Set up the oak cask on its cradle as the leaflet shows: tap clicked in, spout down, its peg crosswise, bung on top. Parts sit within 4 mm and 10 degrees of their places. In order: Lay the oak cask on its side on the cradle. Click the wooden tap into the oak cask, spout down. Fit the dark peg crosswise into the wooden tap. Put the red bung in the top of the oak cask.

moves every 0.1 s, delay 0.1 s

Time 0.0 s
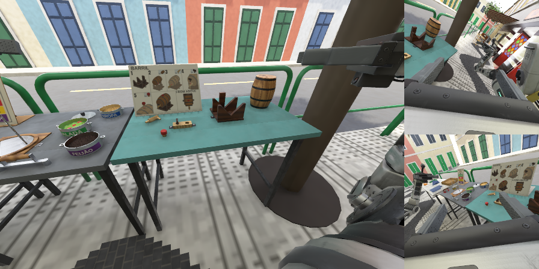C535 R544505322412508547548507588110e600573292 L426495306594507533533463413110e384544239 E471534

hold
E510503
E535512
E567522
E591530
E595532
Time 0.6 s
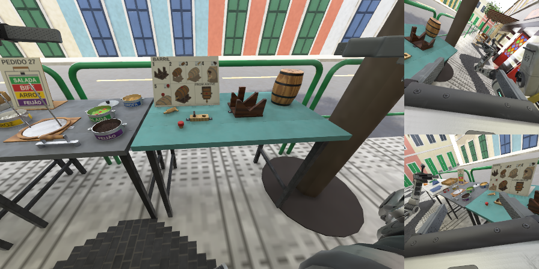C538 R560504313422508562562507578110e609572274 L441494318598507516518463409110e388542259 E481538

E578526
E548516
hold
hold
hold
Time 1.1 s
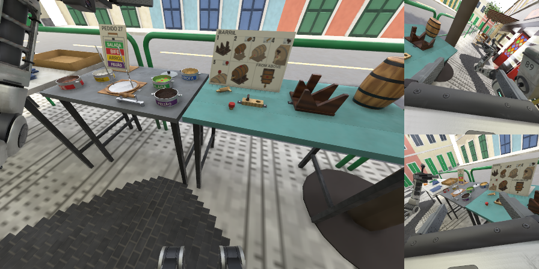C544 R584502290446508584584507554110e618570237 L473492334598507484487463408110e404540295 E500544

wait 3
R500499500 L500499500
R500493500e500493500 L500493500e500493500
R500485500e500485500 L500485500e500485500
R500480500e500480500 L500479500e500480500
R500478500e501478500 L500478500e500479500
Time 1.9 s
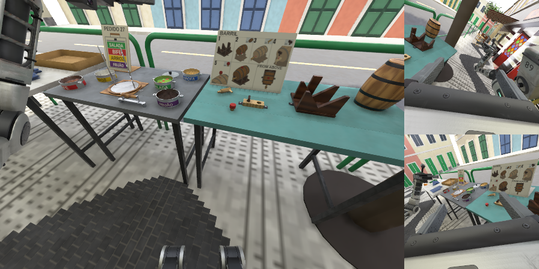C544 R584501290446508584584507553110e618569237 L473491334598507483487463408110e404540295 E500544

R500480500e500480500 L500481500e500480500
R500486500e498486500 L500487500e499485499
L500494500
hold
R500500500
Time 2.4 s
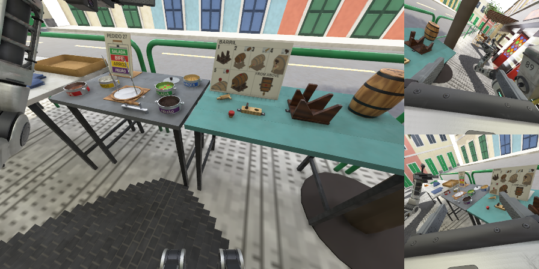C544 R584502290446508584584507553110e618570237 L473492334598507483487463408110e404540295 E500544

hold
L500500500
hold
B500500495
B500500487
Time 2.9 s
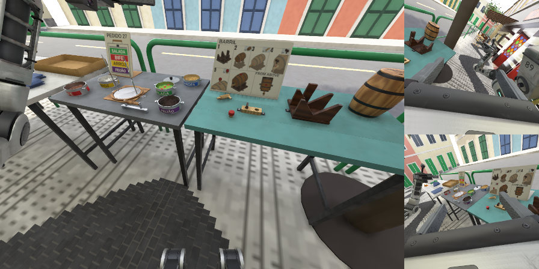C544 R584502290446508584584507553110e618569237 L473492334598507483487463408110e404540295 E500544

B500500479
B500500471
L501500500 B500500463
R501500499 B500500455
B500500448
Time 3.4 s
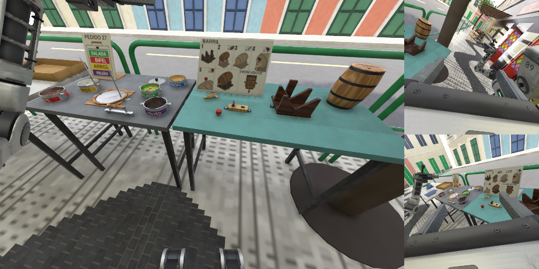C544 R584502290446508584584507553110e618569239 L473492334598507483487463408110e403540293 E500544

B500500442
B500500437
B500500432
B500500428
L501500500 B500500425
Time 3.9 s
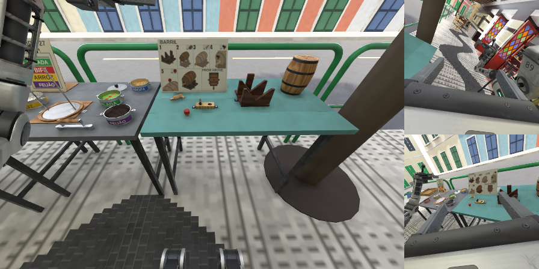C544 R584502289446508584584507553110e618569240 L473492334598507483487463408110e402540292 E500544

B500500422
B500500420
B500500419
B500500420
B500500421
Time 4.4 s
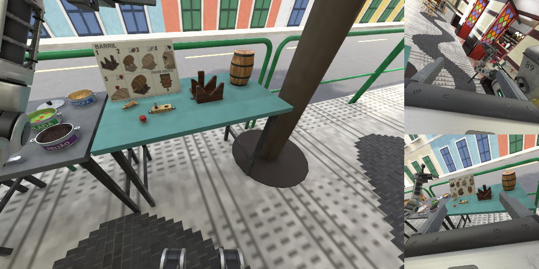C544 R584502289446508584584507553110e618569240 L474492334598507483487463408110e402540292 E500544

B500500423
B500500426
B500500429
B500500433
B500500439
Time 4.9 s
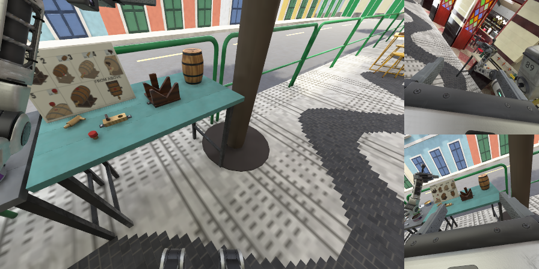C544 R584502289446508584584507553110e618569240 L474492334598507483487463408110e402540293 E500544

B500500445
L499499500 B500500451
B500500458
L499500500 B500500466
B500500474
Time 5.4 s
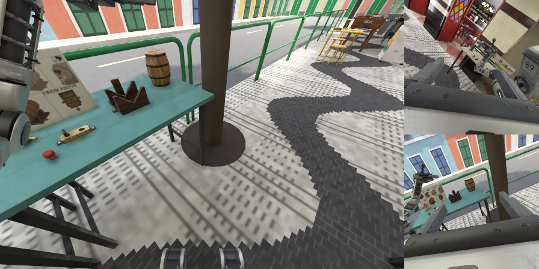C544 R584502289446508584584507553110e618569238 L473492334598507483487463408110e403540294 E500544

B500500482
R499500501 B500500490
L499500500 B502500497
B507500500
B516500500
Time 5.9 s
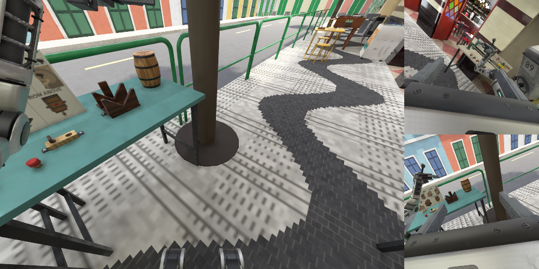C544 R584502290446507584584507553110e618569236 L473492334598507483487463408110e404540295 E500544

B526500500
B535500500
B543500499
B549500499
B555500499
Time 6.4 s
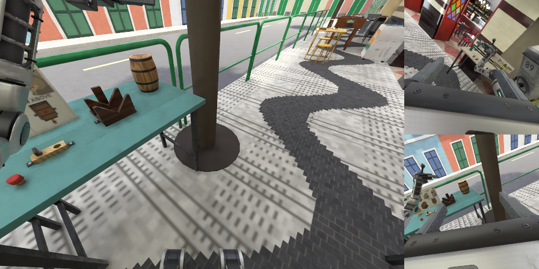C544 R584502290446507584584507553110e618569234 L473492334598507483487463408110e404540292 E500544

B560500499
B564500499
B566500499
B567500499
B567500499
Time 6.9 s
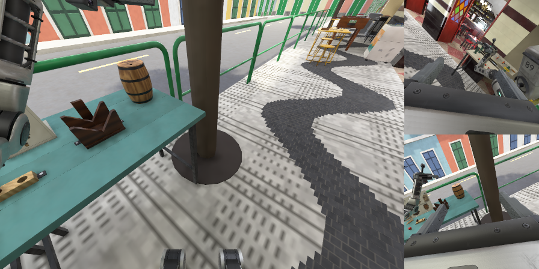C544 R584502290446508584584507553110e618569233 L473492334598507483487463408110e404540291 E500544

B566500499
B564500499
B561500499
B556500499
B550500499
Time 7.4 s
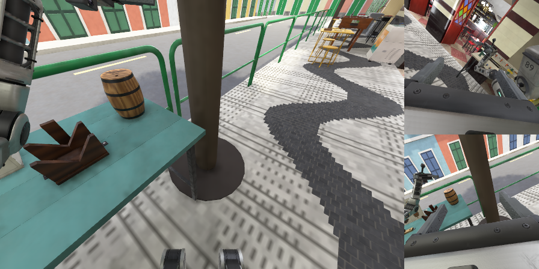C544 R584502290446508584584507553110e618569233 L473492334598507483487463408110e404540292 E500544

B543499499
B536499499
B527500500
B519501500
B510500500
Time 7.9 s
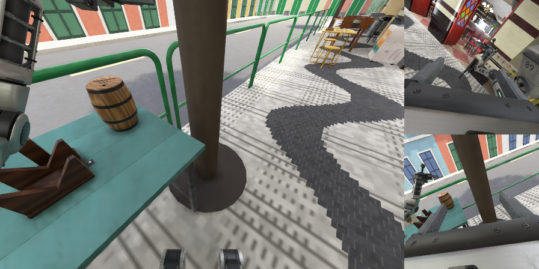C544 R584502290446508584584507553110e618569235 L473492334598507483487463408110e404540294 E500544

B504500503
B505500512
B511500525
R499500502 L498501502 B517500539
R499500502 B522501550
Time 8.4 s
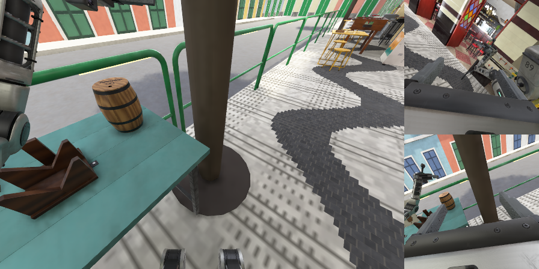C544 R584502290446507584584507553110e618569234 L473492334598507483487463408110e405540296 E500544

B527502559
R499500501 B530502566
B532502571
L499500499 B532502573
B532502573
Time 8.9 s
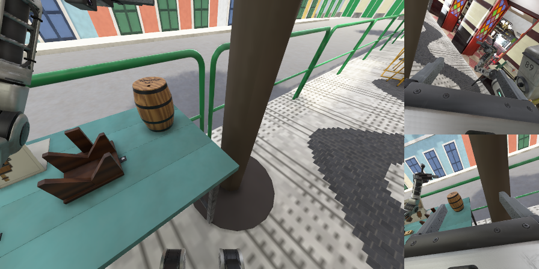C544 R584502290446508584584507553110e619569231 L473492334598507483487463408110e406540296 E500544

B531502570
R500500500 B529502564
L501500500 B525502556
B520501547
B515500535
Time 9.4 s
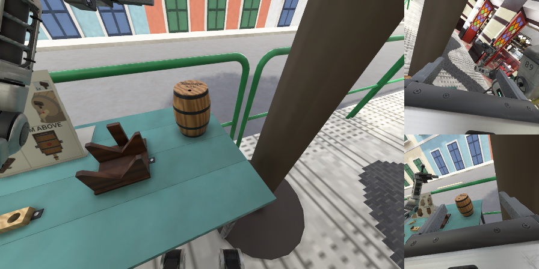C544 R584502290446508584584507553110e619569233 L473492334598507483487463408110e405540295 E500544

B510500522
R501500499 B504500510
R501500498 L501500499
hold
L501500500
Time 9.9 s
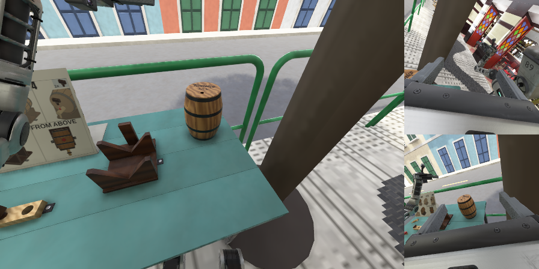C544 R584502290446507584584507553110e618569237 L473492334598507483487463408110e404540295 E500544

hold
hold
hold
R499507505497501503500 L500504503496499501500
R499515511494501506500 L500508505492497502500
R498522517491502509500 L500512508489496504500
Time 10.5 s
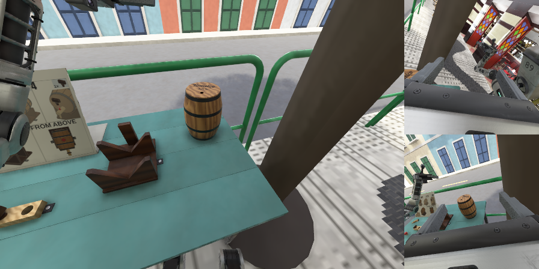C544 R584503290447508584584509553110e618570236 L473492334598507483488461409110e404540295 E500544

R497528521488502511500 L501515510486495505500
R497531524487502512500 L501517512484494505500
R496531524487503512500 L501518512483494505500
R494531523486503512500 L501518511483494505500
R493530523486503512500 L500519511483494505500
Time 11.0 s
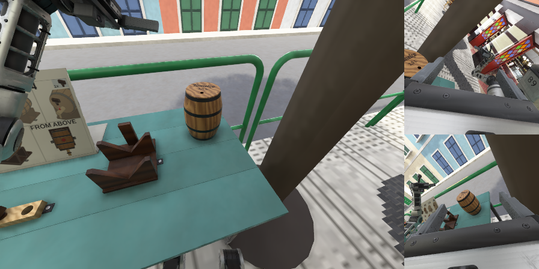C544 R582518302447515584582537544110e612578232 L474501340599512490500437423110e401541293 E500544

R491528522486503512500 L500519511483494505500
R490527521486504512500 L501518511483493505500
R488527519486504512500 L501518511483493505500
R487525518486504511500 L501519510484494505500
R485524517486504511500 L500519510484494504500
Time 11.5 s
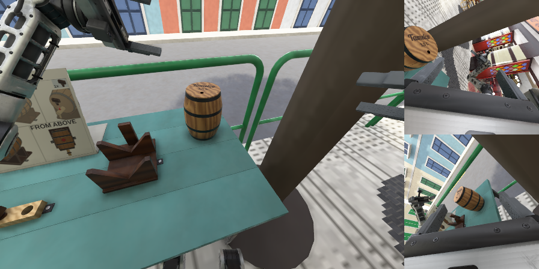C544 R577534314448525581571565525110e611580229 L474511346598520497516416448110e399541292 E500544

R484523516485504511500 L500519510483493504500
R482522514485504511500 L501519510483493505500
R481520513486505510500 L501519510484494505500
R480519512486505510500 L501519509484494505500
R480518511485505510500 L500519509483493505500
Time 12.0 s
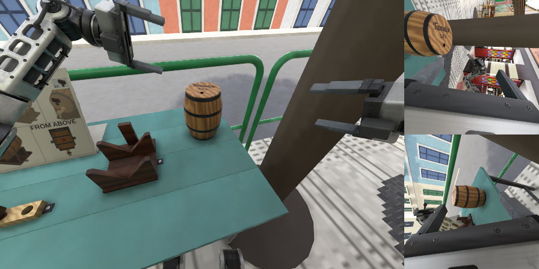C544 R567547323448537577557582499110e614576231 L474522351596528502528406480110e399541291 E500544

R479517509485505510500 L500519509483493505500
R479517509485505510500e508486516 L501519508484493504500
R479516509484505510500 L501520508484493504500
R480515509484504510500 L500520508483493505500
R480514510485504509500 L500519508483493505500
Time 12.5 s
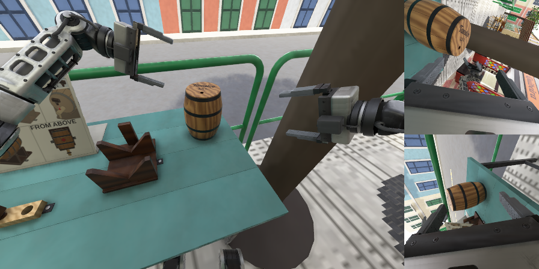C544 R556556328447549570539587469110e618569240 L475533356593537504536408515110e400541292 E500544

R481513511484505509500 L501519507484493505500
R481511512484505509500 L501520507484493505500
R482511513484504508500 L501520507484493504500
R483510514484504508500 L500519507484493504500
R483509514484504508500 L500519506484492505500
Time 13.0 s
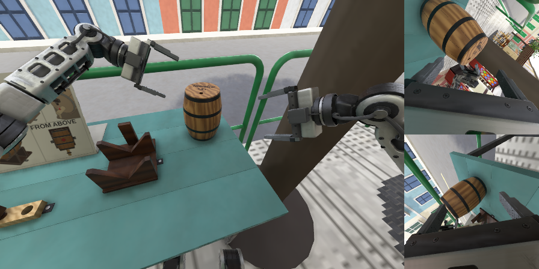C544 R546563335444559558520578441110e614569255 L475544360589546502540422548110e403540294 E500544

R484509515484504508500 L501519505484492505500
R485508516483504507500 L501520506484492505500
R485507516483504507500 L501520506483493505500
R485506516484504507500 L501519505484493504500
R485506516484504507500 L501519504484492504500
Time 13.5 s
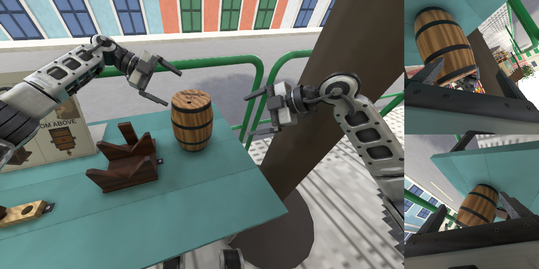C544 R537568344438566542504557418110e604571271 L475555363584555499537446575110e407539297 E500544

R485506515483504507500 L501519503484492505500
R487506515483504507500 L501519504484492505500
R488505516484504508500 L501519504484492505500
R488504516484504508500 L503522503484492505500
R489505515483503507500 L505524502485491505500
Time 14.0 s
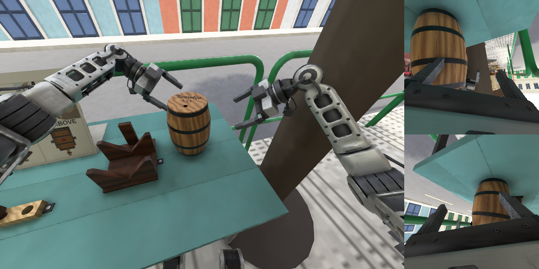C544 R529571353431568526491527404110e593570283 L475564366579561493528475593110e413539301 E500544

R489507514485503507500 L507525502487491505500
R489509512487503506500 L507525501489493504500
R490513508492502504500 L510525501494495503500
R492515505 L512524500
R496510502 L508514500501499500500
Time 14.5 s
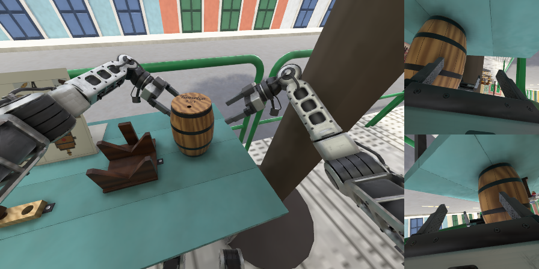C544 R523576359424564512485500401110e584568290 L477575366575564487517501599110e421541303 E500544

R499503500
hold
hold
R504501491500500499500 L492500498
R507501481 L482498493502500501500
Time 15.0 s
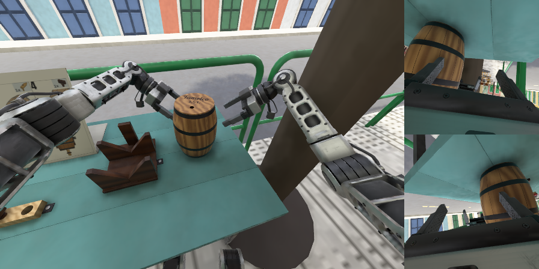C544 R522579359424564512485500401110e583569289 L478578366576564487516501599110e421542303 E500544

R503500470500501499500e513514481 L477493481502502501500
R496500462 L480491468501503500500
R488501461499502500500 L492497462
R484501466499503501500 L504503462500501499500
R485501477500502501500 L508507472
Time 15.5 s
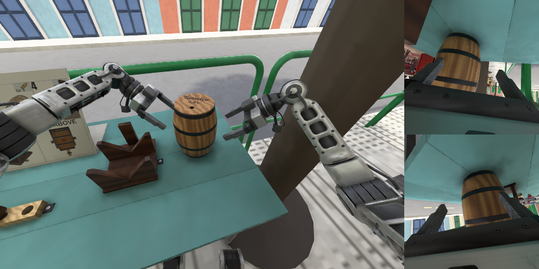C544 R520579341426565514481500402110e590577279 L470577351575565486519499598110e403544294 E500544

R487500487500501501500 L507508483
R492500494 L505506492
hold
R500500500 L500500500
hold
R499501501 L501501500
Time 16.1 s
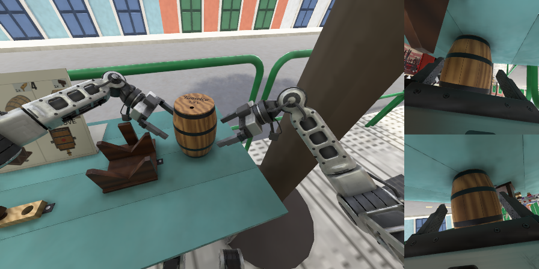C544 R515579336425565515480500402110e591580275 L473580345575565486519499598110e397546289 E500544

R495506501 L505505499
R490510502 L508509498
R489512503 L512512497499501499500
R491511503 L514513496
R494506502 L513512496
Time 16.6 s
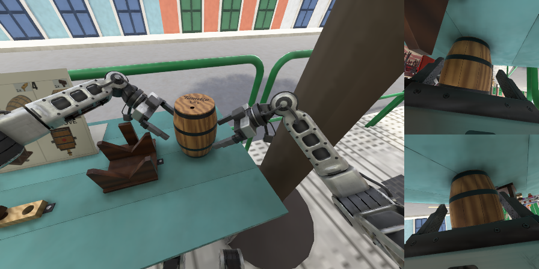C544 R512583337425565515480500402110e589581276 L474581345573567486520500598110e399546290 E500544

R496502501 L510509496
R495500501 L512507496499499493500
R493500502 L515506496
R491500503 L516506495
R491500502 L516506495
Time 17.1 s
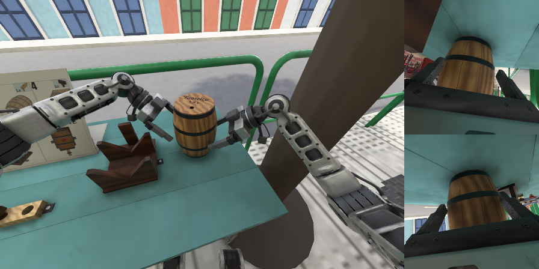C544 R508585337425565515480500402110e586582277 L477582344571569484521500598110e400546292 E500544

R491499501 L514505496
R490499502 L514505496
R489499502500500501500 L515505496
hold
hold
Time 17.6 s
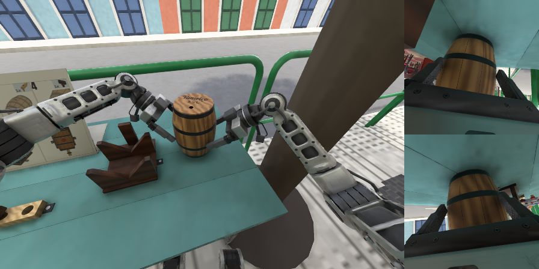C544 R507585338427566515480500402110e585581278 L479583344571569484521500598110e401546292 E500544

R488489501 L515494495
R487479502501500503500 L515484496
R485471504506499504500 L513474497504498492500
R483472505511499505500 L512472498509498493500
R481478507515498506500 L509477501513498493500
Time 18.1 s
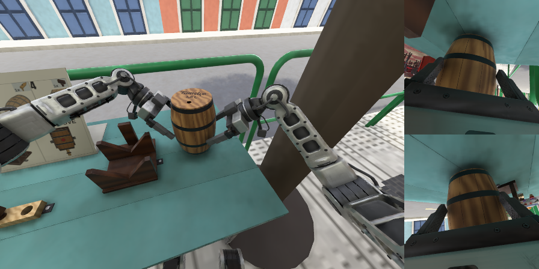C544 R507579338427567515482502402110e585578281 L479578344573567487520498598110e399545291 E500544

R479482510517497507500 L508481503516498492500
R478485510518496507500 L507484502517498493500
R478484509519496507500 L507483502517498493500
R478483508519496507500 L507484502518499493500
R477483508518495507500 L506484503517499493500
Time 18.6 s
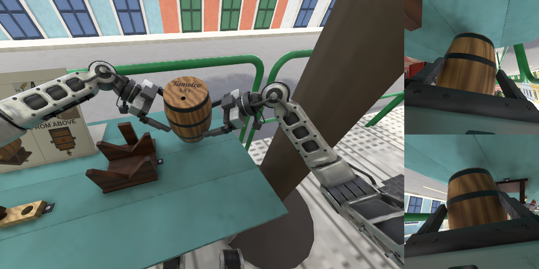C544 R503572344423557529487531406110e584579281 L475569347577564509514469594110e391543284 E500544

R477483508518495506500 L506484503517500494500
R478483507518495506500 L507484503518500494500
R478483506518494506500 L507484502518500494500
R477482506518493506500 L507484502518501494500
R477481506518493506500 L506484503518501495500
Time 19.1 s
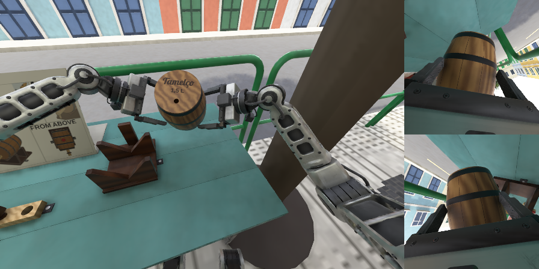C544 R498566350418542539493560420110e581580281 L470563351579553531509440580110e385544276 E500544

R477482505518492505500 L506484503518501495500
R477482504518492505500 L506484502518501495500
R476482503517492505500 L506485502518501495500
R476481503517492504500 L506484503517502496500
R476481503517492504500 L506484503518502496500
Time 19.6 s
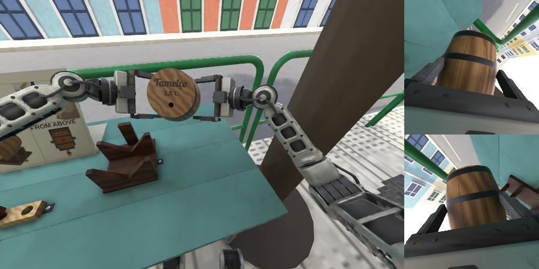C544 R493559355412525541497583444110e578580282 L465556354580536547504417556110e380546269 E500544

R476482503518491503500 L506484503518502496500
R476482502517491503500 L506484503518502497500
R476482501517491502500 L506484502518502497500
R476482500517491502500 L506484502518502497500
R476482500517491501500 L506484502517502497500
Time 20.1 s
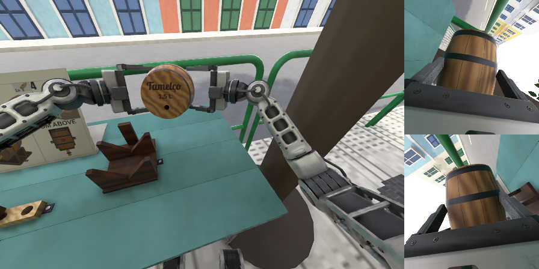C544 R488551360407510537500596473110e572579286 L460549357581517556502404527110e379551264 E500544

R476483499515492501500 L506485502516502498500
R478486498512494501500 L508488501513501498500
R480490496508495501500 L510491500509501498500
R483493494504496501500 L512493499505502499500
hold
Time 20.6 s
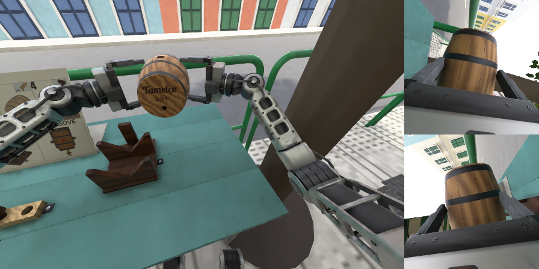C544 R484545363405502531501600498110e566576290 L456544358580502560501400502110e381558262 E500544

R485496493
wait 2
B499500500
B498500501
B496500502
B495500503
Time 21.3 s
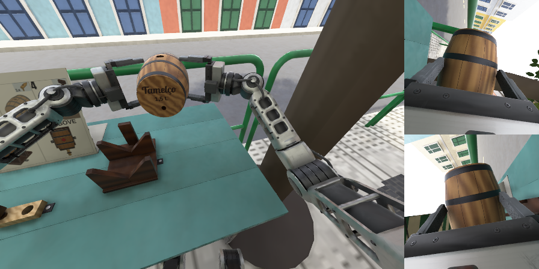C544 R484545363405501530501600499110e566576290 L456544359580501560501400501110e381559262 E500544

B494500503
B493500503
B492500504
B491500505
B490500505
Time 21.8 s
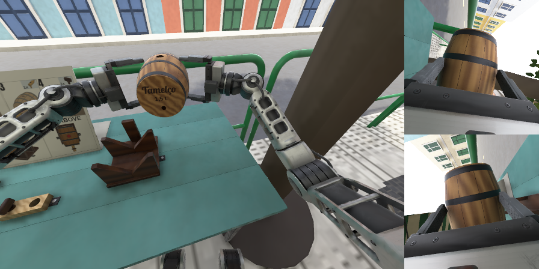C544 R484545363405501530501600499110e566576290 L456544359580501560501400501110e381559262 E500544

B490500505
B490500505
B490500505
B490500505
B491500505
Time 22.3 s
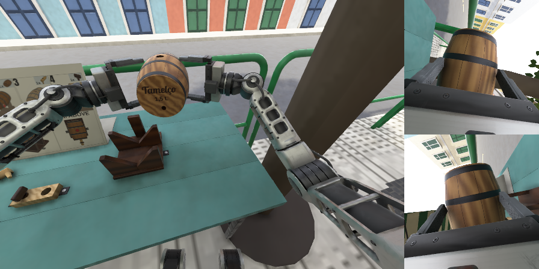C544 R484545363405501530501600499110e566576290 L456544359580501560501400501110e381559262 E500544

B492500505
B492500504
B493500503
B494500503
B496500502
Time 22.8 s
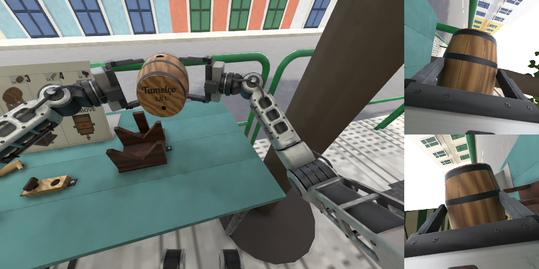C544 R484545363405501530501600499110e566576290 L456544359580501560501400501110e381559262 E500544

B497500501
hold
hold
B499500501
B497500502
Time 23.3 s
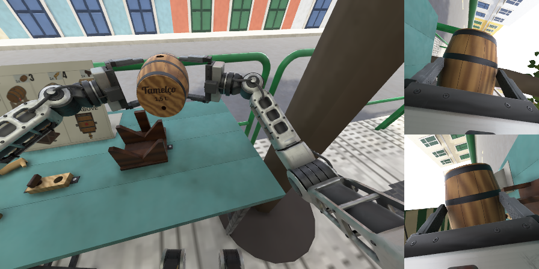C544 R484545363405501530501600499110e566576290 L456544359580501560501400501110e381559262 E500544

B495500503
B494500503
B493500503
B492500504
B491500505
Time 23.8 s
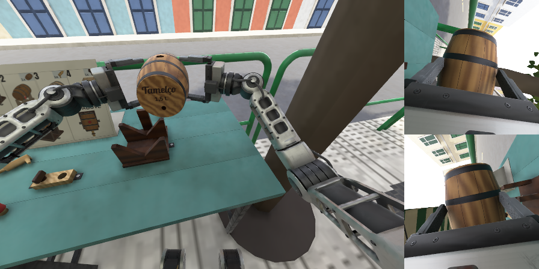C544 R484545363405501530501600499110e566576290 L456544359580501560501400501110e381559262 E500544

B491500505
B490500505
B490500505
B490500505
B490500505
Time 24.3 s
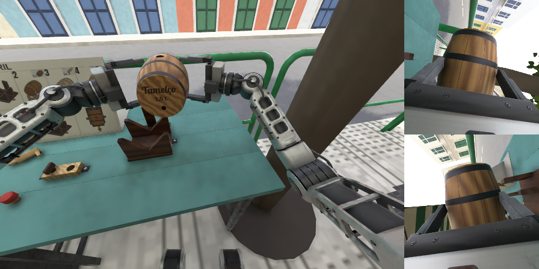C544 R484545363405501530501600499110e566576290 L456544359580501560501400501110e381559262 E500544

B491500505
B492500504
B492500504
B493500503
B495500503
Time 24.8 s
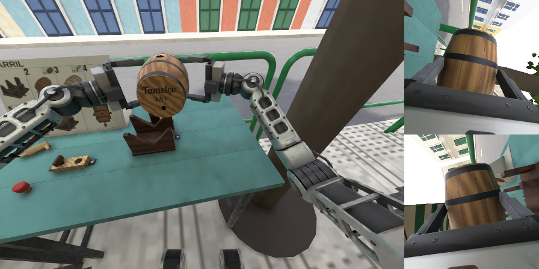C544 R484545363405501530501600499110e566576290 L456544359580501560501400501110e381559262 E500544

B496500502
hold
B499500501
B498500501
B495500502
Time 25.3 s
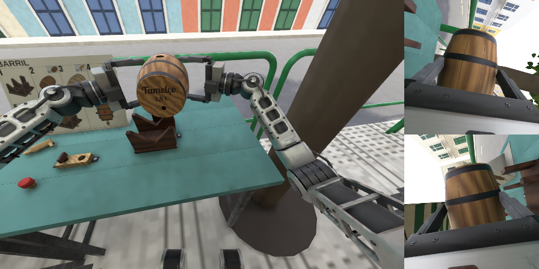C544 R484545363405501530501600499110e566576290 L456544359580501560501400501110e381559262 E500544

B493500503
B493500504
B494500503
hold
hold
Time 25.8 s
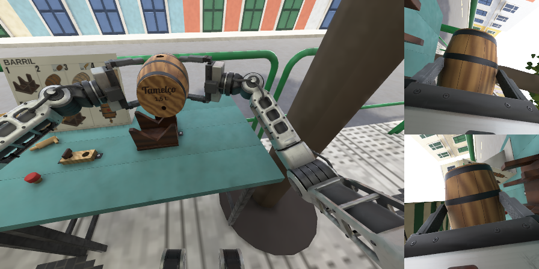C544 R484545363405501530501600499110e566576290 L456544359580501560501400501110e381559262 E500544

hold
hold
hold
R480504492 L509504497
R473513491 L502512496
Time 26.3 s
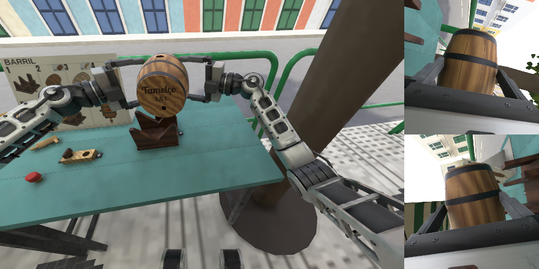C544 R484545363405501530501600499110e566576290 L456544359580501560501400501110e381559262 E500544

R466519490 L495519495
R462521490 L491521496
R460519491 L489519498
R460514493 L489514499
R464508493500497500500 L493508499
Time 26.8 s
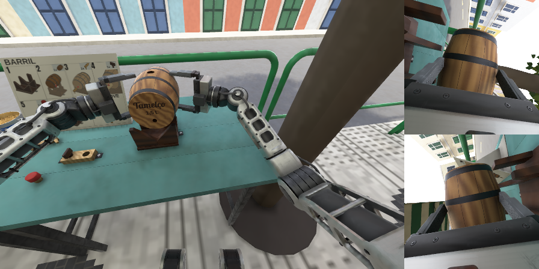C544 R473556362405501530501600499110e560580287 L446555357580501560501400501110e382564256 E500544

R469504493 L498504500
R476500493 L505500500
hold
hold
hold
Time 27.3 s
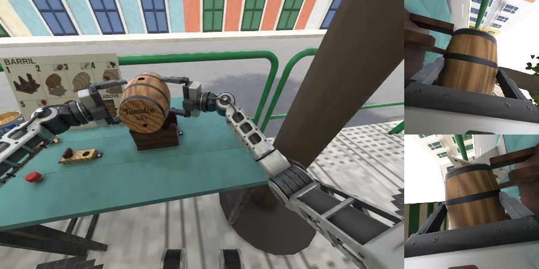C544 R466560363405501530501600499110e554580288 L439559358580501560501400501110e382566254 E500544

R485503492500496501500 L514503498501501499500
R485510493500495501500 L515510498501499499500
R486511494500495501500 L515511498
R485508493500495501500 L515508498
R485506493 L514506499
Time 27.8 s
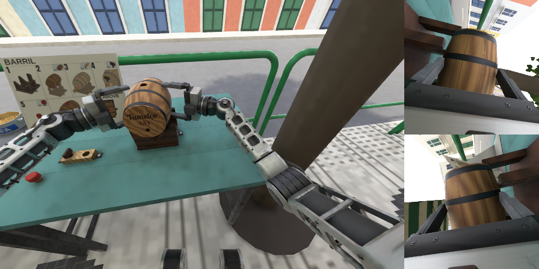C544 R466565363404500527500600499110e553581287 L439564357578502563502400501110e382568252 E500544

R485506493 L514506500501502498500
R485505493 L514505500
R485504493 L514504500
R485500493 L514500499
hold
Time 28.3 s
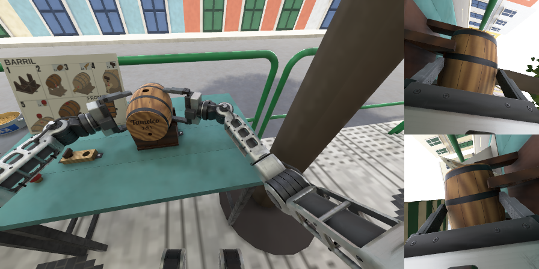C544 R466570364404500527500600500110e552582286 L439569358578501563502400500110e384571252 E500544

hold
R493500496500498500500 L506500500500501499500
R503500499500499500500 L497500499501500500500
R516499502500500500500 L485499497
R530497504 L474497494500500499500
R540498500501500495500e527502497 L470494492496502500500
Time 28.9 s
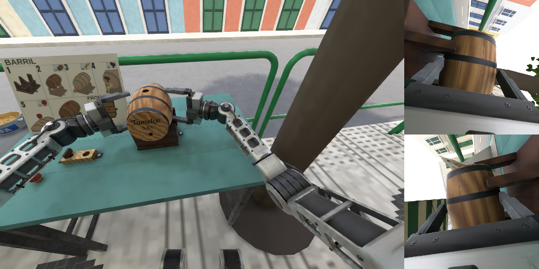C544 R469570364404500527500600500110e554582286 L436569357577501563502400499110e383571251 E500544

R546499495502499490500 L471491493492503501500
R548504491503499486500 L478492496488504501500
R547508488503500483500 L485495499484505500500
R546510487503500482500 L488496500483505500500
R545510487503500482500 L489496500483504501500
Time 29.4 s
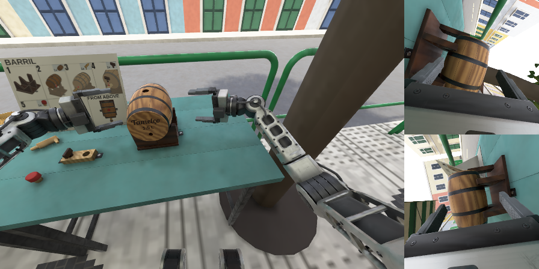C544 R494571361406519527521598503110e574581284 L423565354581512557502402517110e378560251 E500544

R545509486503500481500 L490496499483504502500
R545508485503500481500 L490496499483504501500
R546508486502500482500e531487487 L491496499484503501500
R546508486502501482500e529487486 L492496499485503501500
R545507485503501482500 L494497499489502501500
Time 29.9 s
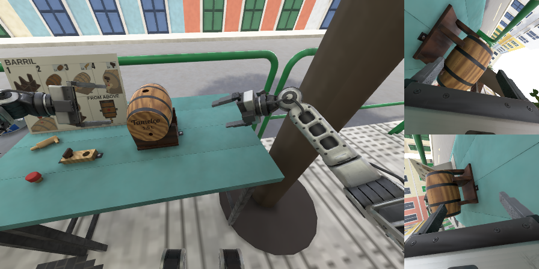C544 R519576353418549529554584508110e595574277 L417563354585530544507412548110e377553258 E500544

R545507485503501481500 L497498499493501500500
R546507485502501481500 L499499499497501500500
R546506484502501482500 L500499500
R546506484502501482500
R546505484502501481500 L500500500
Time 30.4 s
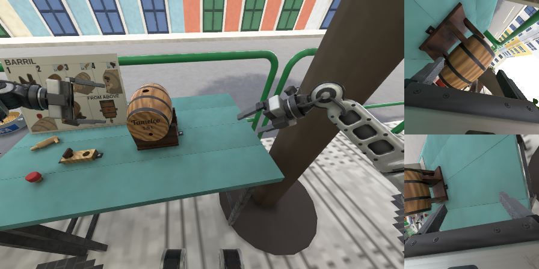C544 R545579344441573534580559510110e611565267 L415562353585536538509419558110e378551262 E500544

R546504484502501481500
R546504484502501482500
R546504484502502482500
R546503484502502482500
R544502485502501482500
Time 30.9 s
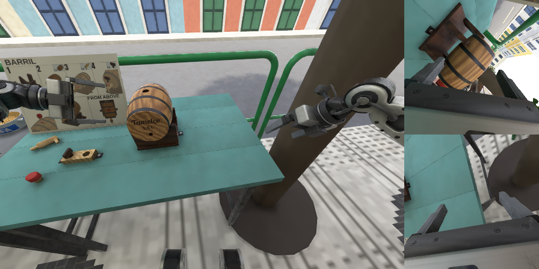C544 R570582335471588539596527510110e622553254 L415562353585536538509419557110e378551262 E500544

R539502487501501483500
R529501490501501488500
R519501493501501492500
R510500497
hold
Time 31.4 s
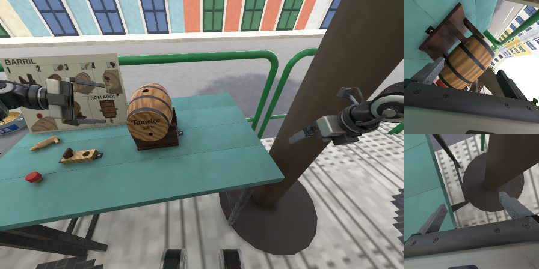C544 R589582328496591542600501508110e628541244 L415562353585536538509419557110e378551262 E500544

hold
hold
B500500504
B499500516
B498500533
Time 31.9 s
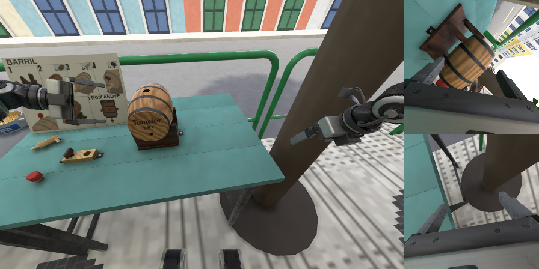C544 R589582328497591542600500508110e628540243 L415562353585536538509419557110e378551262 E500544

R499500500 L498500499 B498500548
B498500558
R499500501 B497500563
B497500564
R500500500500499500500 B497500560
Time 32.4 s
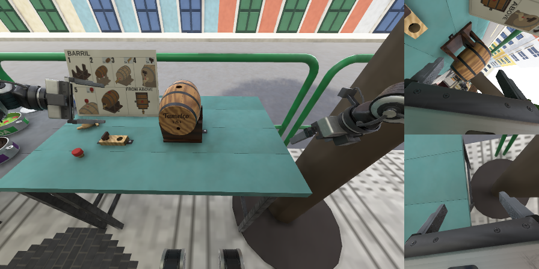C544 R589582328497591542600500508110e628541241 L415562353585536538509419557110e379551265 E500544

R500500500 L500500500 B498500551
B499500537
R501500500 L501500500 B499499521
L502500501 B503500506
R502500499500501500500 B513500498
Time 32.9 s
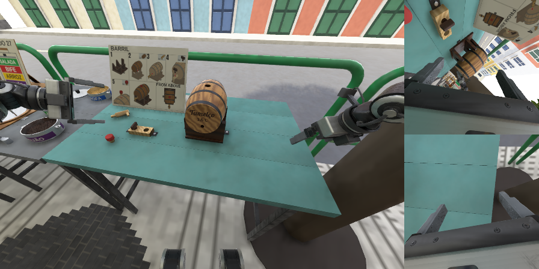C544 R589582328496591542600500509110e628541244 L415562353585536538508419557110e378551262 E500544

B528500496
R500501501 B542500496
B552500495
B555500495
B553500496
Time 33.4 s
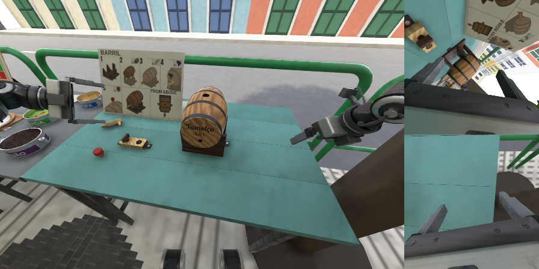C544 R590582328497591542600500508110e628540241 L415562353585536538509419557110e378551258 E500544

B546499496
B535499497
B520500498
hold
hold
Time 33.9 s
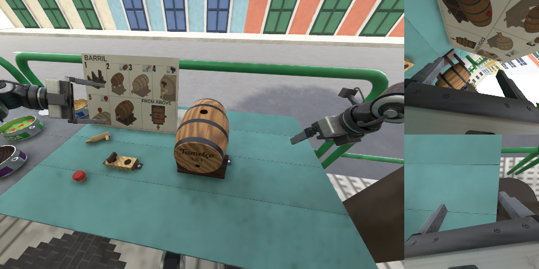C545 R590582328497591541600500508110e628541243 L415562353585536538509419558110e378551261 E500544

hold
hold
hold
hold
L498502501497498502500
L496505503494495504500
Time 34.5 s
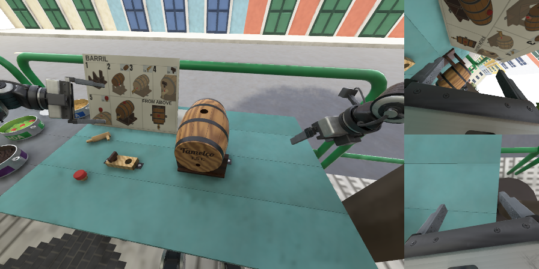C544 R590582328497591542600500508110e628541244 L415562353585536538509419557110e378551262 E500544

L493508505491493506500
L492510505488491507500
L491511505487490508500
L491512504487490508496
L490512504487489508500
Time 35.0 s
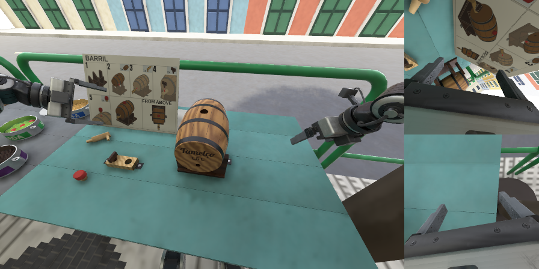C544 R590582328497591542600500508110e628541244 L411566356575552541508432573110e377548262 E500544

L490512503487489508487
L490512502487489509500
L491512502487489509483
L492512501487489508500
L491512500488489508483
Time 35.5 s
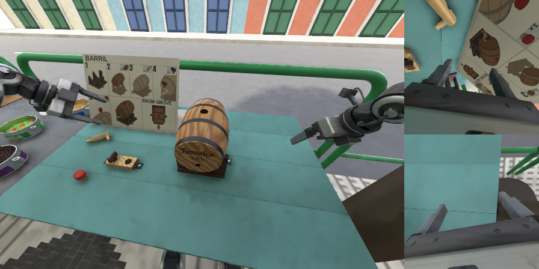C544 R590582328497591542600500508110e628541244 L406573357556573539500453588076e378545265 E500544

L491512499488489509500
L491511498488488509491
L492511498488488509500
L492511497488488509500
L491511497488488509500
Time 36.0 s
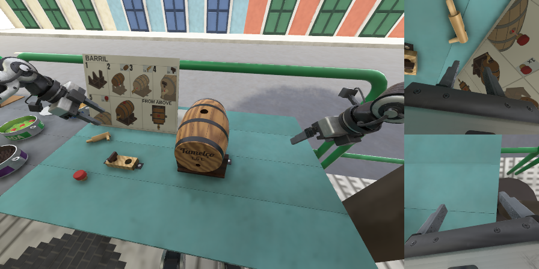C544 R590582328497591542600500508110e628541244 L401580357535589530485474595050e380543269 E500544

L492511496489488509500
L492511495489488510500
L492510495489489510500
L493510494489488510500
L493509493489488510500
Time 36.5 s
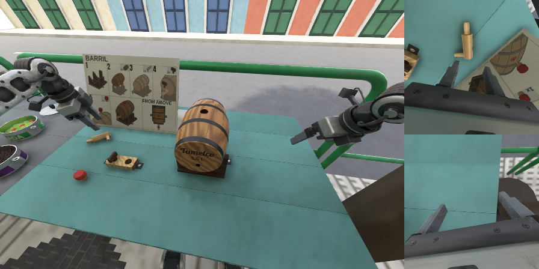C544 R590582328497591542600500508110e628541244 L396586354512598514467490594050e383542275 E500544

L493508493490489509500
L494508494491490509500
L496506495493492507500
L497504497496495504500
L499502499498497502500
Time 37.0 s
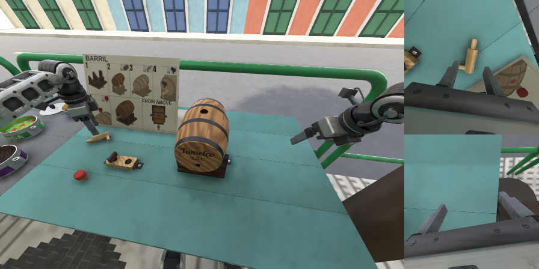C544 R590582328497591542600500508110e628541244 L393590351494600497449499586050e388541281 E500544

hold
hold
hold
L499509499
L498518498
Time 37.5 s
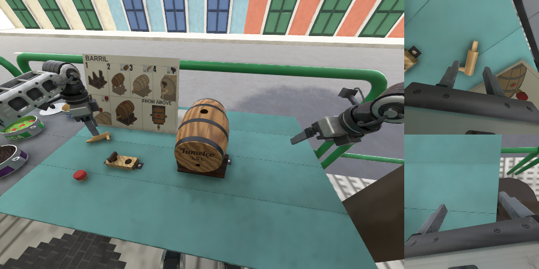C544 R590582328497591542600500508110e628541244 L393591351493600495447500585050e388542282 E500544

L498520498
L498517498
L499514499
L499512499
L500507500
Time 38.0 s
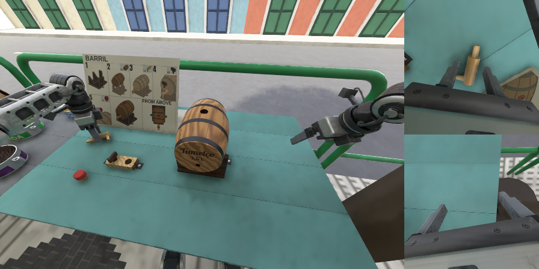C544 R590582328497591542600500508110e628541244 L392600350493600495447500585050e388545280 E500544

hold
L500500500
L500500500500500500460
L500500500500500500460
L500500500500500500465
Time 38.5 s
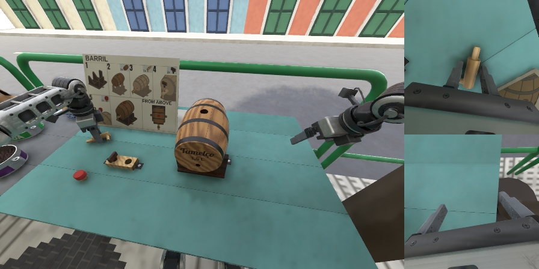C544 R590582328497591542600500508110e628541244 L392602350493600495447500585023e388546280 E500544

hold
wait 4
L500490500
L501481500
L506481498502503498500
L512486497504506495500
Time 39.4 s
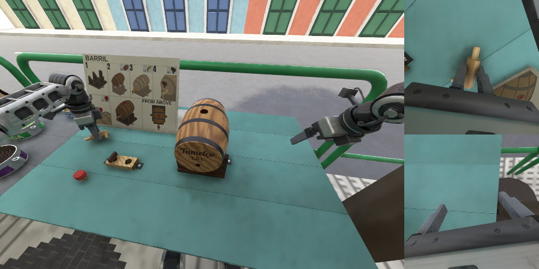C544 R590582328497591542600500508110e628541244 L392598350493600496447500585023e388544280 E500544

L518492496506510493500
L523496495507512491500
L526497493508513490500
L526497492509514490500
L527496492509514490500
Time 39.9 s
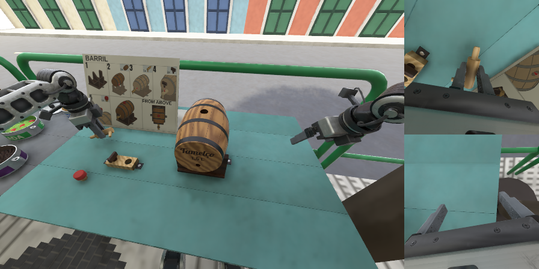C544 R590582328497591542600500508110e628541244 L402593347506600508464495593023e382544273 E500544

L527496492508513490500
L527496491508513491500
L527496490509513491500
L528496488509513490500
L528495488509513490500
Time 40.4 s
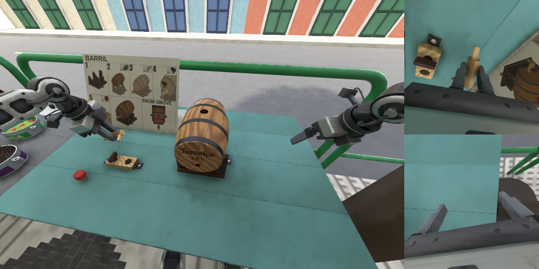C544 R590582328497591542600500508110e628541244 L417591342527594520487483598023e377545264 E500544

L527495488509514491500
L527496487509514491500
L527496485509513491500
L527496483509513491500
L526496482510513491500
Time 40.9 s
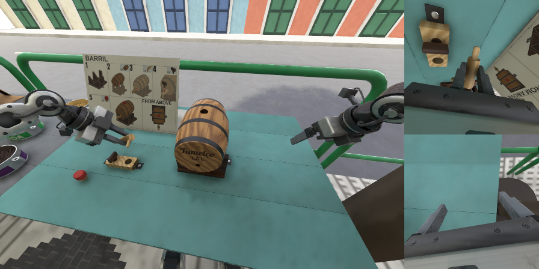C544 R590582328497591542600500508110e628541244 L433588335549583526507467594023e374544256 E500544

L525497481510513491500
L526497479510513491500
L526497479510513491500
L526496478510513492500
L526496477510513492500
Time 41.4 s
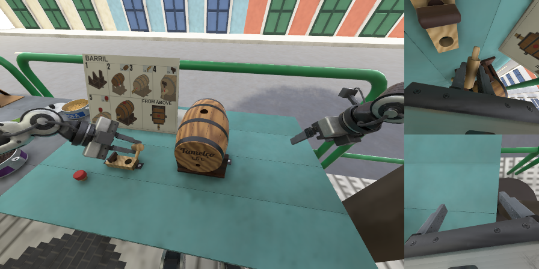C544 R590582328497591542600500508110e628541244 L447587324569568525522447582023e372543249 E500544

L526497475511513492500
L526497475511513491500
L526496474511512491500
L526496474511512492500
L526497474512512492500
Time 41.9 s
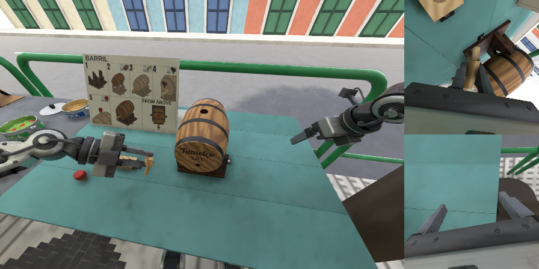C544 R590582328497591542600500508110e628541244 L462585310584551519530427562023e371542244 E500544

L525497473512512491500
L525496473512512491500
L525495475512511491500
L524495476512511491500e504514503
L523495477512511490500
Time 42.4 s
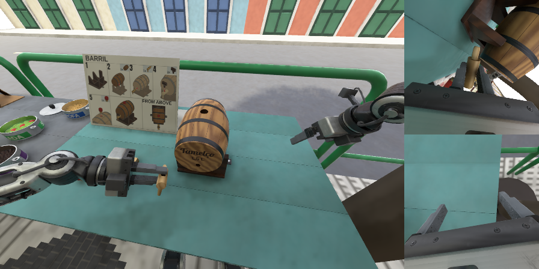C544 R590582328497591542600500508110e628541244 L476582295594533509527411537023e372548244 E500544

L523494480512510490500
L523493482512509489500
L523492486513508489500
L522492491512507489500
L519493497510506491500
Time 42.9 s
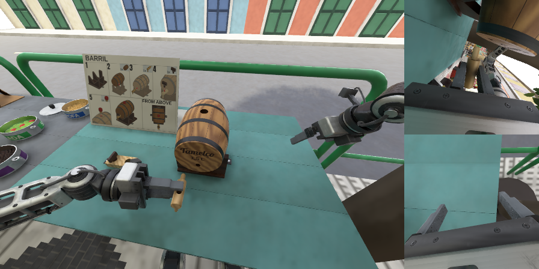C544 R590582328497591542600500508110e628541244 L489579285599512497513401511023e376560245 E500544

L515494501508504493500
L509497508504502496500
L504499513
L502500510
hold
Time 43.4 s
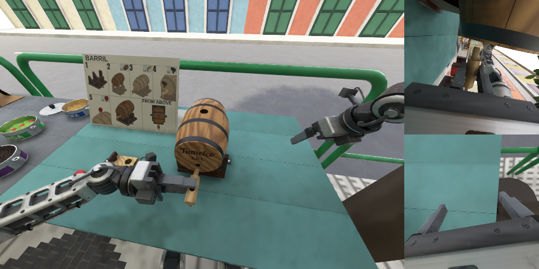C544 R590582328497591542600500508110e628541244 L496576287600502491502400499023e383570250 E500544

hold
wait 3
L499499501
L499498503
L500499505
L501500505
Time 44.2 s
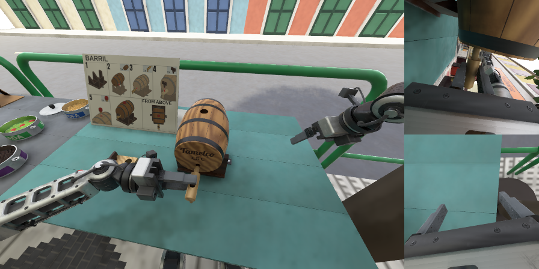C544 R590582328497591542600500508110e628541244 L496576288600502491502400499023e383570251 E500544

L501500505
L501500506
L501500506
L500500506500499500500
L500500506
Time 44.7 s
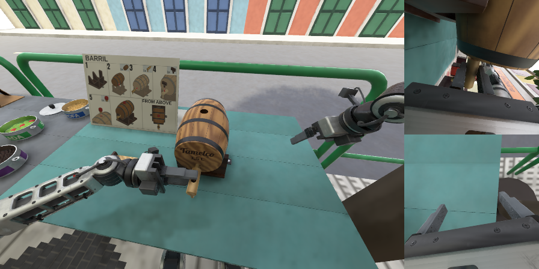C544 R590582328497591542600500508110e628541244 L497576291600502491502400499023e384571253 E500544

L500500507
L500500507
L500500506
L500500506
L500500506
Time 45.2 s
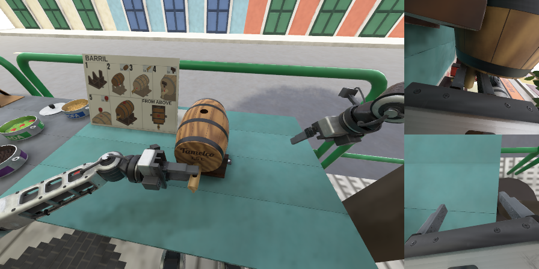C544 R590582328497591542600500508110e628541244 L497576294600502491502400499023e385572255 E500544

L500500509
L501500511
L501499511
L501500513
L501500515
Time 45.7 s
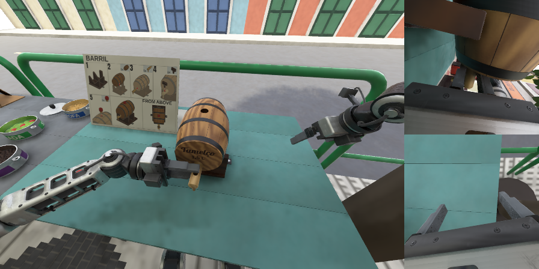C544 R590582328497591542600500508110e628541244 L498576296599502489502400499023e387573257 E500544

L501499517
L500500502500499500500
L500500502500497500500
hold
hold
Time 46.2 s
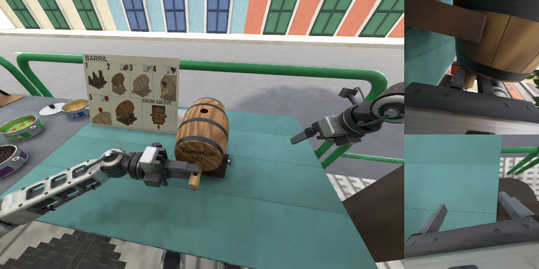C544 R590582328497591542600500508110e628541243 L497576295599502489502400499023e386572256 E500544

hold
hold
L499499502500497500500
L498499500
L498499499
L499499498
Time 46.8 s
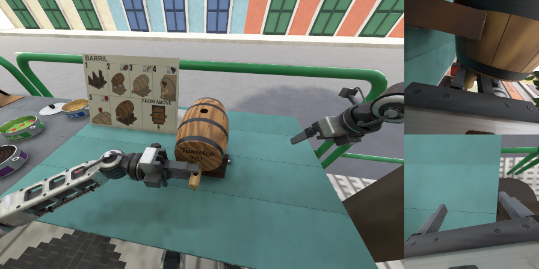C544 R590582328497591542600500508110e628541244 L497576295600503491503400499023e386572255 E500544

L499499498
hold
hold
L500500500500500500500
hold
hold
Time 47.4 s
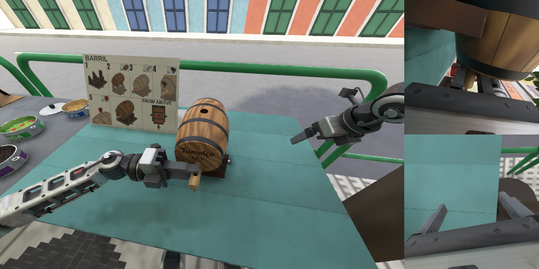C544 R590582328497591542600500508110e628541244 L497576295600503491503400499023e386572255 E500544

hold
L500500500500500500522
hold
hold
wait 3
L495499499
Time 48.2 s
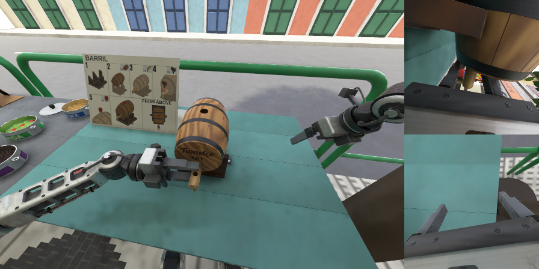C544 R590582328497591542600500508110e628541244 L497576295600503491503400499045e386572255 E500544

L485499499
L475499500501500501500
L470501499502500505500
L469503497503501510500
L471504497504501514500
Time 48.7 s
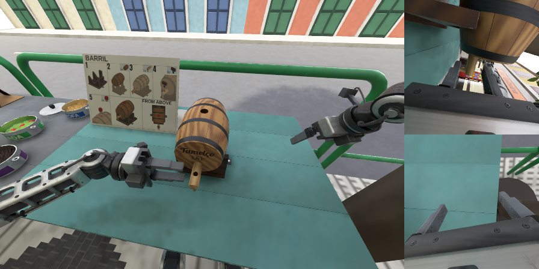C544 R590582328497591542600500508110e628541244 L486576295599508492508400497045e380566250 E500544

L473505499505501517500
L474505502505500518500
L474505504505500518500
L474505507505499518500
L473504509505499518496
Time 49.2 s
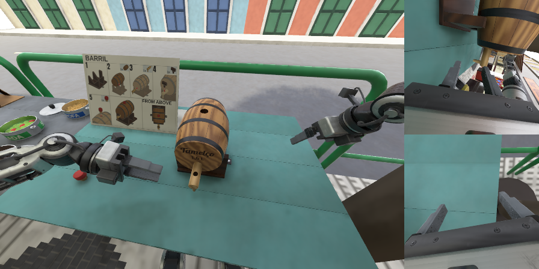C544 R590582328497591542600500508110e628541244 L471579295591541493540409488045e373549247 E500544

L473504511505499518500
L473504512505498517500
L473503512505498517500
L472503512505498518496
L472503513506498518500
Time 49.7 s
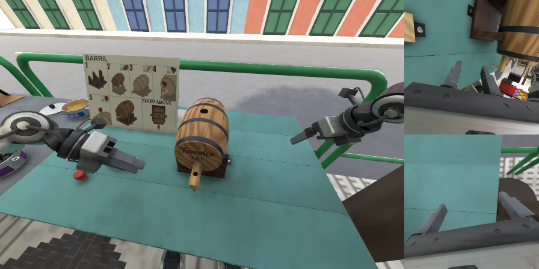C544 R590582328497591542600500508110e628541244 L456581302572569502568429482037e371540245 E500544

L473503513506498518500
L473502512505497518500
L473502512505497518500
L472502512505497518500
L472502513505497517500
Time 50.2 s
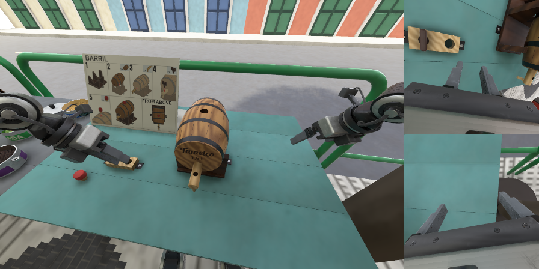C544 R590582328497591542600500508110e628541244 L440582309544589513589459480037e370538245 E500544

L472502513505497518500
L473502512505498518500
L475502511505498516500
L478502510505497514500
L484502507503498511500
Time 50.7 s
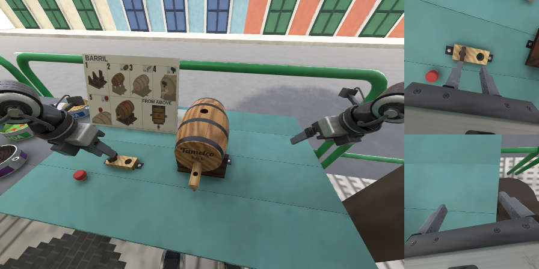C544 R590582328497591542600500508110e628541244 L425583315513596524598491482037e371539248 E500544

L491501505502499507500
L496501502
hold
L500500500
hold
L500503501
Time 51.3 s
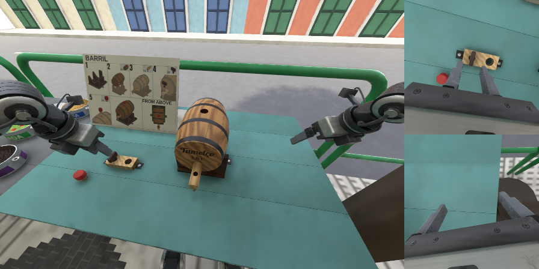C544 R590582328497591542600500508110e628541244 L422584317504596526599500484037e372540249 E500544

L501511504499500500500
L502517507
L502518506
L501516505
L501515504
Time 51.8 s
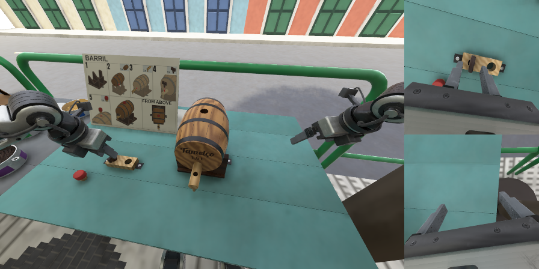C544 R590582328497591542600500508110e628541244 L422591320504597525599500484037e372543251 E500544

L500512503
L500506501
hold
hold
L500500500500500500464
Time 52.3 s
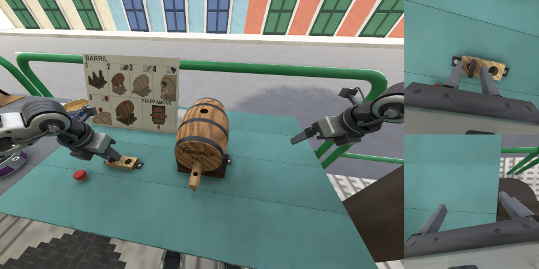C544 R590582328497591542600500508110e628541244 L422595321504597526599500484037e373545252 E500544

hold
hold
hold
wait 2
L500490500
L501480500
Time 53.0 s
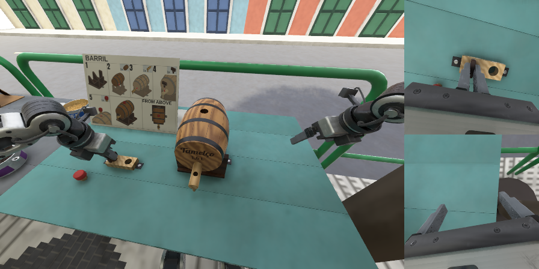C544 R590582328497591542600500508110e628541244 L422595321504597525599500484009e373545252 E500544

L504477498500503500500
L509479496499506500500
L518483492499511500500
L526487489499516500500
L529489487499518500500
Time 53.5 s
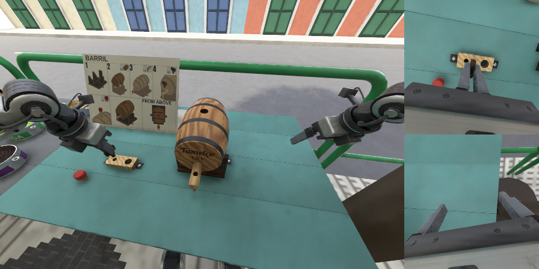C544 R590582328497591542600500508110e628541244 L427584319507597524597500474009e374544255 E500544

L530490486499519500500
L529489486499519500500
L529489486498519499500
L529489486499519499500
L529489485499518499500e511501520
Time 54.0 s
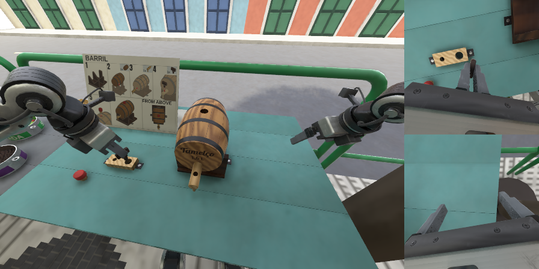C544 R590582328497591542600500508110e628541244 L443578311515597518581499442009e378547263 E500544

L529489485499518500500
L529489485499519500500
L529490485499519499500
L528490485500519499500e515496522
L528489485500519499500e514490522
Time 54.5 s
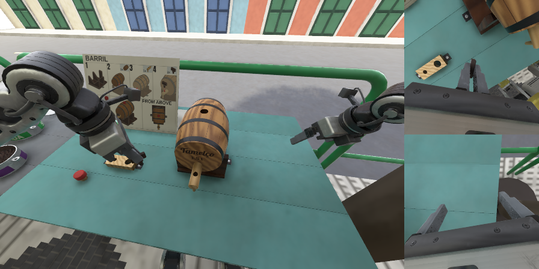C544 R590582328497591542600500508110e628541244 L459572303521597511555497417009e386549276 E500544

L529489485500518499500e517487523
L529490486500518499500e520486523
L529490487500519499500e523490523
L530490489501519499500
L531490492501519499500e529490523
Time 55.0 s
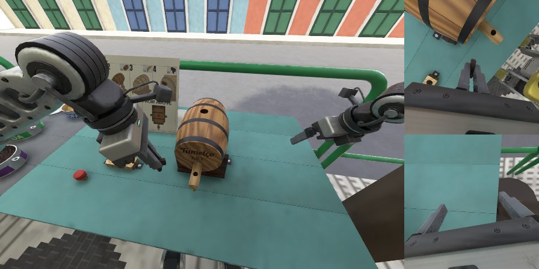C544 R590582328497591542600500508110e628541244 L475566295524597503522497402009e396543289 E500544

L532490495501518499500e528484521
L532491498502518499500e530487519
L528494499502516499500e528495515
L522499501501512499500e522500510
L512507501e511504504
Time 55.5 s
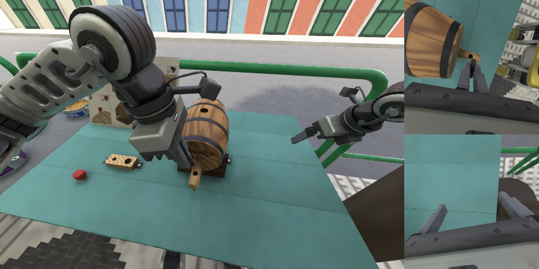C544 R590582328497591542600500508110e628541244 L492561292525597497487500401009e413537300 E500544

L504513500500502500500e502507500
L500510500
hold
hold
hold
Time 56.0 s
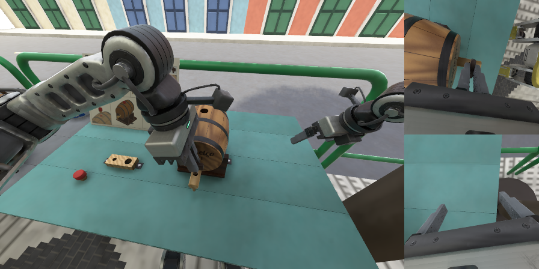C544 R590582328497591542600500508110e628541244 L495564292525597496482500402009e415539301 E500544

L500501500500499500500
L500503501501498500500
L500504501501498500500
L499505500
L500505500
L500505500
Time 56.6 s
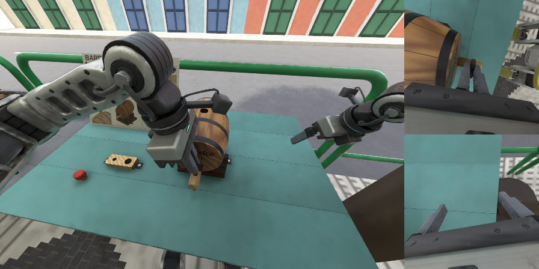C544 R590582328497591542600500508110e628541244 L495566292525597497484501401009e415540301 E500544

L500505500
L500505500
L500505500
L500505500
L500504500
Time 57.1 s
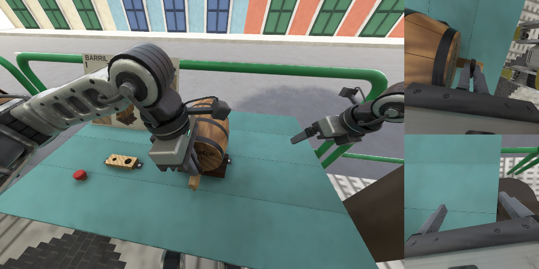C544 R590582328497591542600500508110e628541244 L495569292525597497484501401009e414541300 E500544

hold
hold
hold
L500500500500500500510
hold
L500498500
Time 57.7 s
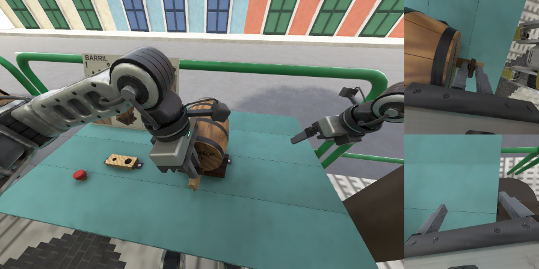C544 R590582328497591542600500508110e628541244 L495570292525597497484501401019e414542300 E500544

L498489500
L497479498500499499500
L494469490500498497500
L491462482500497496500
L488458482500494491500
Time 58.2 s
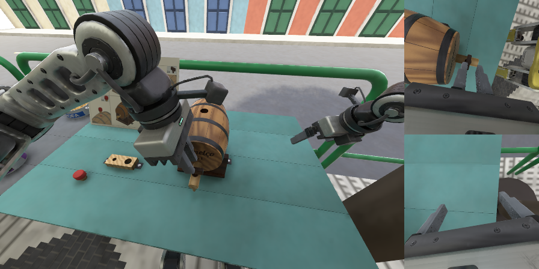C544 R590582328497591542600500508110e628541244 L493559289528596498486502401019e413537300 E500544

L485457487500491486500
L478460492499490485500
L472464497499490484503
L465472502498489485500
L458481506498488486511
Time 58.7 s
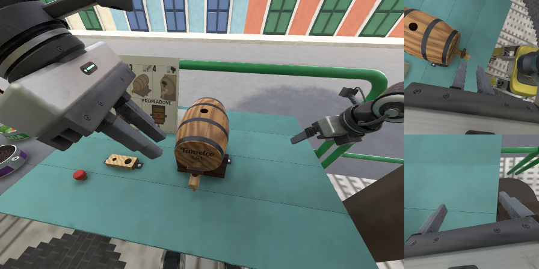C544 R590582328497591542600500508110e628541244 L481537285552585505505503400022e397532291 E500544

L454492510498486488500
L453502514498484491510
L456510517498483496500e466494421
L460517518497482500507
L465521518495482503500
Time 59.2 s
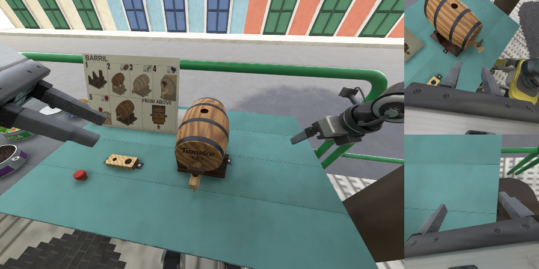C544 R590582328497591542600500508110e628541244 L457537292562576519533496406050e372536253 E500544

L468523518494483505500
L470526517494483506500
L471528515495482506500
L471528513495482506500
L471529510495483506500
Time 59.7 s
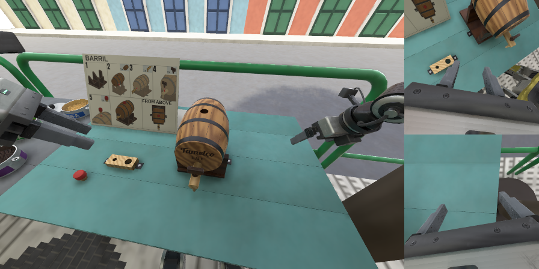C544 R590582328497591542600500508110e628541244 L439551301547583529563492423050e369522231 E500544

L470530508495483506500
L469531505496482505500
L467532503497482505500
L467531501497482505500
L466531499497482505500
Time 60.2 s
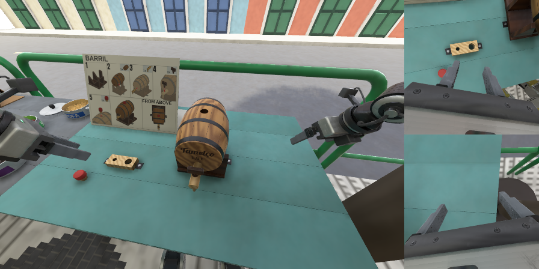C544 R590582328497591542600500508110e628541244 L422568304527590535586493449050e372513223 E500544

L466531497497482505500
L467529495497482504500
L470526495498484504500e502495498
L477520496499488503500
L485513497499492502500
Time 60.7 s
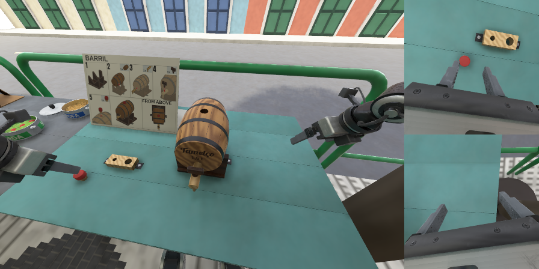C544 R590582328497591542600500508110e628540244 L405584302509593536598499479050e374507220 E500544

L492506498
hold
hold
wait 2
L501508504
L502517507
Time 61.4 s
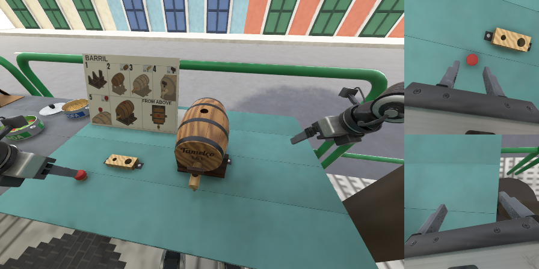C544 R590582328497591542600500508110e628541244 L402586301506593536599500484050e374506220 E500544

L502519508
L501516507
L501514505
L501512504
L501506503
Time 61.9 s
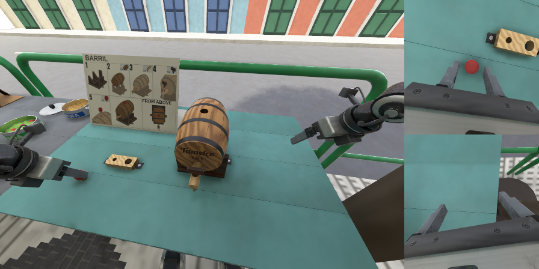C544 R590582328497591542600500508110e628541244 L402595305506593536599500484050e371513226 E500544

hold
L500500500
L500500500500500501460
L500500499500500501460
L500500499500500500471
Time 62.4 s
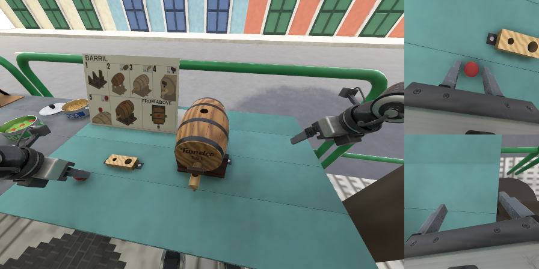C544 R590582328497591542600500508110e628541244 L403597306505593536599500484029e371515228 E500544

hold
hold
hold
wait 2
L501490501
L505481503500501499500
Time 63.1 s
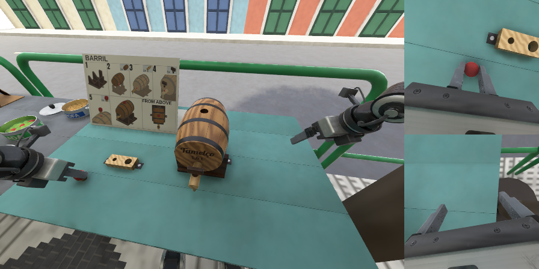C544 R590582328497591542600500508110e628541244 L403596306505593535599500484028e371515227 E500544

L519478507500504498500
L533478512501507497500
L542477514501509496500
L546475514501510496500
L547473513502511495500
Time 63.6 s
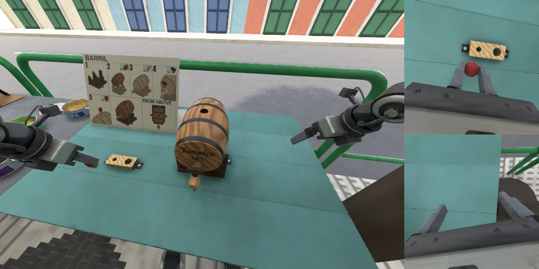C544 R590582328497591542600500508110e628541244 L418584311514592535596496473028e370521231 E500544

L546471513502511495500
L546469511501511496500e512546550
L545469510501510497500
L545469509501510498500
L545469509501510499500
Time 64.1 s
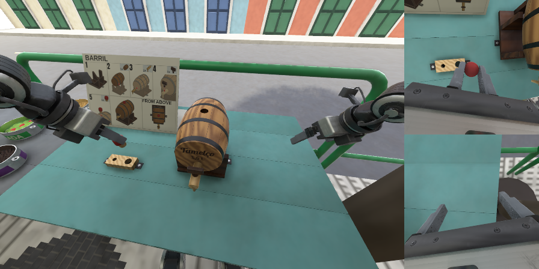C544 R590582328497591542600500508110e628541244 L444567317528590534588490454028e374545256 E500544

L545470509501510500500
L545470508501510501500e534489551
L545470508501509501500e532476544
L545471508501509502500e534467539
L546474508500509503500e535464534
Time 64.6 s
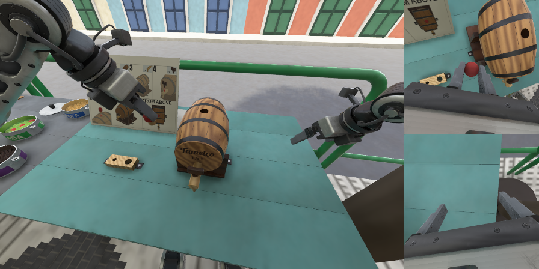C544 R590582328497591542600500508110e628541244 L468550322532590529578492438028e393543285 E500544

L547476508501508503500e537464529
L548479507501507504500e542466525
L548484506500507505500e543466520
L542493505500506505500
L532500503500504504500
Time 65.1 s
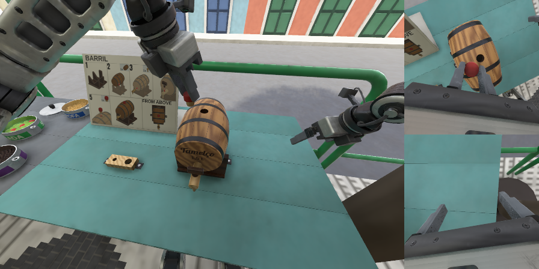C544 R590582328497591541600500508110e628541244 L495539326528593525569499427028e415524301 E500544

L517508501500502502500
L505513501
L500510500
hold
L500500500
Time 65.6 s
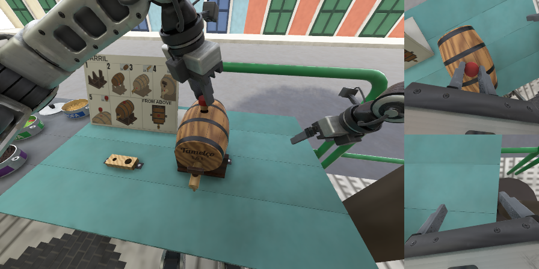C544 R590582328497591542600500508110e628541244 L501543326526594524567501425028e423523304 E500544

hold
L500500500500501500500
L500502499501501501500
L500504499
L500505500
L500506500
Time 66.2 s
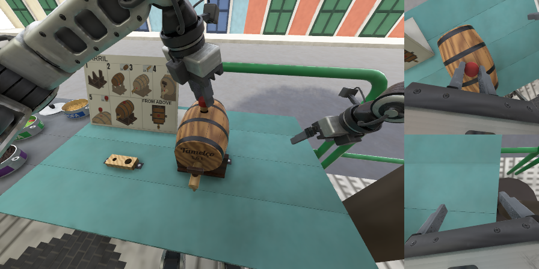C544 R590582328497591542600500508110e628541244 L501544326525594524566502425028e423523304 E500544

L500506500
L500505500
L500504500
L500505500
L500506500
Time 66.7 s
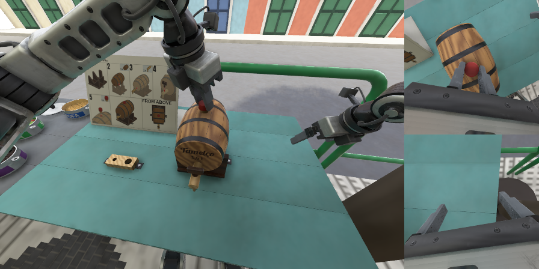C544 R590582328497591542600500508110e628541244 L501546326525594525566502425028e422525304 E500544

L500507500
L500508500
L500509500
L500510501
L500510501
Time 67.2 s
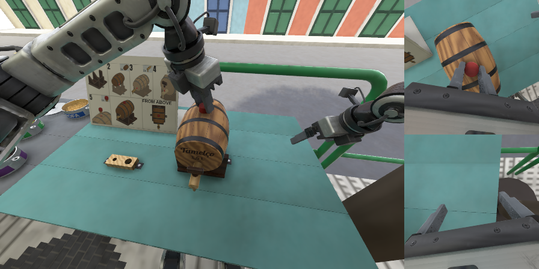C544 R590582328497591542600500508110e628541244 L501548326526593525566502425028e422526304 E500544

L500511501
L500513501
L500514501
L500501501500500500500
L500501501499500501500
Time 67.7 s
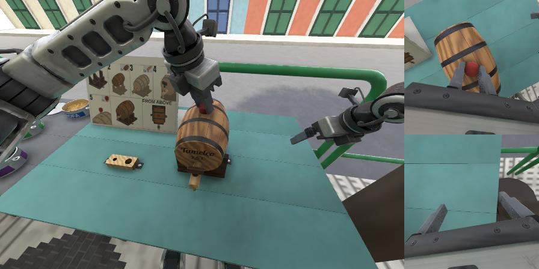C544 R590582328497591542600500508110e628541244 L501549326527593526566502425028e421526304 E500544

hold
hold
hold
hold
L500501501500500501519
hold
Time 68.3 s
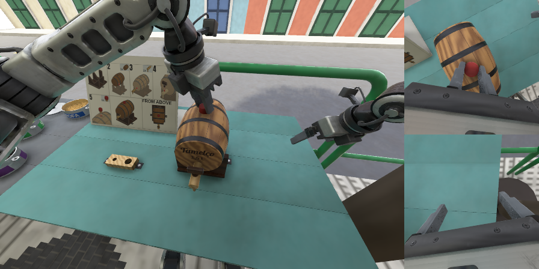C544 R590582328497591542600500508110e628541244 L501548326526593525566502425028e422526304 E500544

hold
hold
L500498499
L499490498
L497480496500500500510
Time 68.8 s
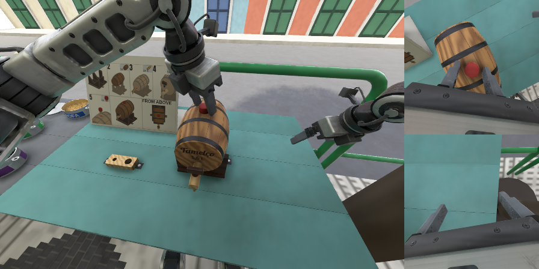C544 R590582328497591542600500508110e628541244 L501548326525594525566502425047e422526304 E500544

L493475490
L489474482500500500524e489476493
L482478472e481476489
L478482463500500500521e477481487
L477486461e478486487
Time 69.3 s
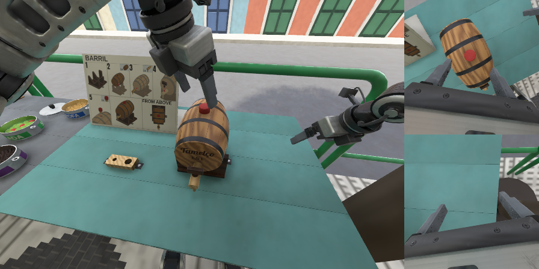C544 R590582328497591542600500508110e628541244 L496536318525593525566503425081e417516301 E500544

L479487464499500500508e479484485
L484490473e484488488
L490493482e491493493
L495497491
hold
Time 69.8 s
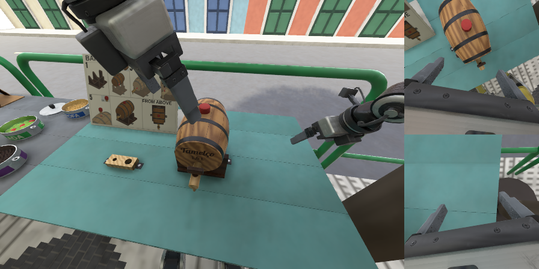C544 R590582328497591542600500508110e628541244 L486530301525593525566502425110e408509295 E500544

hold
hold
hold
hold
hold
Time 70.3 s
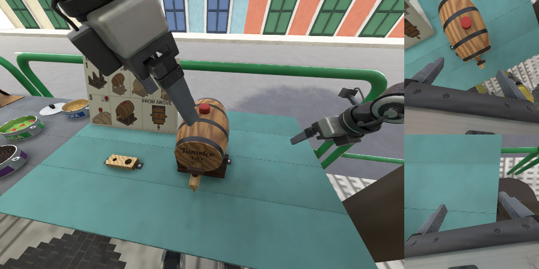C544 R590582328497591542600500508110e628541244 L486530301525594525566502425110e407509294 E500544

hold
hold
hold
hold
hold
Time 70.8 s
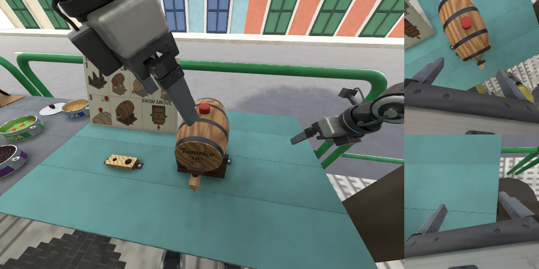C544 R590582328497591542600500508110e628541244 L486530301525594525566502425110e407509294 E500544

done
